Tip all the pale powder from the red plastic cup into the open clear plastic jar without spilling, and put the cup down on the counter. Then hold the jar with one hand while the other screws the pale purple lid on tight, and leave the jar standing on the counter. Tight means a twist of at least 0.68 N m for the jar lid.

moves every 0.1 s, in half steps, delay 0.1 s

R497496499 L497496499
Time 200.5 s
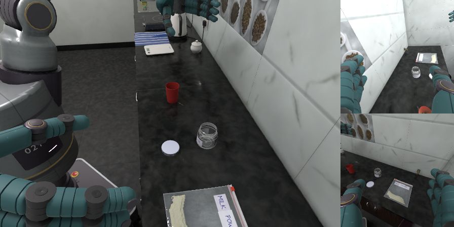C542 R461574299582537543549490414202t500381732i537616735m500616735r463616735e326453282 L520578487555525420416521449202t500620732i537383734m500383734r463383734e431470498

hold
Le511502495
R496498501
Le517504489
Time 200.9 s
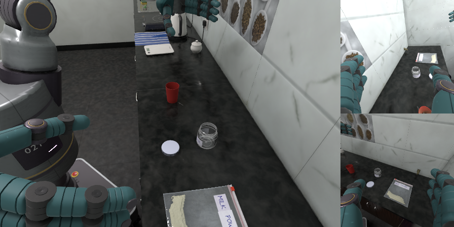C542 R461574299582537543550490414202t500381732i537616735m500616735r463616735e326453282 L520578487555525420416521449202t500620732i537383734m500383734r463383734e432470498

Lt500498500i500502500m500502500r500502500
L491500497505496504500t500493500i500508500m500508500r500508500e506486480
L483508499512488511500t500488500i500512500m500512500r500512500
L473516496522478519500t500489500i500511500m500511500r500511500
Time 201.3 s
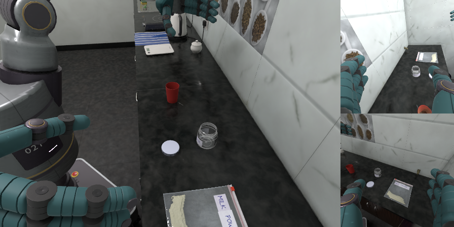C542 R462574300582537543550490414202t500381732i537616735m500616735r463616735e326453282 L519579487557529423418519447192t500612732i537392735m500392735r463392735e432467493

L463524495532468527500t500491500i500511500m500511500r500511500
L458526491538464533500t500493500i500511500m500511500r500511500
L458528494540464536500t500494500i500511500m500511500r500511500
L461532495541466538500t500494500i500511500m500511500r500511500
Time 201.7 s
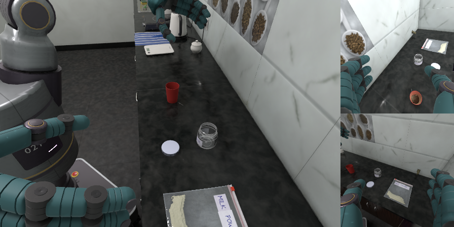C542 R461574299582537543549490414202t500381732i537616735m500616735r463616735e326453282 L512587486564557448429517431168t500602733i537406735m500406735r463406735e418449476

R498496501 L463534495541464538500t500493500i500511500m500511500r500511500
L465532494541464538500t500492500i500511500m500511500r500511500
L471522495534472530500t500491499i500511500m500511500r500511500
L482512498526482521500t500491499i500511500m500511500r500511500
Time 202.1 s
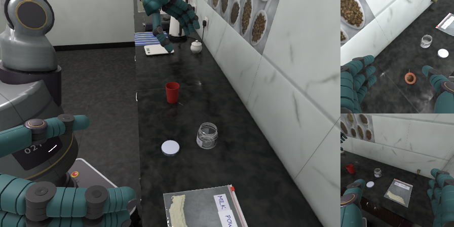C542 R461574299582537543549490414202t500381732i537616735m500616735r463616735e326453282 L505596486556581482444520419145t500593733i537420735m500420735r463420735e401439460

L488510500518486517500t500490499i500505500m500505500r500505500e486490471
L490512499517488515500t500490500i500504500m500504500r500504500
L490512499516488513500t500489500
L491510497514488515500t500499500
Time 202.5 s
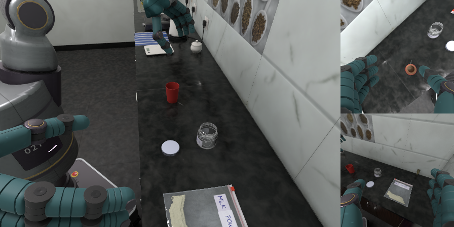C542 R461574299582537543549490414202t500381732i537616735m500616735r463616735e326453282 L503599487548588498450525417128t500582732i537426735m500426735r463426735e399437454

L489510498513488513500t500494500i500506500m500506500r500506500
L491510501511490510500t500497500i500501500m500501500r500501500
L494508502509492506500t500494500i500502500m500502500r500502500
L494506502506492506500t500497500i500498500m500498500r500498500
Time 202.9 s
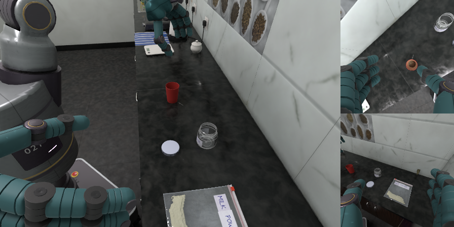C542 R461574299582537543549490414202t500381732i537616735m500616735r463616735e326453282 L501602487541591508455528415120t500578732i537429735m500429735r463429735e402437449

L492506503506492506500e521502484
L492508503506494506500e522502483
L494506502506494506500e525502476
L492506503507492507500
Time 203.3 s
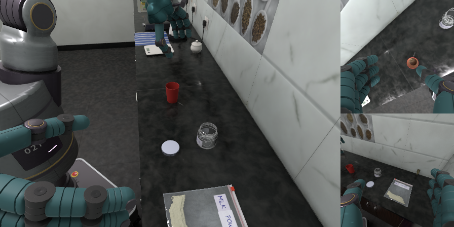C542 R461574299582537543549490414202t500381732i537616735m500616735r463616735e326453282 L500604488537592514459530414120t500576732i537428735m500428735r463428735e406437445

L494504502507492507500e529502467
L492504503508492505500
L492506503507492503500
L492508505
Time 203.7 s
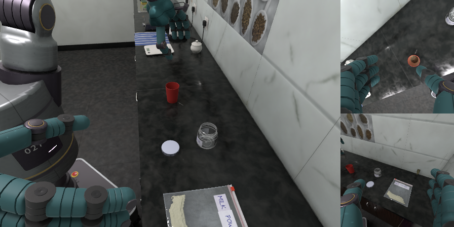C542 R461574299582537543549490414202t500381732i537616735m500616735r463616735e326453282 L499607489532592521463533413120t500576732i537428735m500428735r463428735e412438439

L493508507500496500500
L493508507498498497500
L493508507497498495500
L494508509498498494500
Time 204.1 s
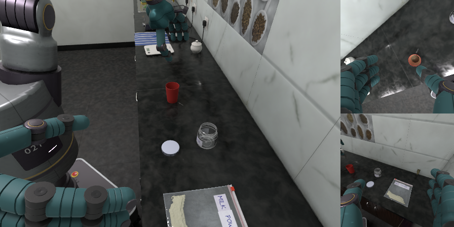C542 R461574299582537543549490414202t500381732i537616735m500616735r463616735e326453282 L499609490533592521465533412120t500576732i537428735m500428735r463428735e414438441

L494508509499498496500
L493508507499496496500
L492506510498496497500
L492504513498496497500
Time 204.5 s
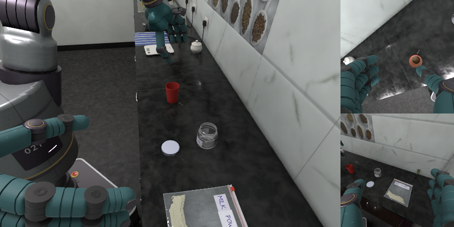C542 R461574299582537543549490414202t500381732i537616735m500616735r463616735e326453282 L498612492535591521468533411120t500576732i537428735m500428735r463428735e415439445

L492506510498498497500
L494510509496498491500
L497522521489500479500e492514579
L497532535478502467500
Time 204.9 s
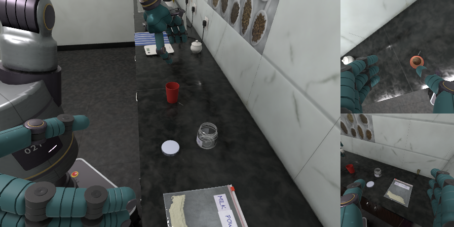C542 R461574299582537543550490414202t500381732i537616735m500616735r463616735e326453282 L498615495540590520471532410120t500576732i537428735m500428735r463428735e414440452

L495544544469504456500
L476564540464504452500e482568696
L452574529463504455500e481584698
R498496504 L439572523469504460500e481594680
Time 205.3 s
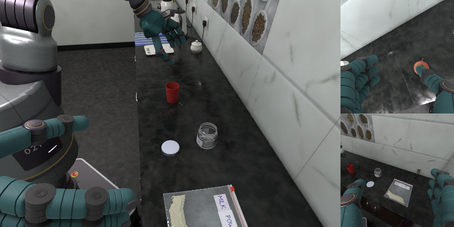C542 R461574299582537543550490414202t500381732i537616735m500616735r463616735e326453282 L496624502561579504476523406120t500576732i537428735m500428735r463428735e410450482

L442562524478502467500e484598654
R498500497 L447554513481500472500e484600632
L446542490481500472500e484600615
L444534472480500470500e486606607
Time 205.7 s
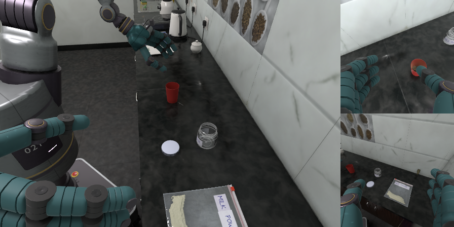C542 R461575299582537543550490414202t500381732i537616735m500616735r463616735e326453282 L486635503578562491478514403120t500576732i537428735m500428735r463428735e406470511

L443532463479500468500e488618603
L446534461479500471500e491630596
L449538459480500473500e499638587
L453540454481502474500e508644574
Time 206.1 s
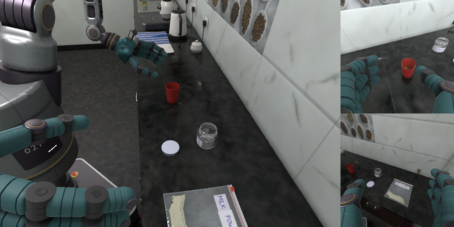C542 R461574299582537543550490414202t500381732i537616735m500616735r463616735e326453282 L476641495589542484480505402120t500576732i537428735m500428735r463428735e404496531

L469548456487502480500e529640555
L488556463492502488500e552624533
L503552472497500495500e551594517
L508540483e533558507
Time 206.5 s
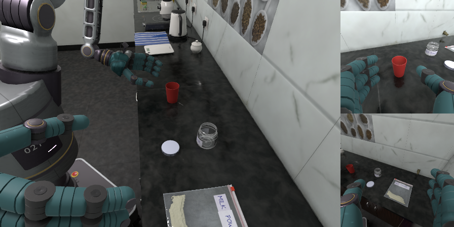C542 R461575299582537543549490414202t500381732i537616735m500616735r463616735e326453282 L472652487593530481480500402120t500576732i537428735m500428735r463428735e411522539

L506522494
hold
R494496499
hold
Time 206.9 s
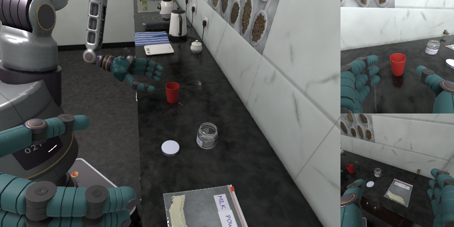C542 R461574299582537543549490414202t500381732i537616735m500616735r463616735e326453282 L473655486593530481480500402120t500576732i537428735m500428735r463428735e412525540

L497498499
hold
hold
L493494500
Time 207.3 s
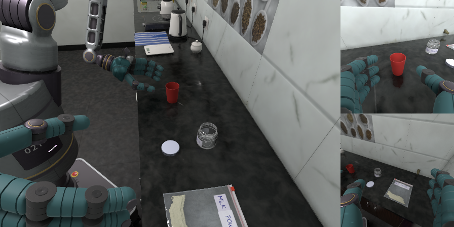C542 R461574299582537543549490414202t500381732i537616735m500616735r463616735e326453282 L473655486593531481480500402120t500576732i537428735m500428735r463428735e413525539

hold
hold
hold
L500500500
L509512496
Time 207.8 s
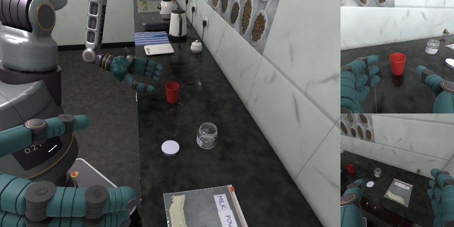C542 R461574299582537543550490414202t500381732i537616735m500616735r463616735e326453282 L473655486593531481480500402120t500576732i537428735m500428735r463428735e413525539

L522528493499502498500
L537540488
L549544487
L555538486
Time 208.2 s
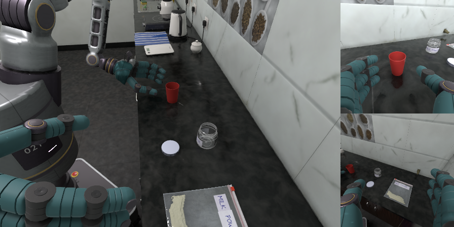C542 R461574299582537543549490414202t500381732i537616735m500616735r463616735e326453282 L479662485593530479479500402120t500576732i537428735m500428735r463428735e417534540

L555528486t500497500i500503500m500503500r500503500
L552520488t500492500i500508500m500508500r500508500
L546518489t500488500i500512500m500512500r500512500
L533512493t500488500i500510500m500510500r500510500
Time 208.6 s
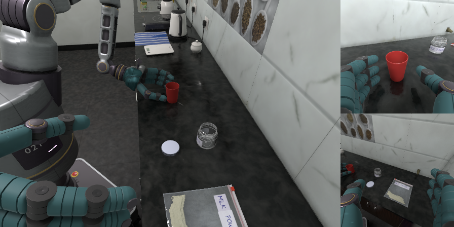C542 R461574299582537543549490414202t500381732i537616735m500616735r463616735e326453282 L491668482593530479478500402111t500572732i537433735m500433735r463433735e424540538

L520504494t500497500i500501500m500501500r500501500
L508498497t500499500i500501500m500501500r500501500
Lt500499500
Lt500495500i500503500m500503500r500503500
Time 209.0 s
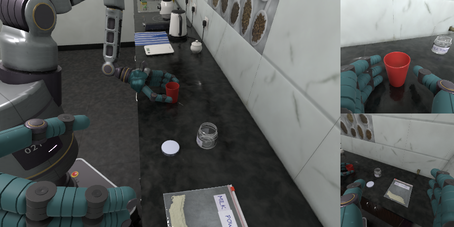C542 R461574299582537543549490414202t500381732i537616735m500616735r463616735e326453282 L495670481593530480479500402099t500565732i537438735m500438735r463438735e426540538

Lt500498500i500502500m500502500r500502500
Lt500495500i500505500m500505500r500505500
Lt500495500i500505500m500505500r500505500
Li500505500m500505500r500505500
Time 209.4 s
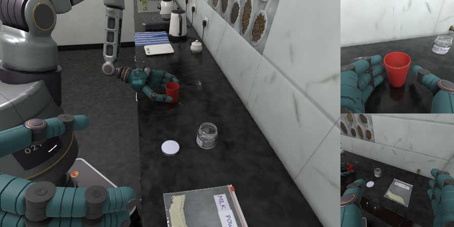C542 R461574299582537543549490414202t500381732i537616735m500616735r463616735e326453282 L495670481593531480479500402091t500561732i537442735m500442735r463442735e426540538

Lt500495500i500505500m500505500r500505500
Lt500495500i500505500m500505500r500505500
Lt500495500i500505500m500505500r500505500
Lt500495500i500505500m500505500r500505500
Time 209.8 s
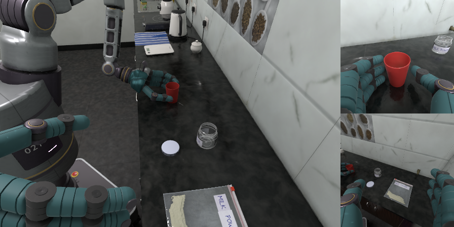C542 R461574299582537543549490414202t500381732i537616735m500616735r463616735e326453282 L495670481593531480479500402080t500556732i537448735m500448735r463448735e426540538

Lt500495500i500505500m500505500r500505500
Lt500494500i500506500m500506500r500506500
Lt500494500i500506500m500506500r500506500
Lt500494500i500506500m500506500r500506500
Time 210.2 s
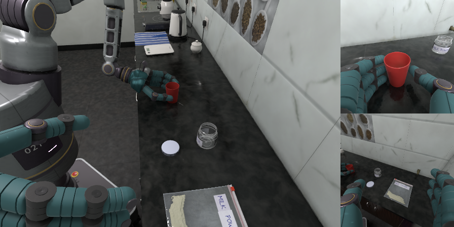C542 R461574299582537543549490414202t500381732i537616735m500616735r463616735e326453282 L495670481593531480479500402068t500550732i537454735m500454735r463454735e426540538

Lt500494500i500506500m500506500r500506500
Lt500500499i500500499m500501500r500506500
Li500500499r500506499
Lt500500499m500500499r500506499
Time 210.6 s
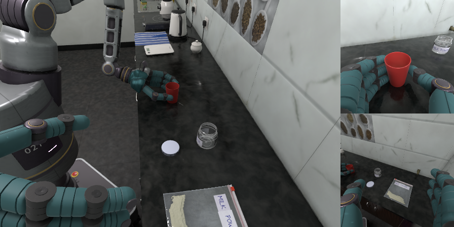C542 R461574299582537543549490414202t500381732i537616735m500616735r463616735e326453282 L495670481593531480479500402064t500548732i537456735m500456735r463461735e426540538

Lt500496499i500502499m500503499r500501499
Lt500492499i500504500m500504499r500501500
Lt500489498i500505499m500505499r500502499
Lt500489498m500506499r500504499
Li500505499
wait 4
L497494499
hold
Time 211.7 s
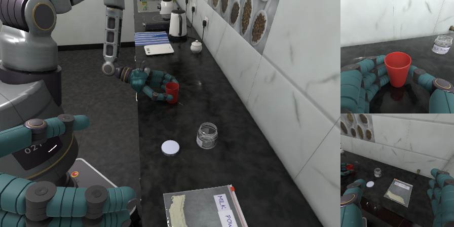C542 R461574299582537543549490414202t500381732i537616735m500616735r463616735e326453282 L495670481593531480479500402062t500547732i537457734m500457735r463462734e426540538

hold
hold
L497484499
L499468498
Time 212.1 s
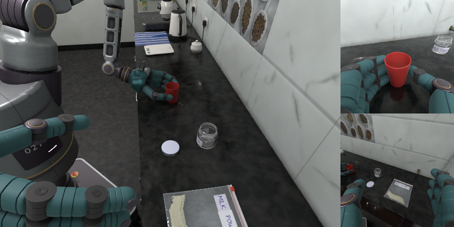C542 R461574299582537543550490414202t500381732i537616735m500616735r463616735e326453282 L495670481593531480479500402062t500547732i537457734m500457735r463462734e426540538

L508450490
L521442477504502499500
L544448457509504499500
L562462441512504500500
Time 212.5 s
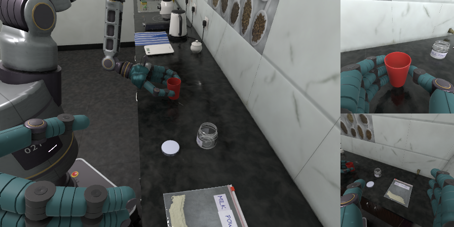C542 R461574299582537543549490414202t500381732i537616735m500616735r463616735e326453282 L498660478593531480478502402062t500547732i537457734m500457735r463462734e427531535

L578472425513504498500
R497496499 L582480418516504499500
L587480414516506499500
L586480413516506499500
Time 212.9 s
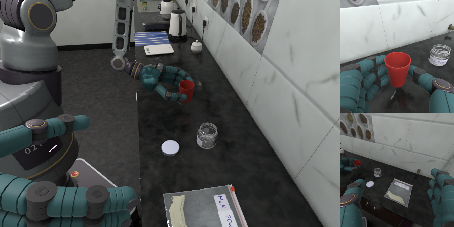C542 R462574299582537543549490414202t500381732i537616735m500616735r463616735e326453282 L515656463592533480475512404062t500547732i537457734m500457735r463462734e440526528

L583480415519506500500
L575480420522504500500
L555480431529502500500
L533480440535502499500
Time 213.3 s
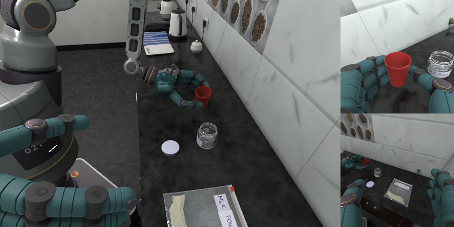C542 R461574299582537543549490414202t500381732i537616735m500616735r463616735e326453282 L532653446592536482472526408062t500547732i537457734m500457735r463462734e456524516

L515478450544500498500
L505478456551500498500
L497480459554498498500
L495482460553498497500
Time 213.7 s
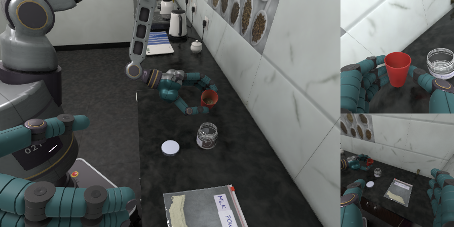C542 R461574299582537543549490414202t500381732i537616735m500616735r463616735e326453282 L536649435592539495471559424062t500547732i537457734m500457735r463462734e472521497

L495482460552498495500
L495484460552498495500e562532412
L495486463550498496500e554540415
L494488466547498495500
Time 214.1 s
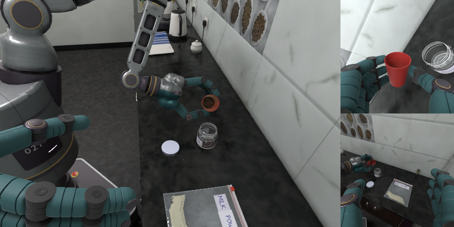C542 R461574299582537543549490414202t500381732i537616735m500616735r463616735e326453282 L535646428593537507472580448062t500547732i537457734m500457735r463462734e481524484

L495490474537496498500
L495492482523496499500
L497494492511498498500
hold
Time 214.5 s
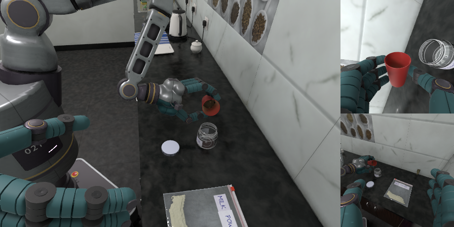C542 R461574299582537543549490414202t500381732i537616735m500616735r463616735e326453283 L535645424593533516473591468062t500547732i537457734m500457735r463462734e489529470

hold
hold
L497496499
hold
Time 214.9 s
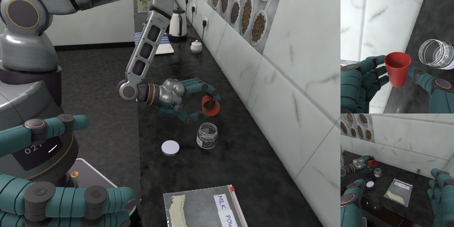C542 R461574299582537543549490414202t500381732i537616735m500616735r463616735e326453282 L535645424593532516474591468062t500547732i537457734m500457735r463462734e490530469

L497494499502500499500
L495494496509500499500
L492496491516500499500
L491496482528498499500
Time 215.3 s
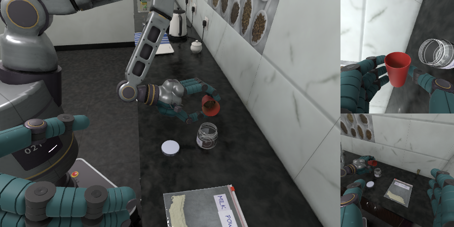C542 R461574299582537543549490414202t500381732i537616735m500616735r463616735e326453282 L534645423593531517474593473062t500547732i537457734m500457735r463462734e491531466

L490496478537498498500
L491496475539498498500
L494496476538498496500
L495496477534498497500e520516396
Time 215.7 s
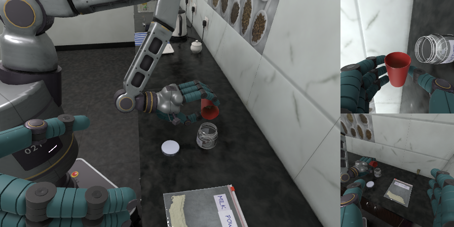C542 R461574299582537543549490414202t500381732i537616735m500616735r463616735e326453282 L534645419594525524475597495062t500547732i537457734m500457735r463462734e495535456

L494498480529498498500e516494368
L497494481528498499500e507482357
L495496482528496499500e500488361
L496496483529496500500e493496376
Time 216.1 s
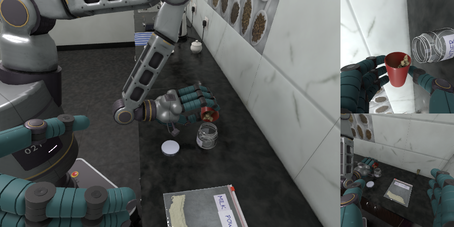C542 R461574299582537543549490414202t500381732i537616735m500616735r463616735e326453283 L533645415595516528478596519062t500547732i537457734m500457735r463462734e498535425

L496496486526496500500e491500398
L497496488523494499500e491506420
L497496488521494499500e491504432
L497498488519496500500e489506436
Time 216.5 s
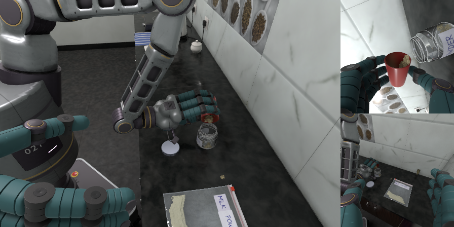C542 R461574299582537543549490414202t500381732i537616735m500616735r463616735e326453283 L533644413594510532479591536062t500547732i537457734m500457735r463462734e497536407

L495498489519498500500e490506444
L496498491519498500500e488508446
L496498491517498501500e487510451
L498496489517498501500e487510454
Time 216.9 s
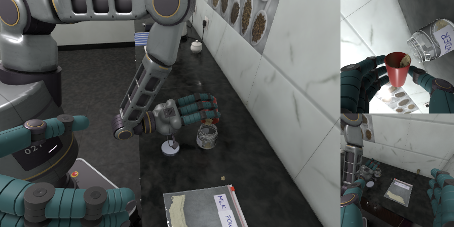C542 R461574299582537543549490414202t500381732i537616735m500616735r463616735e326453283 L533644410594505533479585548062t500547732i537457734m500457735r463462734e494538395

L497498492517498501500e487512458
L497498492518498498500e487514454
L496498491518498498500e487516458
L496496491518500498500e486514457
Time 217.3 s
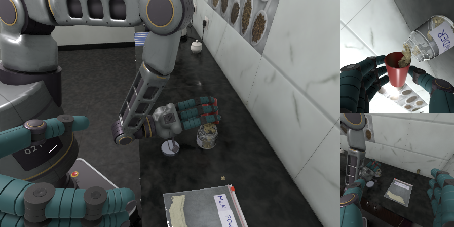C542 R461574299582537543549490414202t500381732i537616735m500616735r463616735e325453283 L533644409594500533479578559062t500547732i537457734m500457735r463462734e492541387

L496496491517498501500e484514460
L498496489519498500500e482510454
L495500489521498499500e476514442
L497498488522500497500e467516428
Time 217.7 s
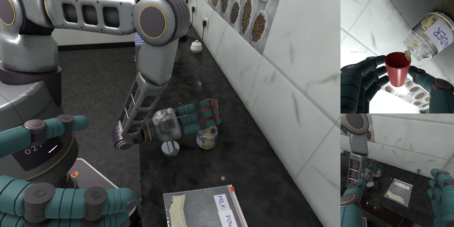C542 R461574299582537543549490414202t500381732i537616735m500616735r463616735e326452282 L533644407594494533479569569062t500547732i537457734m500457735r463462734e488544377

L496502486523500499500e461524425
L497500488523498499500e456524426
Re506504494 L498498489519498500500e462518439
L497496492514498500500e472512456
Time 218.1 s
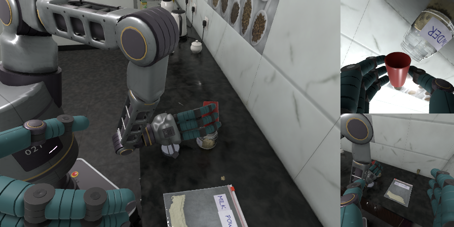C542 R461575299582537543549490414202t500381732i537616735m500616735r463616735e325453283 L533645404594488531481557580062t500547732i537457734m500457735r463462734e480549362

L498496497507498500500e485504477
hold
hold
hold
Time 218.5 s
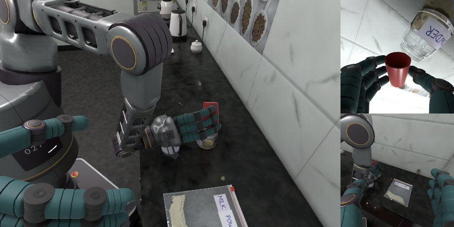C542 R461574299582537543549490414202t500381732i537616735m500616735r463616735e325453283 L532644403594487532480554582062t500547732i537457734m500457735r463462734e478549359

hold
hold
L499498503
L501498504
hold
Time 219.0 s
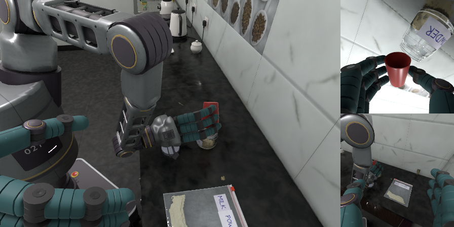C542 R461574299582537543549490414202t500381732i537616735m500616735r463616735e325453283 L533645403594487532480554582062t500547732i537457734m500457735r463462734e478549359

hold
L497496502498500501500
L497494507488500500500e498484497
L500490514474500500500
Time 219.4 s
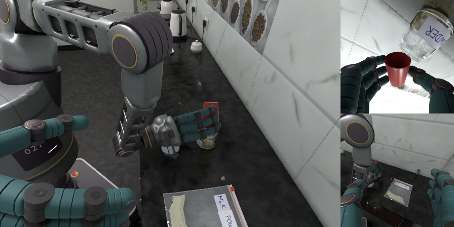C542 R461574299582537543550490414202t500381732i537616735m500616735r463616735e325453283 L532645404594488532480555581062t500547732i537457734m500457735r463462734e478549359

L500486526453500502500
L501484538437500505500
L501484542425502506500
L503486546420500505500
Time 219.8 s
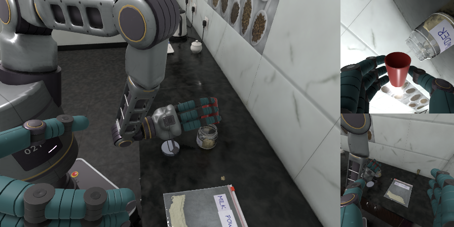C542 R461574299582537543550490414202t500381732i537616735m500616735r463616735e326453282 L533643410594504533478584550062t500547732i537457734m500457735r463462734e484533371

L505490547418500506500
L503494548420502505500
L502498551420502505500
L503502553420502505500e522442648
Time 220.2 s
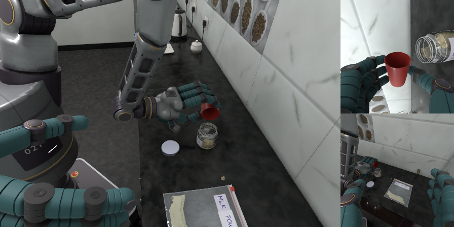C542 R461574299582537543550490414202t500381732i537616735m500616735r463616735e326453282 L533643419594525525476597494062t500547732i537457734m500457735r463462734e490516396

L507504558420502505500
L503508563420504505500
L496514567424504504500
L485518572431504504500
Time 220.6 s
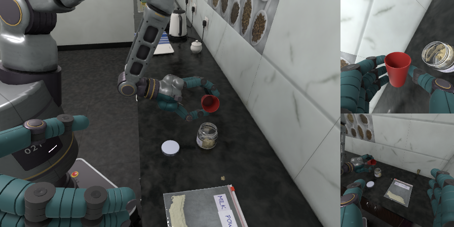C542 R461574299582537543550490414202t500381732i537616735m500616735r463616735e326453282 L534645429593536509474581447062t500547732i537457734m500457735r463462734e491510421

L465520582439502502500
L444522594446500502500
L425524597452500500500
L414524599457500500500
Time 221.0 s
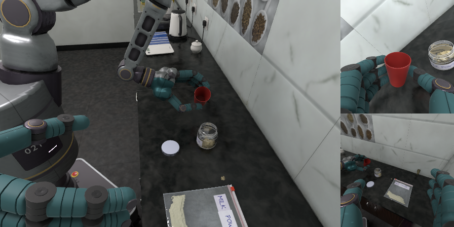C542 R461574299582537543550490414202t500381732i537616735m500616735r463616735e326453282 L524651448592538493474547416062t500547732i537457734m500457735r463462734e490517457

L410524600458498498500e483578624
L411524601458496498500e473580620
L414526599460496500500e467578610
L416530595461498499500e460580607
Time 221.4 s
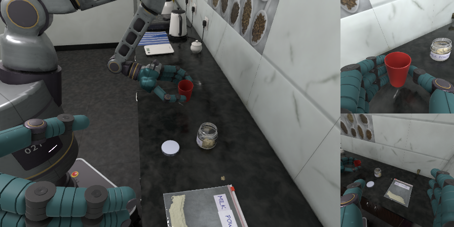C542 R461574299582537543550490414202t500381732i537616735m500616735r463616735e326453282 L509655465593535486477523405062t500547732i537457734m500457735r463462734e486528476

L429538578467498500500e445568613
L445544562476496499500e431556614
L466544539486498500500e436540592
L480542518e454528561
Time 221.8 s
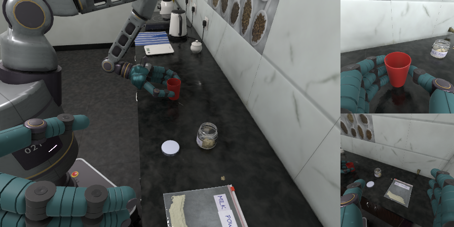C542 R461574299582537543550490414202t500381732i537616735m500616735r463616735e326453282 L495665481593530480479500402062t500547732i537457734m500457735r463462734e472544504

L493530504e467516538
L497518499t500493498i500504499m500504499r500503499e479504523
Lt500498500i500501500m500501500r500501500
L496496501t500501500i500499500m500499500r500499500
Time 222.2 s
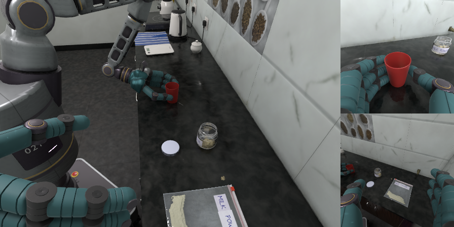C542 R462574299582537543550490414202t500381732i537616735m500616735r463616735e326453282 L495670481593530480479500402062t500547732i537457734m500457735r463462734e467547510

L496496501499500503500t500501500m500499500r500498500
Lt500502500i500498500m500498500r500498500
Lt500502500i500497500m500497500r500497500
Lt500506500i500494500m500494500r500493500
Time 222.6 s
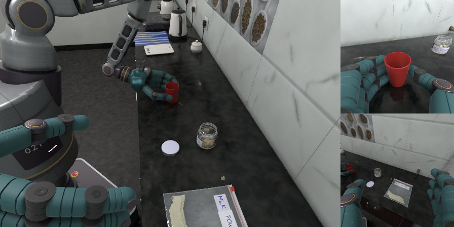C542 R461574299582537543550490414202t500381732i537616735m500616735r463616735e326453282 L495670482593531480479500402067t500550732i537454735m500455735r463459735e466546510

Lt500511500i500489500m500489500r500485500
Lt500515500i500485500m500485500r500481500
Lt500515500i500485500m500485500r500482500
Lt500509500
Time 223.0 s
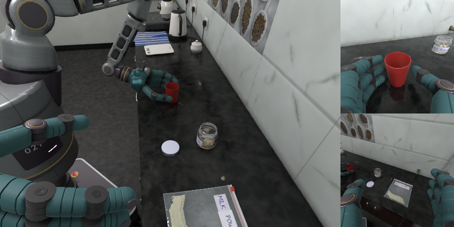C542 R461574299582537543549490414202t500381732i537616735m500616735r463616735e326453282 L495670482593531480479500402096t500563732i537439735m500440735r463440735e466546510

hold
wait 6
L498496497
hold
hold
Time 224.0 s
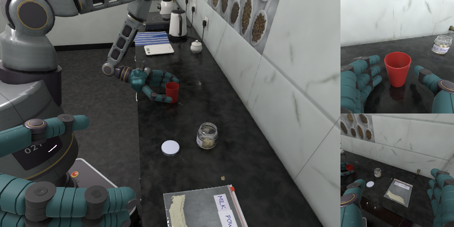C542 R461574299582537543549490414202t500381732i537616735m500616735r463616735e326453282 L495670481593531480479500402104t500567732i537435735m500435735r463435735e466546510

hold
L488486503e482492516
L479472509e459474536
L468454516e438448552
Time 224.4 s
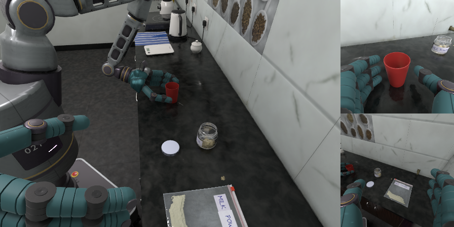C542 R462574299582537543550490414202t500381732i537616735m500616735r463616735e326453282 L494669481593531480479500402104t500567732i537435735m500435735r463435735e463543513

L462438522e442432543
R496496501 L469424530501500502500
L486424530502500506500
L516442513502496518500
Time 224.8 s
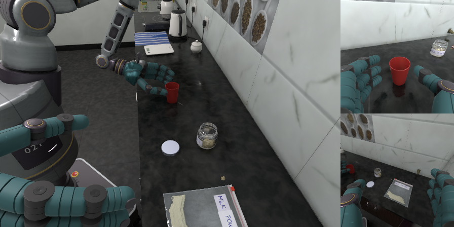C542 R461574299582537543550490414202t500381732i537616735m500616735r463616735e326453282 L488659486593532481480500402104t500567732i537435735m500435735r463435735e455532519

R499498498 L542464494504490531500
L559488481506486539500
L565504479507484543500
R494496499 L568516480508484545500
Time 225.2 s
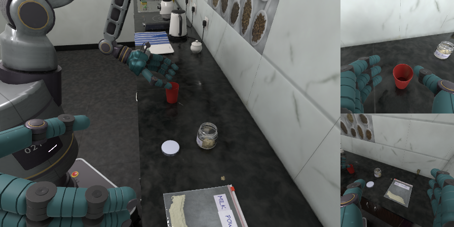C542 R462575299582537543550490414202t500381732i537616735m500616735r463616735e326453282 L497653486584553489488499401104t500567732i537435735m500435735r463435735e459499500

L558508472507484543500
L540488455506488534500e479396413
R496496501 L522470443506490527500e462410439
L516466437505492523500e460422450
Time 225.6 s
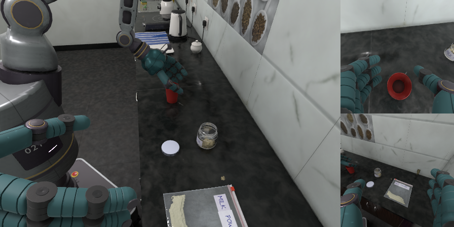C542 R462575299582537543550490414202t500381732i537616735m500616735r463616735e326453282 L507655479568573499498500400104t500567732i537435735m500435735r463435735e456478483

R496496501 L518466436504492521500e466434451
L521470436504494521500e471446452
L521470436504494521500e476452452
R497498499 L517472439501494521500e482460450
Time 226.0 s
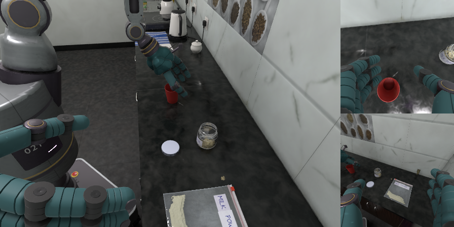C542 R461574299582537543549490414202t500381732i537616735m500616735r463616735e326453282 L510649466556583505504503400104t500567732i537435735m500435735r463435735e450466472

L503478446500494519500e488470456
R494496499 L485486455502494518500e493480464
L475492461504494517500e498486468
L474492464501494516500e500488467
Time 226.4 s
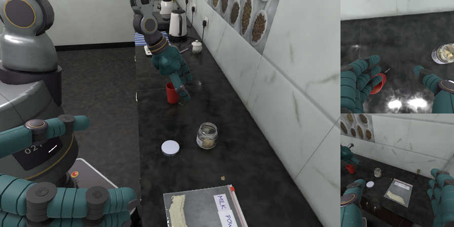C542 R461575299582537543549490414202t500381732i537616735m500616735r463616735e326453282 L511647456545589508508505400104t500567732i537435735m500435735r463435735e447461466

L475492466501494516500e501488466
L476494468502494518500e505490461
L475494466502494518500e509490451
L473494463502494518500e510490446
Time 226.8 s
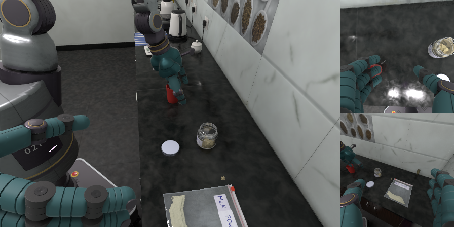C542 R461574299582537543549490414202t500381732i537616735m500616735r463616735e326453282 L505645448532594511513507401104t500567732i537435735m500435735r463435735e447457456

L474496450501494516500e512494445
L475498435498492516500e515500450
L473500429498492516500e518508469
L471500423498492516500e524516494
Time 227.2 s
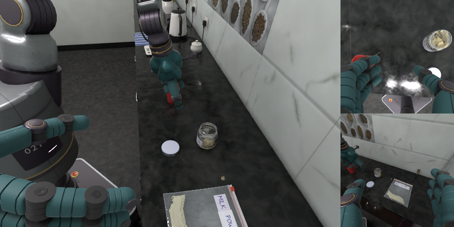C542 R461574299582537543549490414202t500381732i537616735m500616735r463616735e326453282 L500645435521597511517507402104t500567732i537435735m500435735r463435735e448456448

L473510403495490518500e537528498
L477520384489488517500
L485530378487486516500
L497534385487486516500
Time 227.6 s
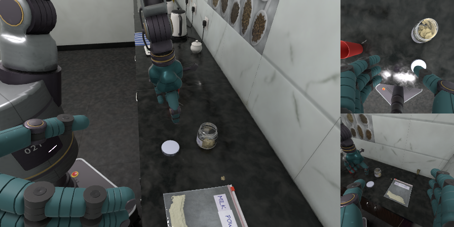C542 R461574299582537543549490414202t500381732i537616735m500616735r463616735e326453283 L495648413509599508525505403104t500567732i537435735m500435735r463435735e457462444

L503546405487490513500
L505560430489494509500
L500572464492496505500
L500574488
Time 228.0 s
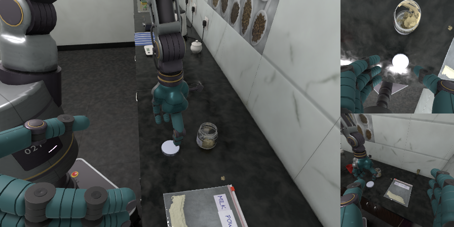C542 R461574299582537543549490414202t500381732i537616735m500616735r463616735e325453283 L496658394500600502531502405104t500567732i537435735m500435735r463435735e470474437

L498562504
L497542507498500497500
L497518507
hold
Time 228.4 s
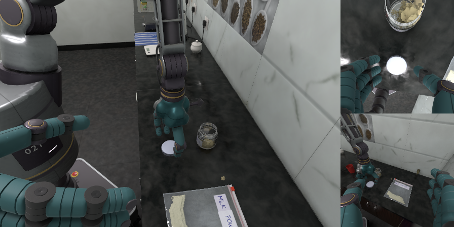C542 R461574299582537543549490414202t500381732i537616735m500616735r463616735e325453283 L496670393500600500532500405104t500567732i537435735m500435735r463435735e475481433

hold
hold
hold
hold
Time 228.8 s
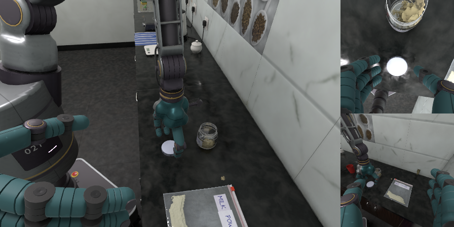C542 R461574299582537543549490414202t500381732i537616735m500616735r463616735e325453283 L496670394500600500532500405104t500567732i537435735m500435735r463435735e475480432

L498500501
L499500503
hold
L498496501
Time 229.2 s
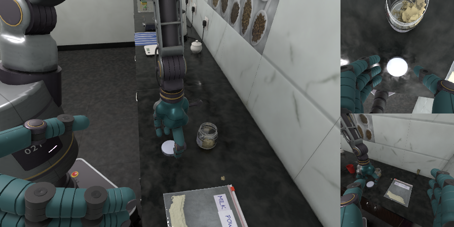C542 R461574299582537543550490414202t500381732i537616735m500616735r463616735e326453283 L496671394500600500532500405104t500567732i537435735m500435735r463435735e475481432

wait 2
L496498501
L493500500t500496500i500502500m500502500r500502500
L487502499t500498500
L487504499t500497500
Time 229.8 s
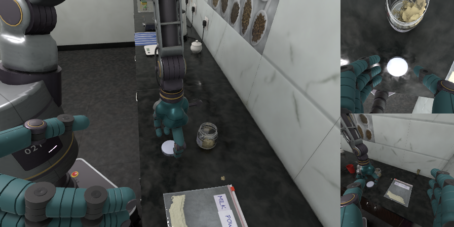C542 R461574299582537543549490414202t500381732i537616735m500616735r463616735e326453283 L495671394500600500532500405103t500566732i537435735m500436735r463435735e475481431

L488504500t500491499i500505500m500505500r500505500
L494506502t500499500i500501500m500501500r500501500
L496506501t500493500i500504500m500504500r500504500
L497506499t500502500i500501500m500501500r500501500
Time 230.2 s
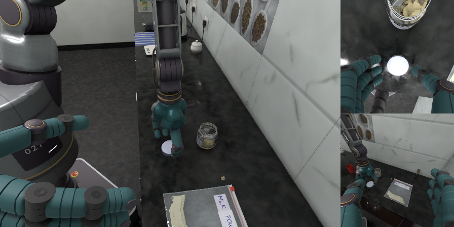C542 R461574299582537543549490414202t500381732i537616735m500616735r463616735e326453283 L494673394500600500532500405095t500562732i537438735m500439735r463438735e476482429

L499506498t500502500
L498508501
L498508501
L498506501
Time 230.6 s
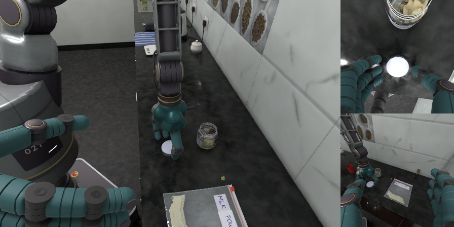C542 R461574299582537543549490414202t500381732i537616735m500616735r463616735e326453283 L494675394500600500532500405095t500563732i537439735m500440735r463439735e477483428

L497506499
L498504501500500500500
L498504501
L498504501
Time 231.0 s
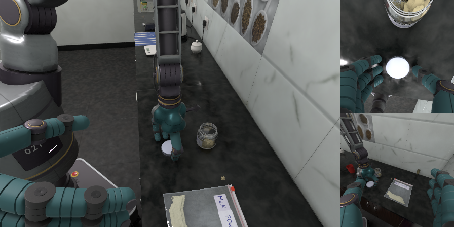C542 R461574299582537543549490414202t500381732i537616735m500616735r463616735e326453283 L494677394500600500532500405095t500563732i537439735m500440735r463439735e478485427

L497504499
L497496499m500499500
hold
hold
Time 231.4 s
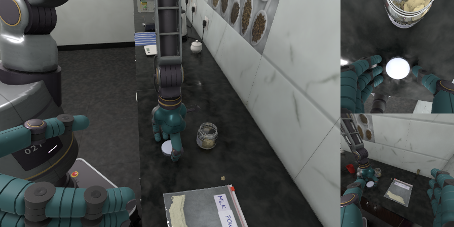C542 R461574299582537543549490414202t500381732i537616735m500616735r463616735e326453283 L494677394500600500532501405095t500563732i537439735m500440735r463439735e478485427

L498498501
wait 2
Lt500498500i500502500m500502500r500502500
Lt500495500i500505500m500505500r500505500
hold
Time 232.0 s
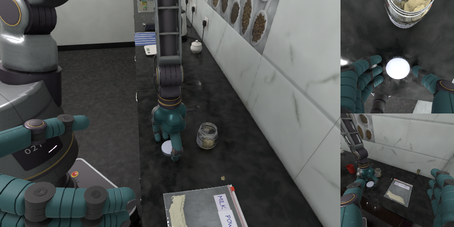C542 R461574299582537543550490414202t500381732i537616735m500616735r463616735e326453283 L494677394500600500532500405093t500561732i537441735m500441735r463441735e478485427

Lt500495500i500505500m500505500r500505500
Lt500495500i500505500m500505500r500505500
Lt500495500i500505500m500505500r500505500
Lt500495500i500505500m500505500r500505500
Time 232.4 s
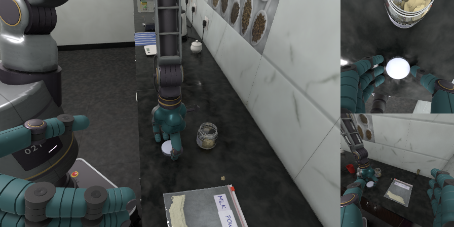C542 R461574299582537543549490414202t500381732i537616735m500616735r463616735e326453283 L494677394500600500532500405081t500556732i537447735m500446735r463446735e478485427

Lt500495500i500505500m500505500r500505500
Lt500495500i500505500m500505500r500505500
Lt500495500i500505500m500506500r500505500
Lt500500499i500505500m500501500r500505500
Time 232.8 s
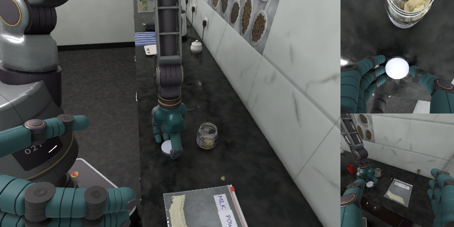C542 R461574299582537543550490414202t500381732i537616735m500616735r463616735e326453283 L494677394500600500532500405074t500552732i537453735m500450735r463451735e478485427

Lt500501500i500505500r500505500
Li500505500r500505500
Li500505500r500505500
Li500505500r500505500
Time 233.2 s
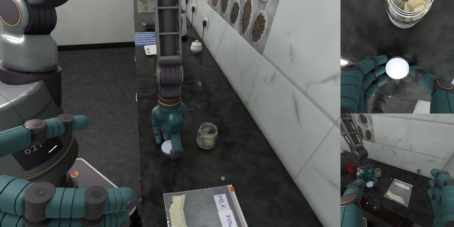C542 R461574299582537543549490414202t500381732i537616735m500616735r463616735e326453283 L494677394500600500532500405075t500553732i537459735m500450735r463457735e478485427

Li500505500r500505500
Li500505500r500505500
Li500505500r500505500
Li500505500r500505500
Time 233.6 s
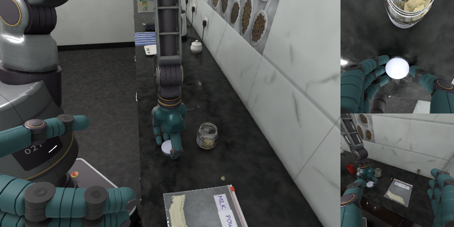C542 R461574299582537543549490414202t500381732i537616735m500616735r463616735e326453283 L494677394500600500532500405075t500553732i537464735m500450735r463463735e478485427

Li500500499r500505500
Li500499500r500505500
Lr500505500
Lr500505500
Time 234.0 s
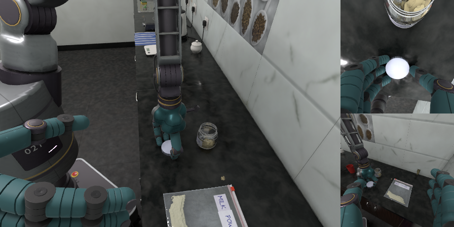C542 R461574299582537543549490414202t500381732i537616735m500616735r463616735e326453283 L494677394500600500532500405075t500553732i537464735m500450735r463468735e478485427

Li500501500r500501500
Lt500494499i500503499m500503499r500502499
Lt500488497i500506498m500507498r500505498
Lt500482496i500509497m500509498r500508497
Li500508498
Li500508498m500509499r500508498
hold
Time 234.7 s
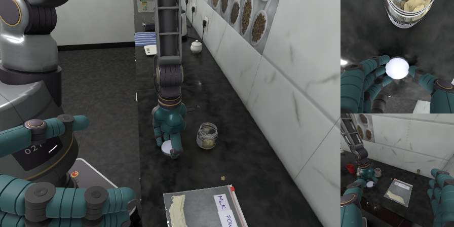C542 R461574299582537543550490414202t500381732i537616735m500616735r463616735e326453283 L494677394500600500532500405071t500551731i537465734m500451734r463470734e478485427

hold
Ri500502499r500502499
Ri500513495r500513495
Ri500523489r500523489
Ri500531483r500531483
Ri500530481r500530481
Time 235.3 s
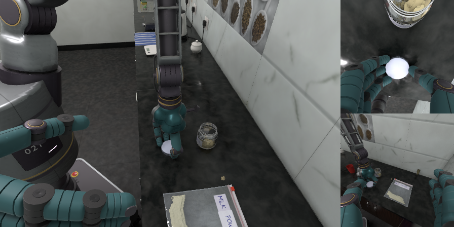C542 R461574299582537543549490414202t500381732i537629730m500616735r463629730e326453283 L494677394500600500532500405071t500551731i537465734m500451734r463470734e478485427

Ri500525483r500525483
Ri500515489r500515489
hold
hold
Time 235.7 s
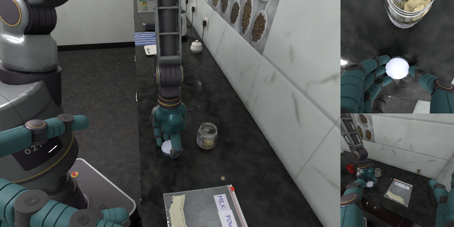C542 R461574299582537543549490414202t500380732i537664707m500616735r463664707e326453283 L494677394500600500532500405071t500551731i537465734m500451734r463470734e478485427

R504508514t500505500m500496500 L498486501
R514522529502498499500t500510500m500490500 L500472500
R528542551503496498500t500511500m500488500 L508454502500492500500
R540556565505496497500t500510500m500489500 L517438501500482500500
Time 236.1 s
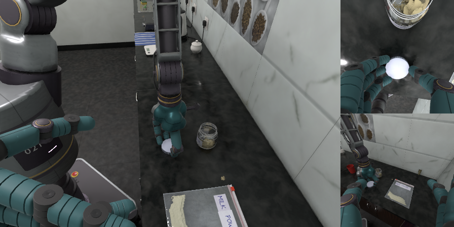C542 R465579305582536545551490415188t500390732i537664707m500606735r463664707e331456278 L495672394501600500534500406071t500551731i537466734m500451735r463470734e476481430

R547566579505494497500t500508500m500489500 L533420503498466501500
R549570585505494497500t500506499m500489499 L547408503498450501500
R549572585506496498500t500506499m500489499 L561408506499438503500
R547572584506496498500t500507500m500489500 L569416503499430503500
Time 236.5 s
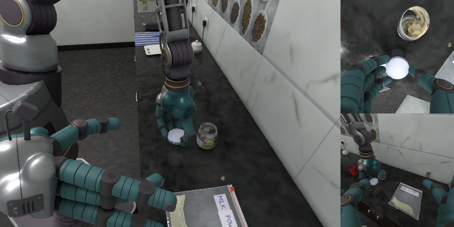C542 R475594322580532550555493417165t500399732i537664707m500592734r463664707e350470267 L504655394501600500563500422071t500551731i537466734m500451735r463470734e468472440

R550574584506496498500t500508500m500488500 L574432504498426501500
R550574587503494498500t500509500m500487500 L579446504498422501500
R549574585503496498500t500509500m500495500 L580460505500420500500
R547572584504496499500t500509499m500495500 L583468506500420500500
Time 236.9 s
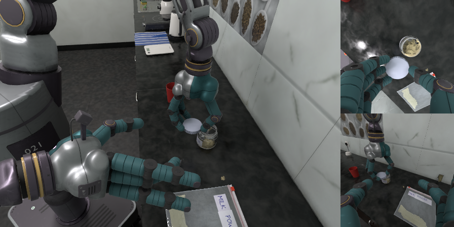C542 R486610340578528555559495419142t500408732i537664707m500579734r463664707e373488262 L520643395499600500595500468071t500551731i537466734m500451735r463470734e465470441

R549572583506496498500t500509500 L577480505502424499500
R550572584506494498500t500509500 L567488504501432497500e525526486
R550576587504494499500t500498500m500498500 L549494502501450497500e522524493
R550574587503496498500t500504500i500498502m500489500r500498502 L533496503501466497500e517520501
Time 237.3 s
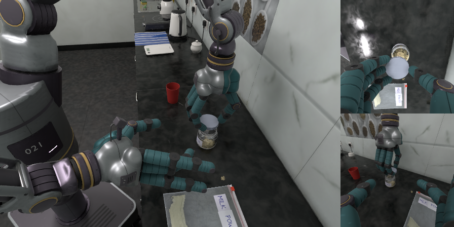C542 R496624355576524560563498422131t500417732i537664707m500576734r463664707e388504263 L534641396499600500599501514071t500551731i537466734m500452735r463470734e468473439

R549572585503496498500t500501500i500500499m500499500r500500499 L514496500501484497500e512514500
R547572579503498498500t500506500i500500499r500500499
R546572575504498499500t500505500
R544574571503498501500e561598542
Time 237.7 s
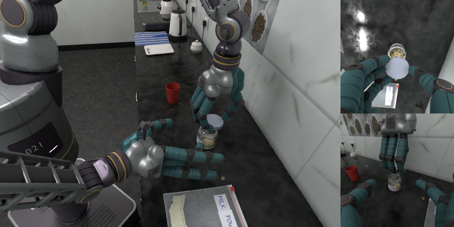C542 R508642375574520565566499425127t500419732i537663707m500574734r463663707e409530271 L537641396499600500597501524071t500551731i537466734m500451735r463470734e470475440

R537572557502498499500
R529568541 L497496499
R519552521
R510534512
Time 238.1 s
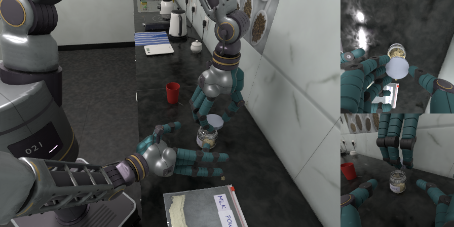C542 R515655385572518567568500427125t500421732i537664706m500575734r463664706e416545276 L537641396500600500597500524071t500551731i537466734m500451735r463470734e470475440

R502514503
hold
R497496499
hold
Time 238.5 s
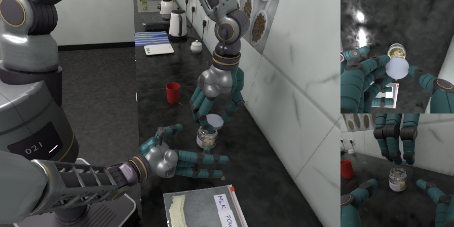C542 R516659386573519566567500426125t500421732i537664706m500575734r463664706e418549279 L537641396500600500597500524071t500551731i537466734m500451735r463470734e470475440

hold
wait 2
R496494498 L496494498
hold
R496494498
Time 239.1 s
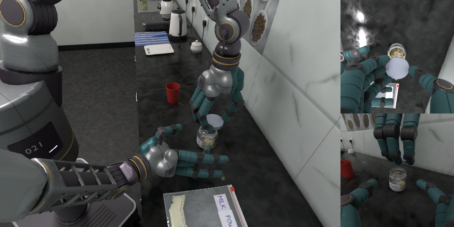C542 R516659386573519566567500426125t500421732i537664706m500575734r463664706e418548279 L537641396500600500597500524071t500551731i537466734m500451735r463470734e470475440

hold
L497496499
R499498503 L497496499500492500500t500481496i500509498m500512498r500510497
R503504505 L497498502500478500500t500479496i500510498
R510512508 L496500505500458500500r500511497e507508503
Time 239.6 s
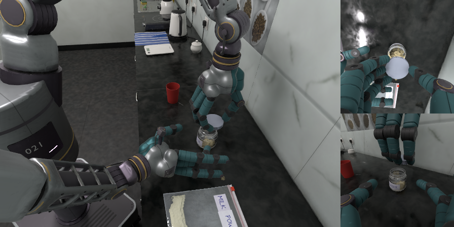C542 R516659386573519566567500426125t500421732i537664706m500575734r463664706e418549279 L537641396499600500596501528071t500551731i537466734m500452735r463471734e470475439

R517522511 L494502509500434500500
R523526516 L493504512499418498500
R528524520 L493506512499410498500
R528518525 L493506512502404499500
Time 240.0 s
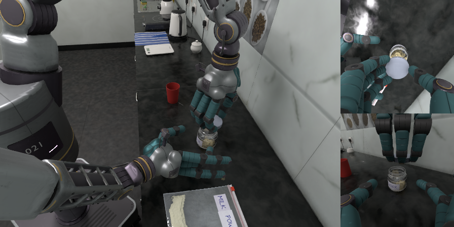C542 R521664389573519566567500426125t500421732i537664706m500575734r463664706e421555283 L537643398500600499570501571070t500550732i537466734m500452735r463471734e469474437

R528514525 L493504512501402502500
R528510525 L493504512501402502500
R526510526 L494506513500402500500
R525508527 L492506510502406499500e504504473
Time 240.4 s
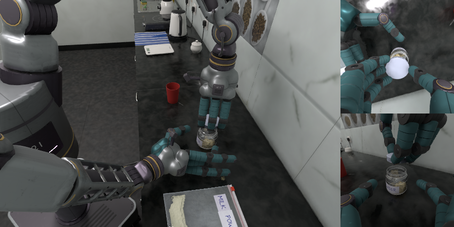C542 R527668394573518566567500426125t500421732i537664706m500575734r463664706e424560289 L536645401500600499505501600070t500550732i537466734m500452735r463471734e468472431

R523508524 L492508510502414499500e510510493
R520506520t500504500m500495500 L494510509500422500500e514516503
R517502515t500505500 L495516508500436500500e518520505
R510500512m500495500 L497518502500452500500e518520495
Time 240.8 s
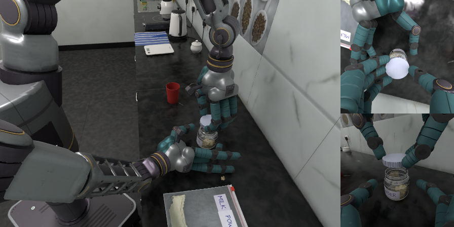C542 R533670399573519566567500426121t500423732i537664706m500573734r463664706e426563294 L535647403501600499445501583070t500550732i537466734m500452735r463471734e469473431

R507498507m500495500 L497514499500468500500e517518489
R502496503t500502500m500495500 L496508498500482500500
R498496501t500504500m500495500 L497500499500492500500
Rt500504500m500495500
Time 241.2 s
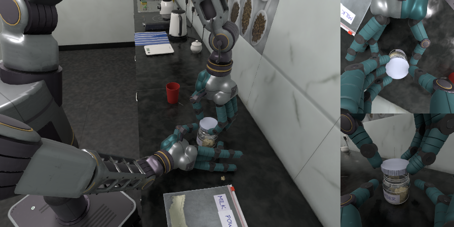C542 R534671400573519566567500426113t500426732i537664706m500567734r463664706e427564295 L535651403500600500429500570070t500550732i537466734m500452735r463471734e471475429

Rt500505500m500495500
Rt500505500m500495500
Rt500505500m500495500
Rt500505500m500495500
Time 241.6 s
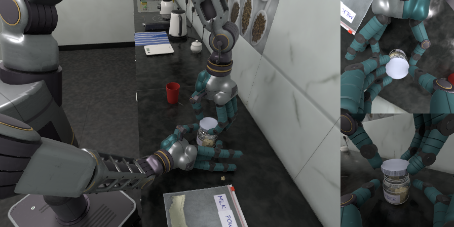C542 R534671400573519566567500426101t500432732i537664706m500561734r463664706e427564295 L535651403500600500428500569070t500550732i537466734m500452735r463471734e471475429

Rt500505500m500495500
Rt500505500m500495500
Rt500505500m500495500
Rt500505500m500495500 L497496499500498500500
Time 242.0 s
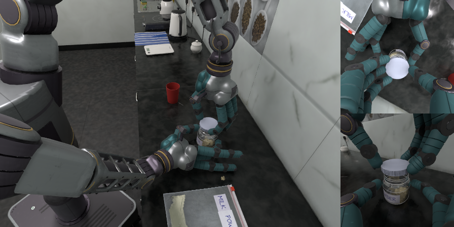C542 R534671400573519566567500426090t500437732i537664706m500555734r463664706e427564295 L535651403500600500428500569070t500550732i537466734m500452735r463471734e471475429

Rt500505500m500495500
Rt500505500m500495500
Rt500503500i500500501r500500501
Rt500510498i500497503m500484497r500497503
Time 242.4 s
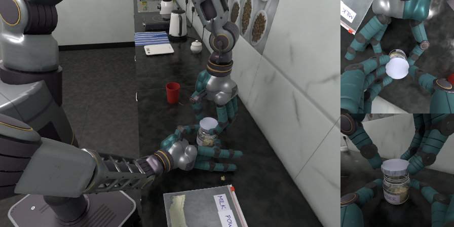C542 R534671400573519566567500426083t500441732i537664706m500552735r463664706e427564295 L535651403500600500427500569070t500550732i537466734m500452735r463471734e471475429

Rt500518497i500490508m500472493r500490508
Rt500522496i500490508m500467491r500490508 L496496501
Rt500523496i500490508m500466491r500490508
Ri500490507r500490507
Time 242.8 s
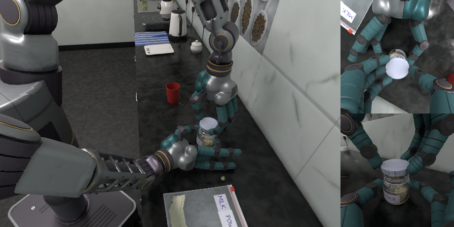C542 R534671400573519566567500426080t500442732i537654715m500550734r463654715e427564295 L535651403500600500427500569070t500550732i537466734m500452735r463471734e471475429

Ri500490507r500490507
Ri500489507r500489507
Ri500489507r500489507 L497498499
Ri500489506r500489506 L498502497
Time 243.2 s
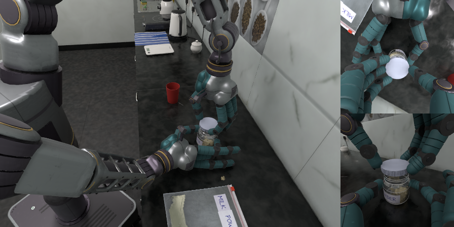C542 R534671400573519566567500426080t500442732i537642723m500550734r463642723e427564295 L535651403500600500427500569070t500550732i537466734m500452735r463471734e471475429

Ri500489506r500489506 L498504497
Ri500489506r500489506 L498506497
Ri500490505r500490505 L497506499
L497506499
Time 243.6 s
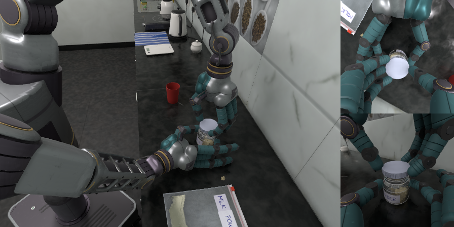C542 R534671400573519566567500426080t500442732i537627731m500550734r463627731e427564295 L535653403500600500427500569070t500550732i537466734m500452735r463471734e472476428

L497506499
L497506499
L497506499
L497504499
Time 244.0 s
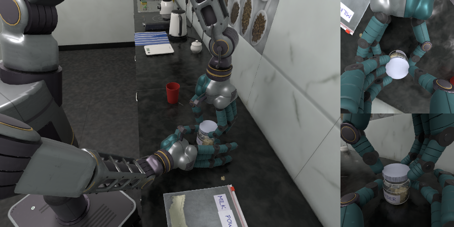C542 R534671400573519566567500426080t500442732i537624732m500550734r463624732e427563295 L536655403500600500427500569070t500550732i537466734m500452735r463471734e473478428

L497504499
L497506499
L497506499
L497496499
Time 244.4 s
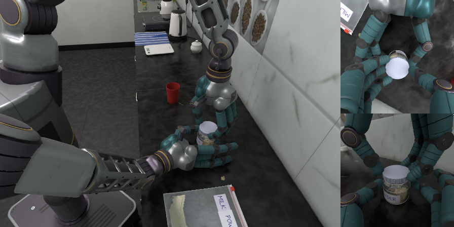C542 R534671400573519566567500426080t500443732i537624732m500550734r463624732e427564295 L536656403500600500427500569071t500550732i537466734m500452735r463471734e474479428

hold
hold
hold
hold
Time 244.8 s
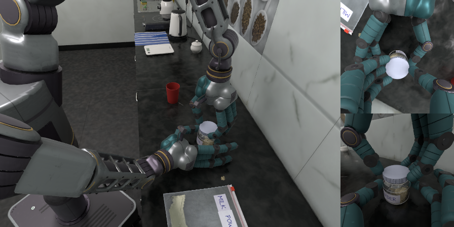C542 R534671400573519566567500426080t500443732i537624732m500550734r463624732e427564295 L536656403500600500427500569070t500550732i537466734m500452735r463471734e474478428

hold
hold
L497498499499512498500
L497502499499528498500
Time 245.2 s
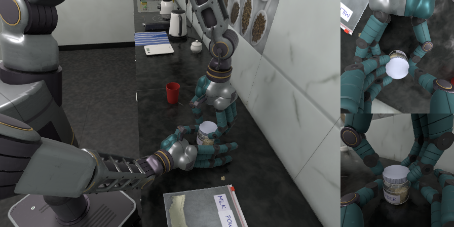C542 R534671400573519566567500426080t500443732i537624732m500550734r463624732e427564295 L536656403500600500429500571071t500550732i537466734m500452735r463471734e474479428

L497504499501548497500
L497504499502560499500
L496504498500566500500
L497506499500568500500
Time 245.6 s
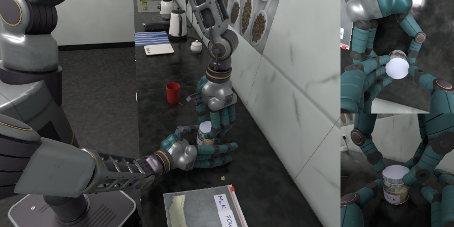C542 R534671400573519565567500425080t500443732i537624732m500550734r463624732e427564295 L536656403501600500457500590071t500550732i537466734m500452734r463471734e474479431

L497506499499568498500
L497504499499568498500
L497504499500566500500
L497506499500566500500
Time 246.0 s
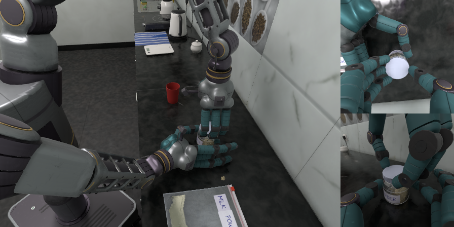C542 R534671400573519565567500425080t500443732i537624732m500550734r463624732e427564295 L536657402501600500511500599071t500550732i537466734m500452734r463471734e475481438

L497506499500566500500
R497496499 L497506499500568500500
L497506499499568498500
L497504499499566498500
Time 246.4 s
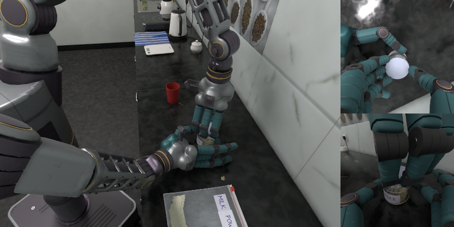C542 R534671400573519565567500425080t500443732i537624732m500550734r463624732e427564295 L536657402500600500557500582071t500550732i537466734m500452734r463471734e476484444

L497506499500566500500
L497506499500566500500
L497506499499566498500
L496506501499568498500
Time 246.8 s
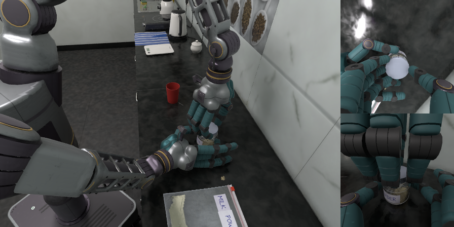C542 R534671400573519565567500425080t500443732i537624732m500550734r463624732e427564295 L535657402500600500589500546071t500550732i537466734m500452734r463471734e477486449

L496506501500568500500
L497506499500566500500
L497506499500566500500
L496506501499566498500
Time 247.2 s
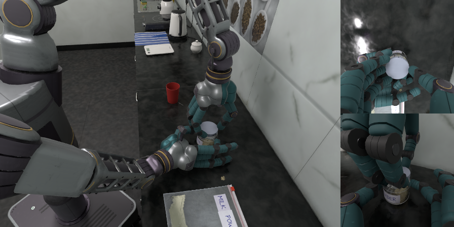C542 R534671400573519565567500425080t500443732i537624732m500550734r463624732e427564295 L535657402500600500600500499071t500550732i537466734m500452734r463471734e477488454

L496506501499566498500
L496506501500568500500
L496506501500568500500
L497506499500566500500
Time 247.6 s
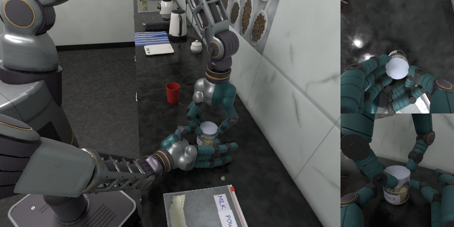C542 R534671400573519565567500425080t500443732i537624732m500550734r463624732e427564295 L535657402500600500588500452071t500550732i537466734m500452734r463471734e478491458

L497506502499566498500
L497506502500566500500
L497506502500566500500
L498508501500568500500
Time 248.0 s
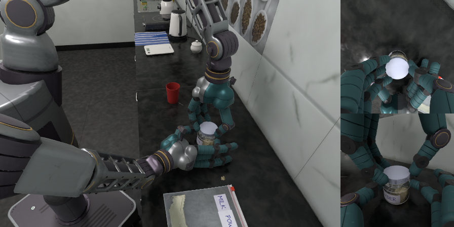C542 R534671400573519565567500425080t500443732i537624732m500550734r463624732e427564295 L535657402501600500560500420071t500550732i537466734m500452735r463471734e478493461

L497506502500568500500
L497506502500566500500t500479495i500511497m500513497r500510497
L497508502500566500500
L497506502500566500500
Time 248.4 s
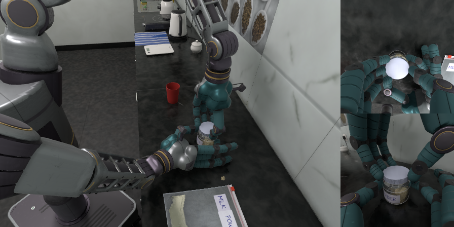C542 R534671400573519565567500425080t500443732i537624732m500550734r463624732e427564295 L535657402501600500515500401070t500550732i537466734m500452734r463471734e478496465

L497506502500566500500
L498508501500568500500
L498508501500568500500
L498506501502566499500
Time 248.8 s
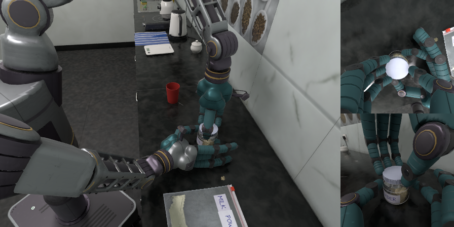C542 R534671400573519565567500425080t500443732i537624732m500550734r463624732e427564295 L535657402501600499460500408070t500550732i537466734m500452734r463471734e478500470

L497506502502566499500
L498506501500566500500
L498506501500566500500
L498506501502566499500
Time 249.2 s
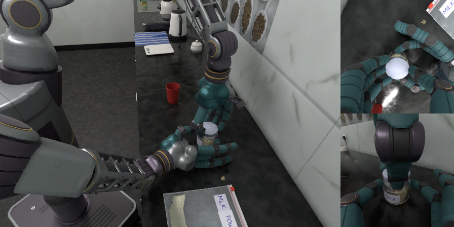C542 R534671400573519565567500425080t500443732i537624732m500550734r463624732e427564295 L535657403501600499422500437070t500550732i537466734m500452734r463471734e478502473

L498508501502568499500
L498508501502568499500
L498506501502566499500
L498506501502566499500
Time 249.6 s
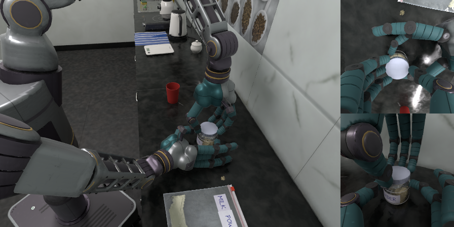C542 R534671400573519565567500425080t500443732i537624732m500550734r463624732e427564295 L535657403501600499402501481070t500550732i537466734m500452734r463471734e479505476

L498506501502566499500
L498508501502558499500
L498508501502548499500
L498506501500540500500
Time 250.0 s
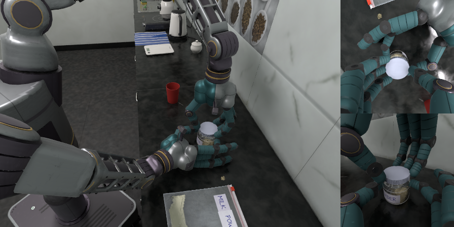C542 R534671400573519565567500425080t500443732i537624732m500550734r463624732e427564295 L535657403501600500402501520070t500550732i537466734m500452734r463471734e479508478

L498506501500534500500
L497506502502530499500
L497506502501530497500
L498506501501532497500
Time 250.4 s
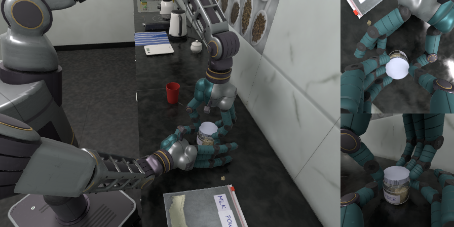C542 R534671400574519565566500425080t500442732i537624732m500550734r463624732e427564295 L535657403501600500411501545070t500550732i537466734m500452734r463471734e479509479

L497508502500532500500
L498508501500526500500
L498506501500518500500
L497506502501514497500
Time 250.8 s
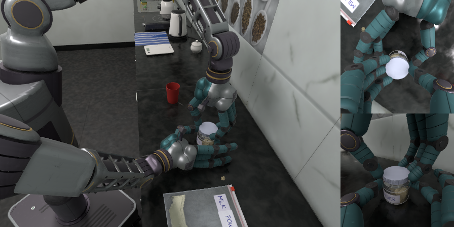C542 R534671400574519564565500424080t500442732i537624732m500550734r463624732e427564295 L535657403500600500419500558070t500550732i537466734m500452734r463472734e479511479

R497496499500500500500 L497496499500498500500
hold
hold
hold
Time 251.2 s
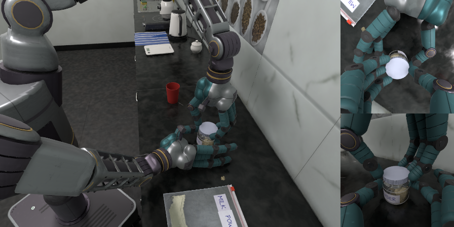C542 R534671400575519563565500424080t500442732i537624732m500550734r463624732e427564295 L535657402499600500417500556070t500550732i537466734m500452734r463471734e479510479

hold
L497498499499506498500
L497498499499510498500
L497498499499512498500
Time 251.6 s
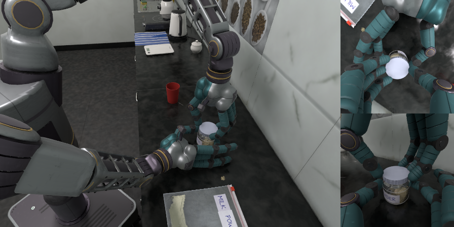C542 R534671400575519564565500424080t500442732i537624732m500550734r463624732e427564295 L535657402500600499419500559070t500550732i537466734m500452734r463471734e479510480

L497498499500514500500
L497498499500516500500
L498498501502514499500
R497496499500500500500 L497496499500498500500
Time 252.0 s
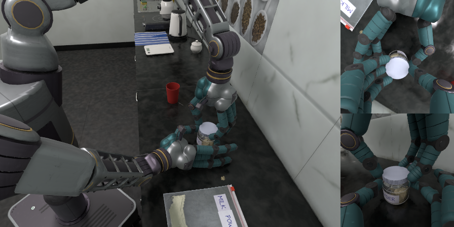C542 R535671400576519562564500423080t500441732i537624732m500549733r463624732e427564295 L536657402500600500423500564070t500550732i537466734m500452734r463472734e479511479

hold
hold
hold
hold
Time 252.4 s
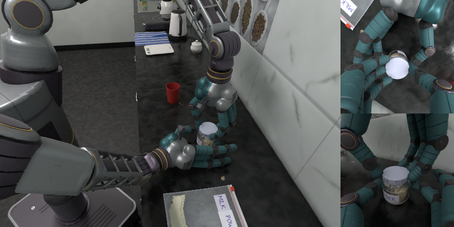C542 R534671400576519562563500422080t500441732i537624732m500549734r463624732e427564295 L536657402499600499421500562070t500550732i537466734m500452734r463471734e479511479

Rt500519496m500474494 Lt500483496i500509498m500510498r500507498
Rt500507499m500490499 Lt500494498i500503499m500504499r500503499
Rt500499500m500500501 Lt500501500i500499500m500499500r500499500
Rt500499500m500501500 Lt500501500i500499500m500499500r500499500
Rt500499500m500502500 Lt500501500i500498500m500498500r500498500
Rt500498500m500502500 Lt500502500i500498500m500498500r500497500
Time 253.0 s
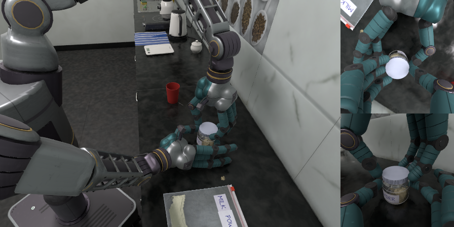C542 R534671400576519562563500423084t500439732i537624732m500551734r463624732e427564295 L536657402499600499421500562074t500552732i537464735m500450734r463470734e479511480

Rt500496500i500505498m500506500r500505498 Lt500505500i500494500m500495500r500493500
Rt500489500i500521489m500515500r500521489 Lt500511500i500484500m500490500r500484500
Rt500488499i500522488m500517500r500522488 Lt500515500i500474499m500485500r500471500
Rt500492499i500522487m500512500r500522487 Li500480499r500474500
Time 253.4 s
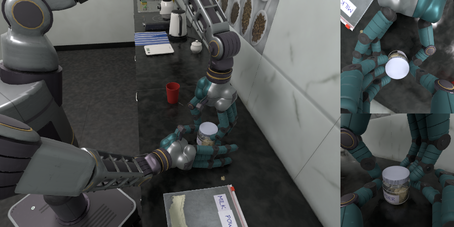C542 R535671400576519562564500423101t500432732i537637726m500561734r463637726e427564295 L536657402499600499422500562088t500559732i537453735m500443734r463459734e479511480

Rt500498500i500520485m500505500r500520485 Lt500505500i500490500m500495500r500484500
Ri500515488r500515488 Lt500499500m500501500r500495500
Ri500506494r500506494 Lt500497500m500503500
R490492495i500507494r500507494 L497488499m500503500
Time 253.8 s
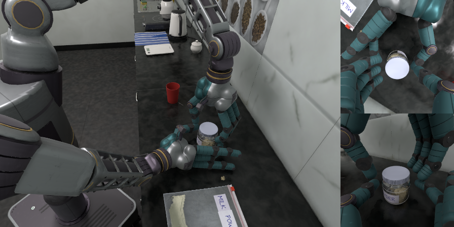C542 R535671400576519563564500423113t500428732i537656714m500569734r463656714e427564295 L536657402499600499422500562103t500566732i537438735m500435734r463438734e479511480

R480488487 L497476499
R466480474i500510491r500510491 L497458499
R457472466i500506494r500506494 L496442501
R448460460 L496424501
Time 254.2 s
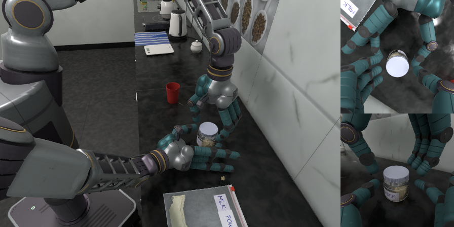C542 R530669396576520562563500423113t500428732i537661709m500569734r463661709e424559289 L536652402500600499422500562099t500565732i537438735m500437734r463438734e477506480

R445450460i500504496r500504496 L496412501
R449438462i500504496r500504496 L497410499
R455432467i500504496r500504496 L497416499
R466440474i500504496r500504496 L498436501
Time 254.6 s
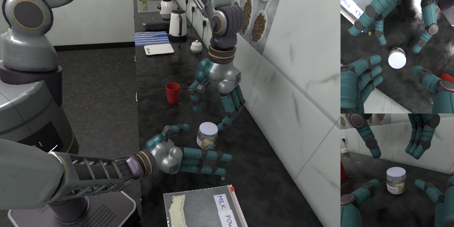C542 R521660388576520562563500422113t500428732i537660711m500569734r463660711e420550282 L535637402500600499422501562099t500565732i537438735m500437734r463438734e472498480

R476456482i500504496r500504496 L498456501
R488476493i500504496r500504496 L499476498
Ri500504496r500504496
R497496502i500504496r500504496
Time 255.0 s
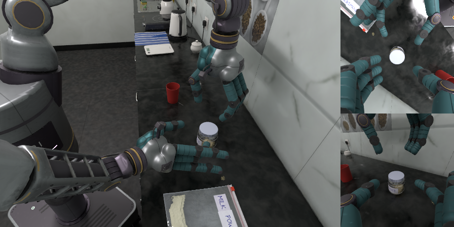C542 R516651384576520562563500423113t500428732i537657713m500569734r463657713e416541278 L535627402500600499422500562099t500565732i537438735m500437734r463438734e469493480

Ri500504496r500504496
Ri500504496r500508493 L496496501
Ri500504497r500509492
hold
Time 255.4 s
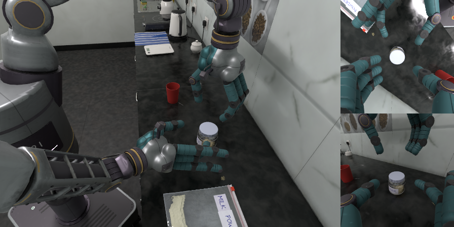C542 R515651384576520563564500423113t500428732i537654715m500569734r463656714e416541278 L535627402499600499422500562099t500565732i537438735m500437734r463438734e469493480

Rr500506494 L497496502
Ri500506494r500506494
Ri500506494r500506494
Ri500506494
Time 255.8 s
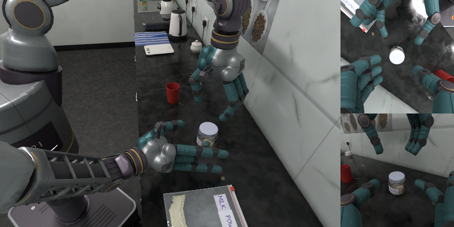C542 R516651384576519563564500423113t500428732i537657713m500569734r463659711e416541278 L535627403499600499422500562099t500565732i537438735m500437734r463438734e469493480

R496496501i500507494
hold
hold
Ri500503497
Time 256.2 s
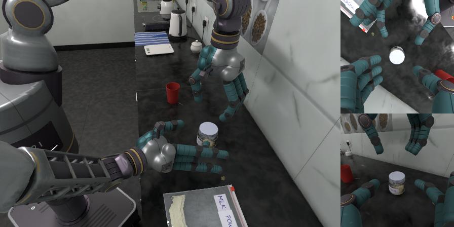C542 R515651384576519563564500423113t500428732i537662709m500569734r463659711e416541278 L535627403499600499422500562099t500565732i537438735m500437734r463438734e469493480

Ri500502498
hold
Ri500504496
hold
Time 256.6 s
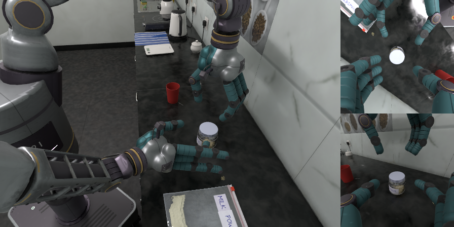C542 R515651384576519563564500423113t500428732i537661709m500569734r463659711e416541278 L535627403499600499422500562099t500565732i537438735m500437734r463438734e469493480

hold
hold
hold
hold
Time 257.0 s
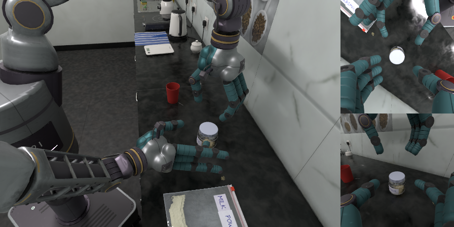C542 R515651384576519563564500423113t500428732i537661710m500569734r463659711e416541278 L535627403499600499422500562099t500565732i537438735m500437734r463438734e469493480

hold
hold
hold
hold
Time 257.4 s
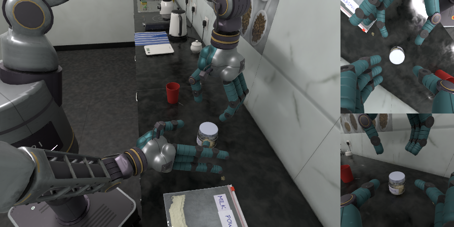C542 R515651384576519563564500423113t500428732i537661710m500569734r463659711e416541278 L535627403499600499422500562099t500565732i537438735m500437734r463438734e469493480

done
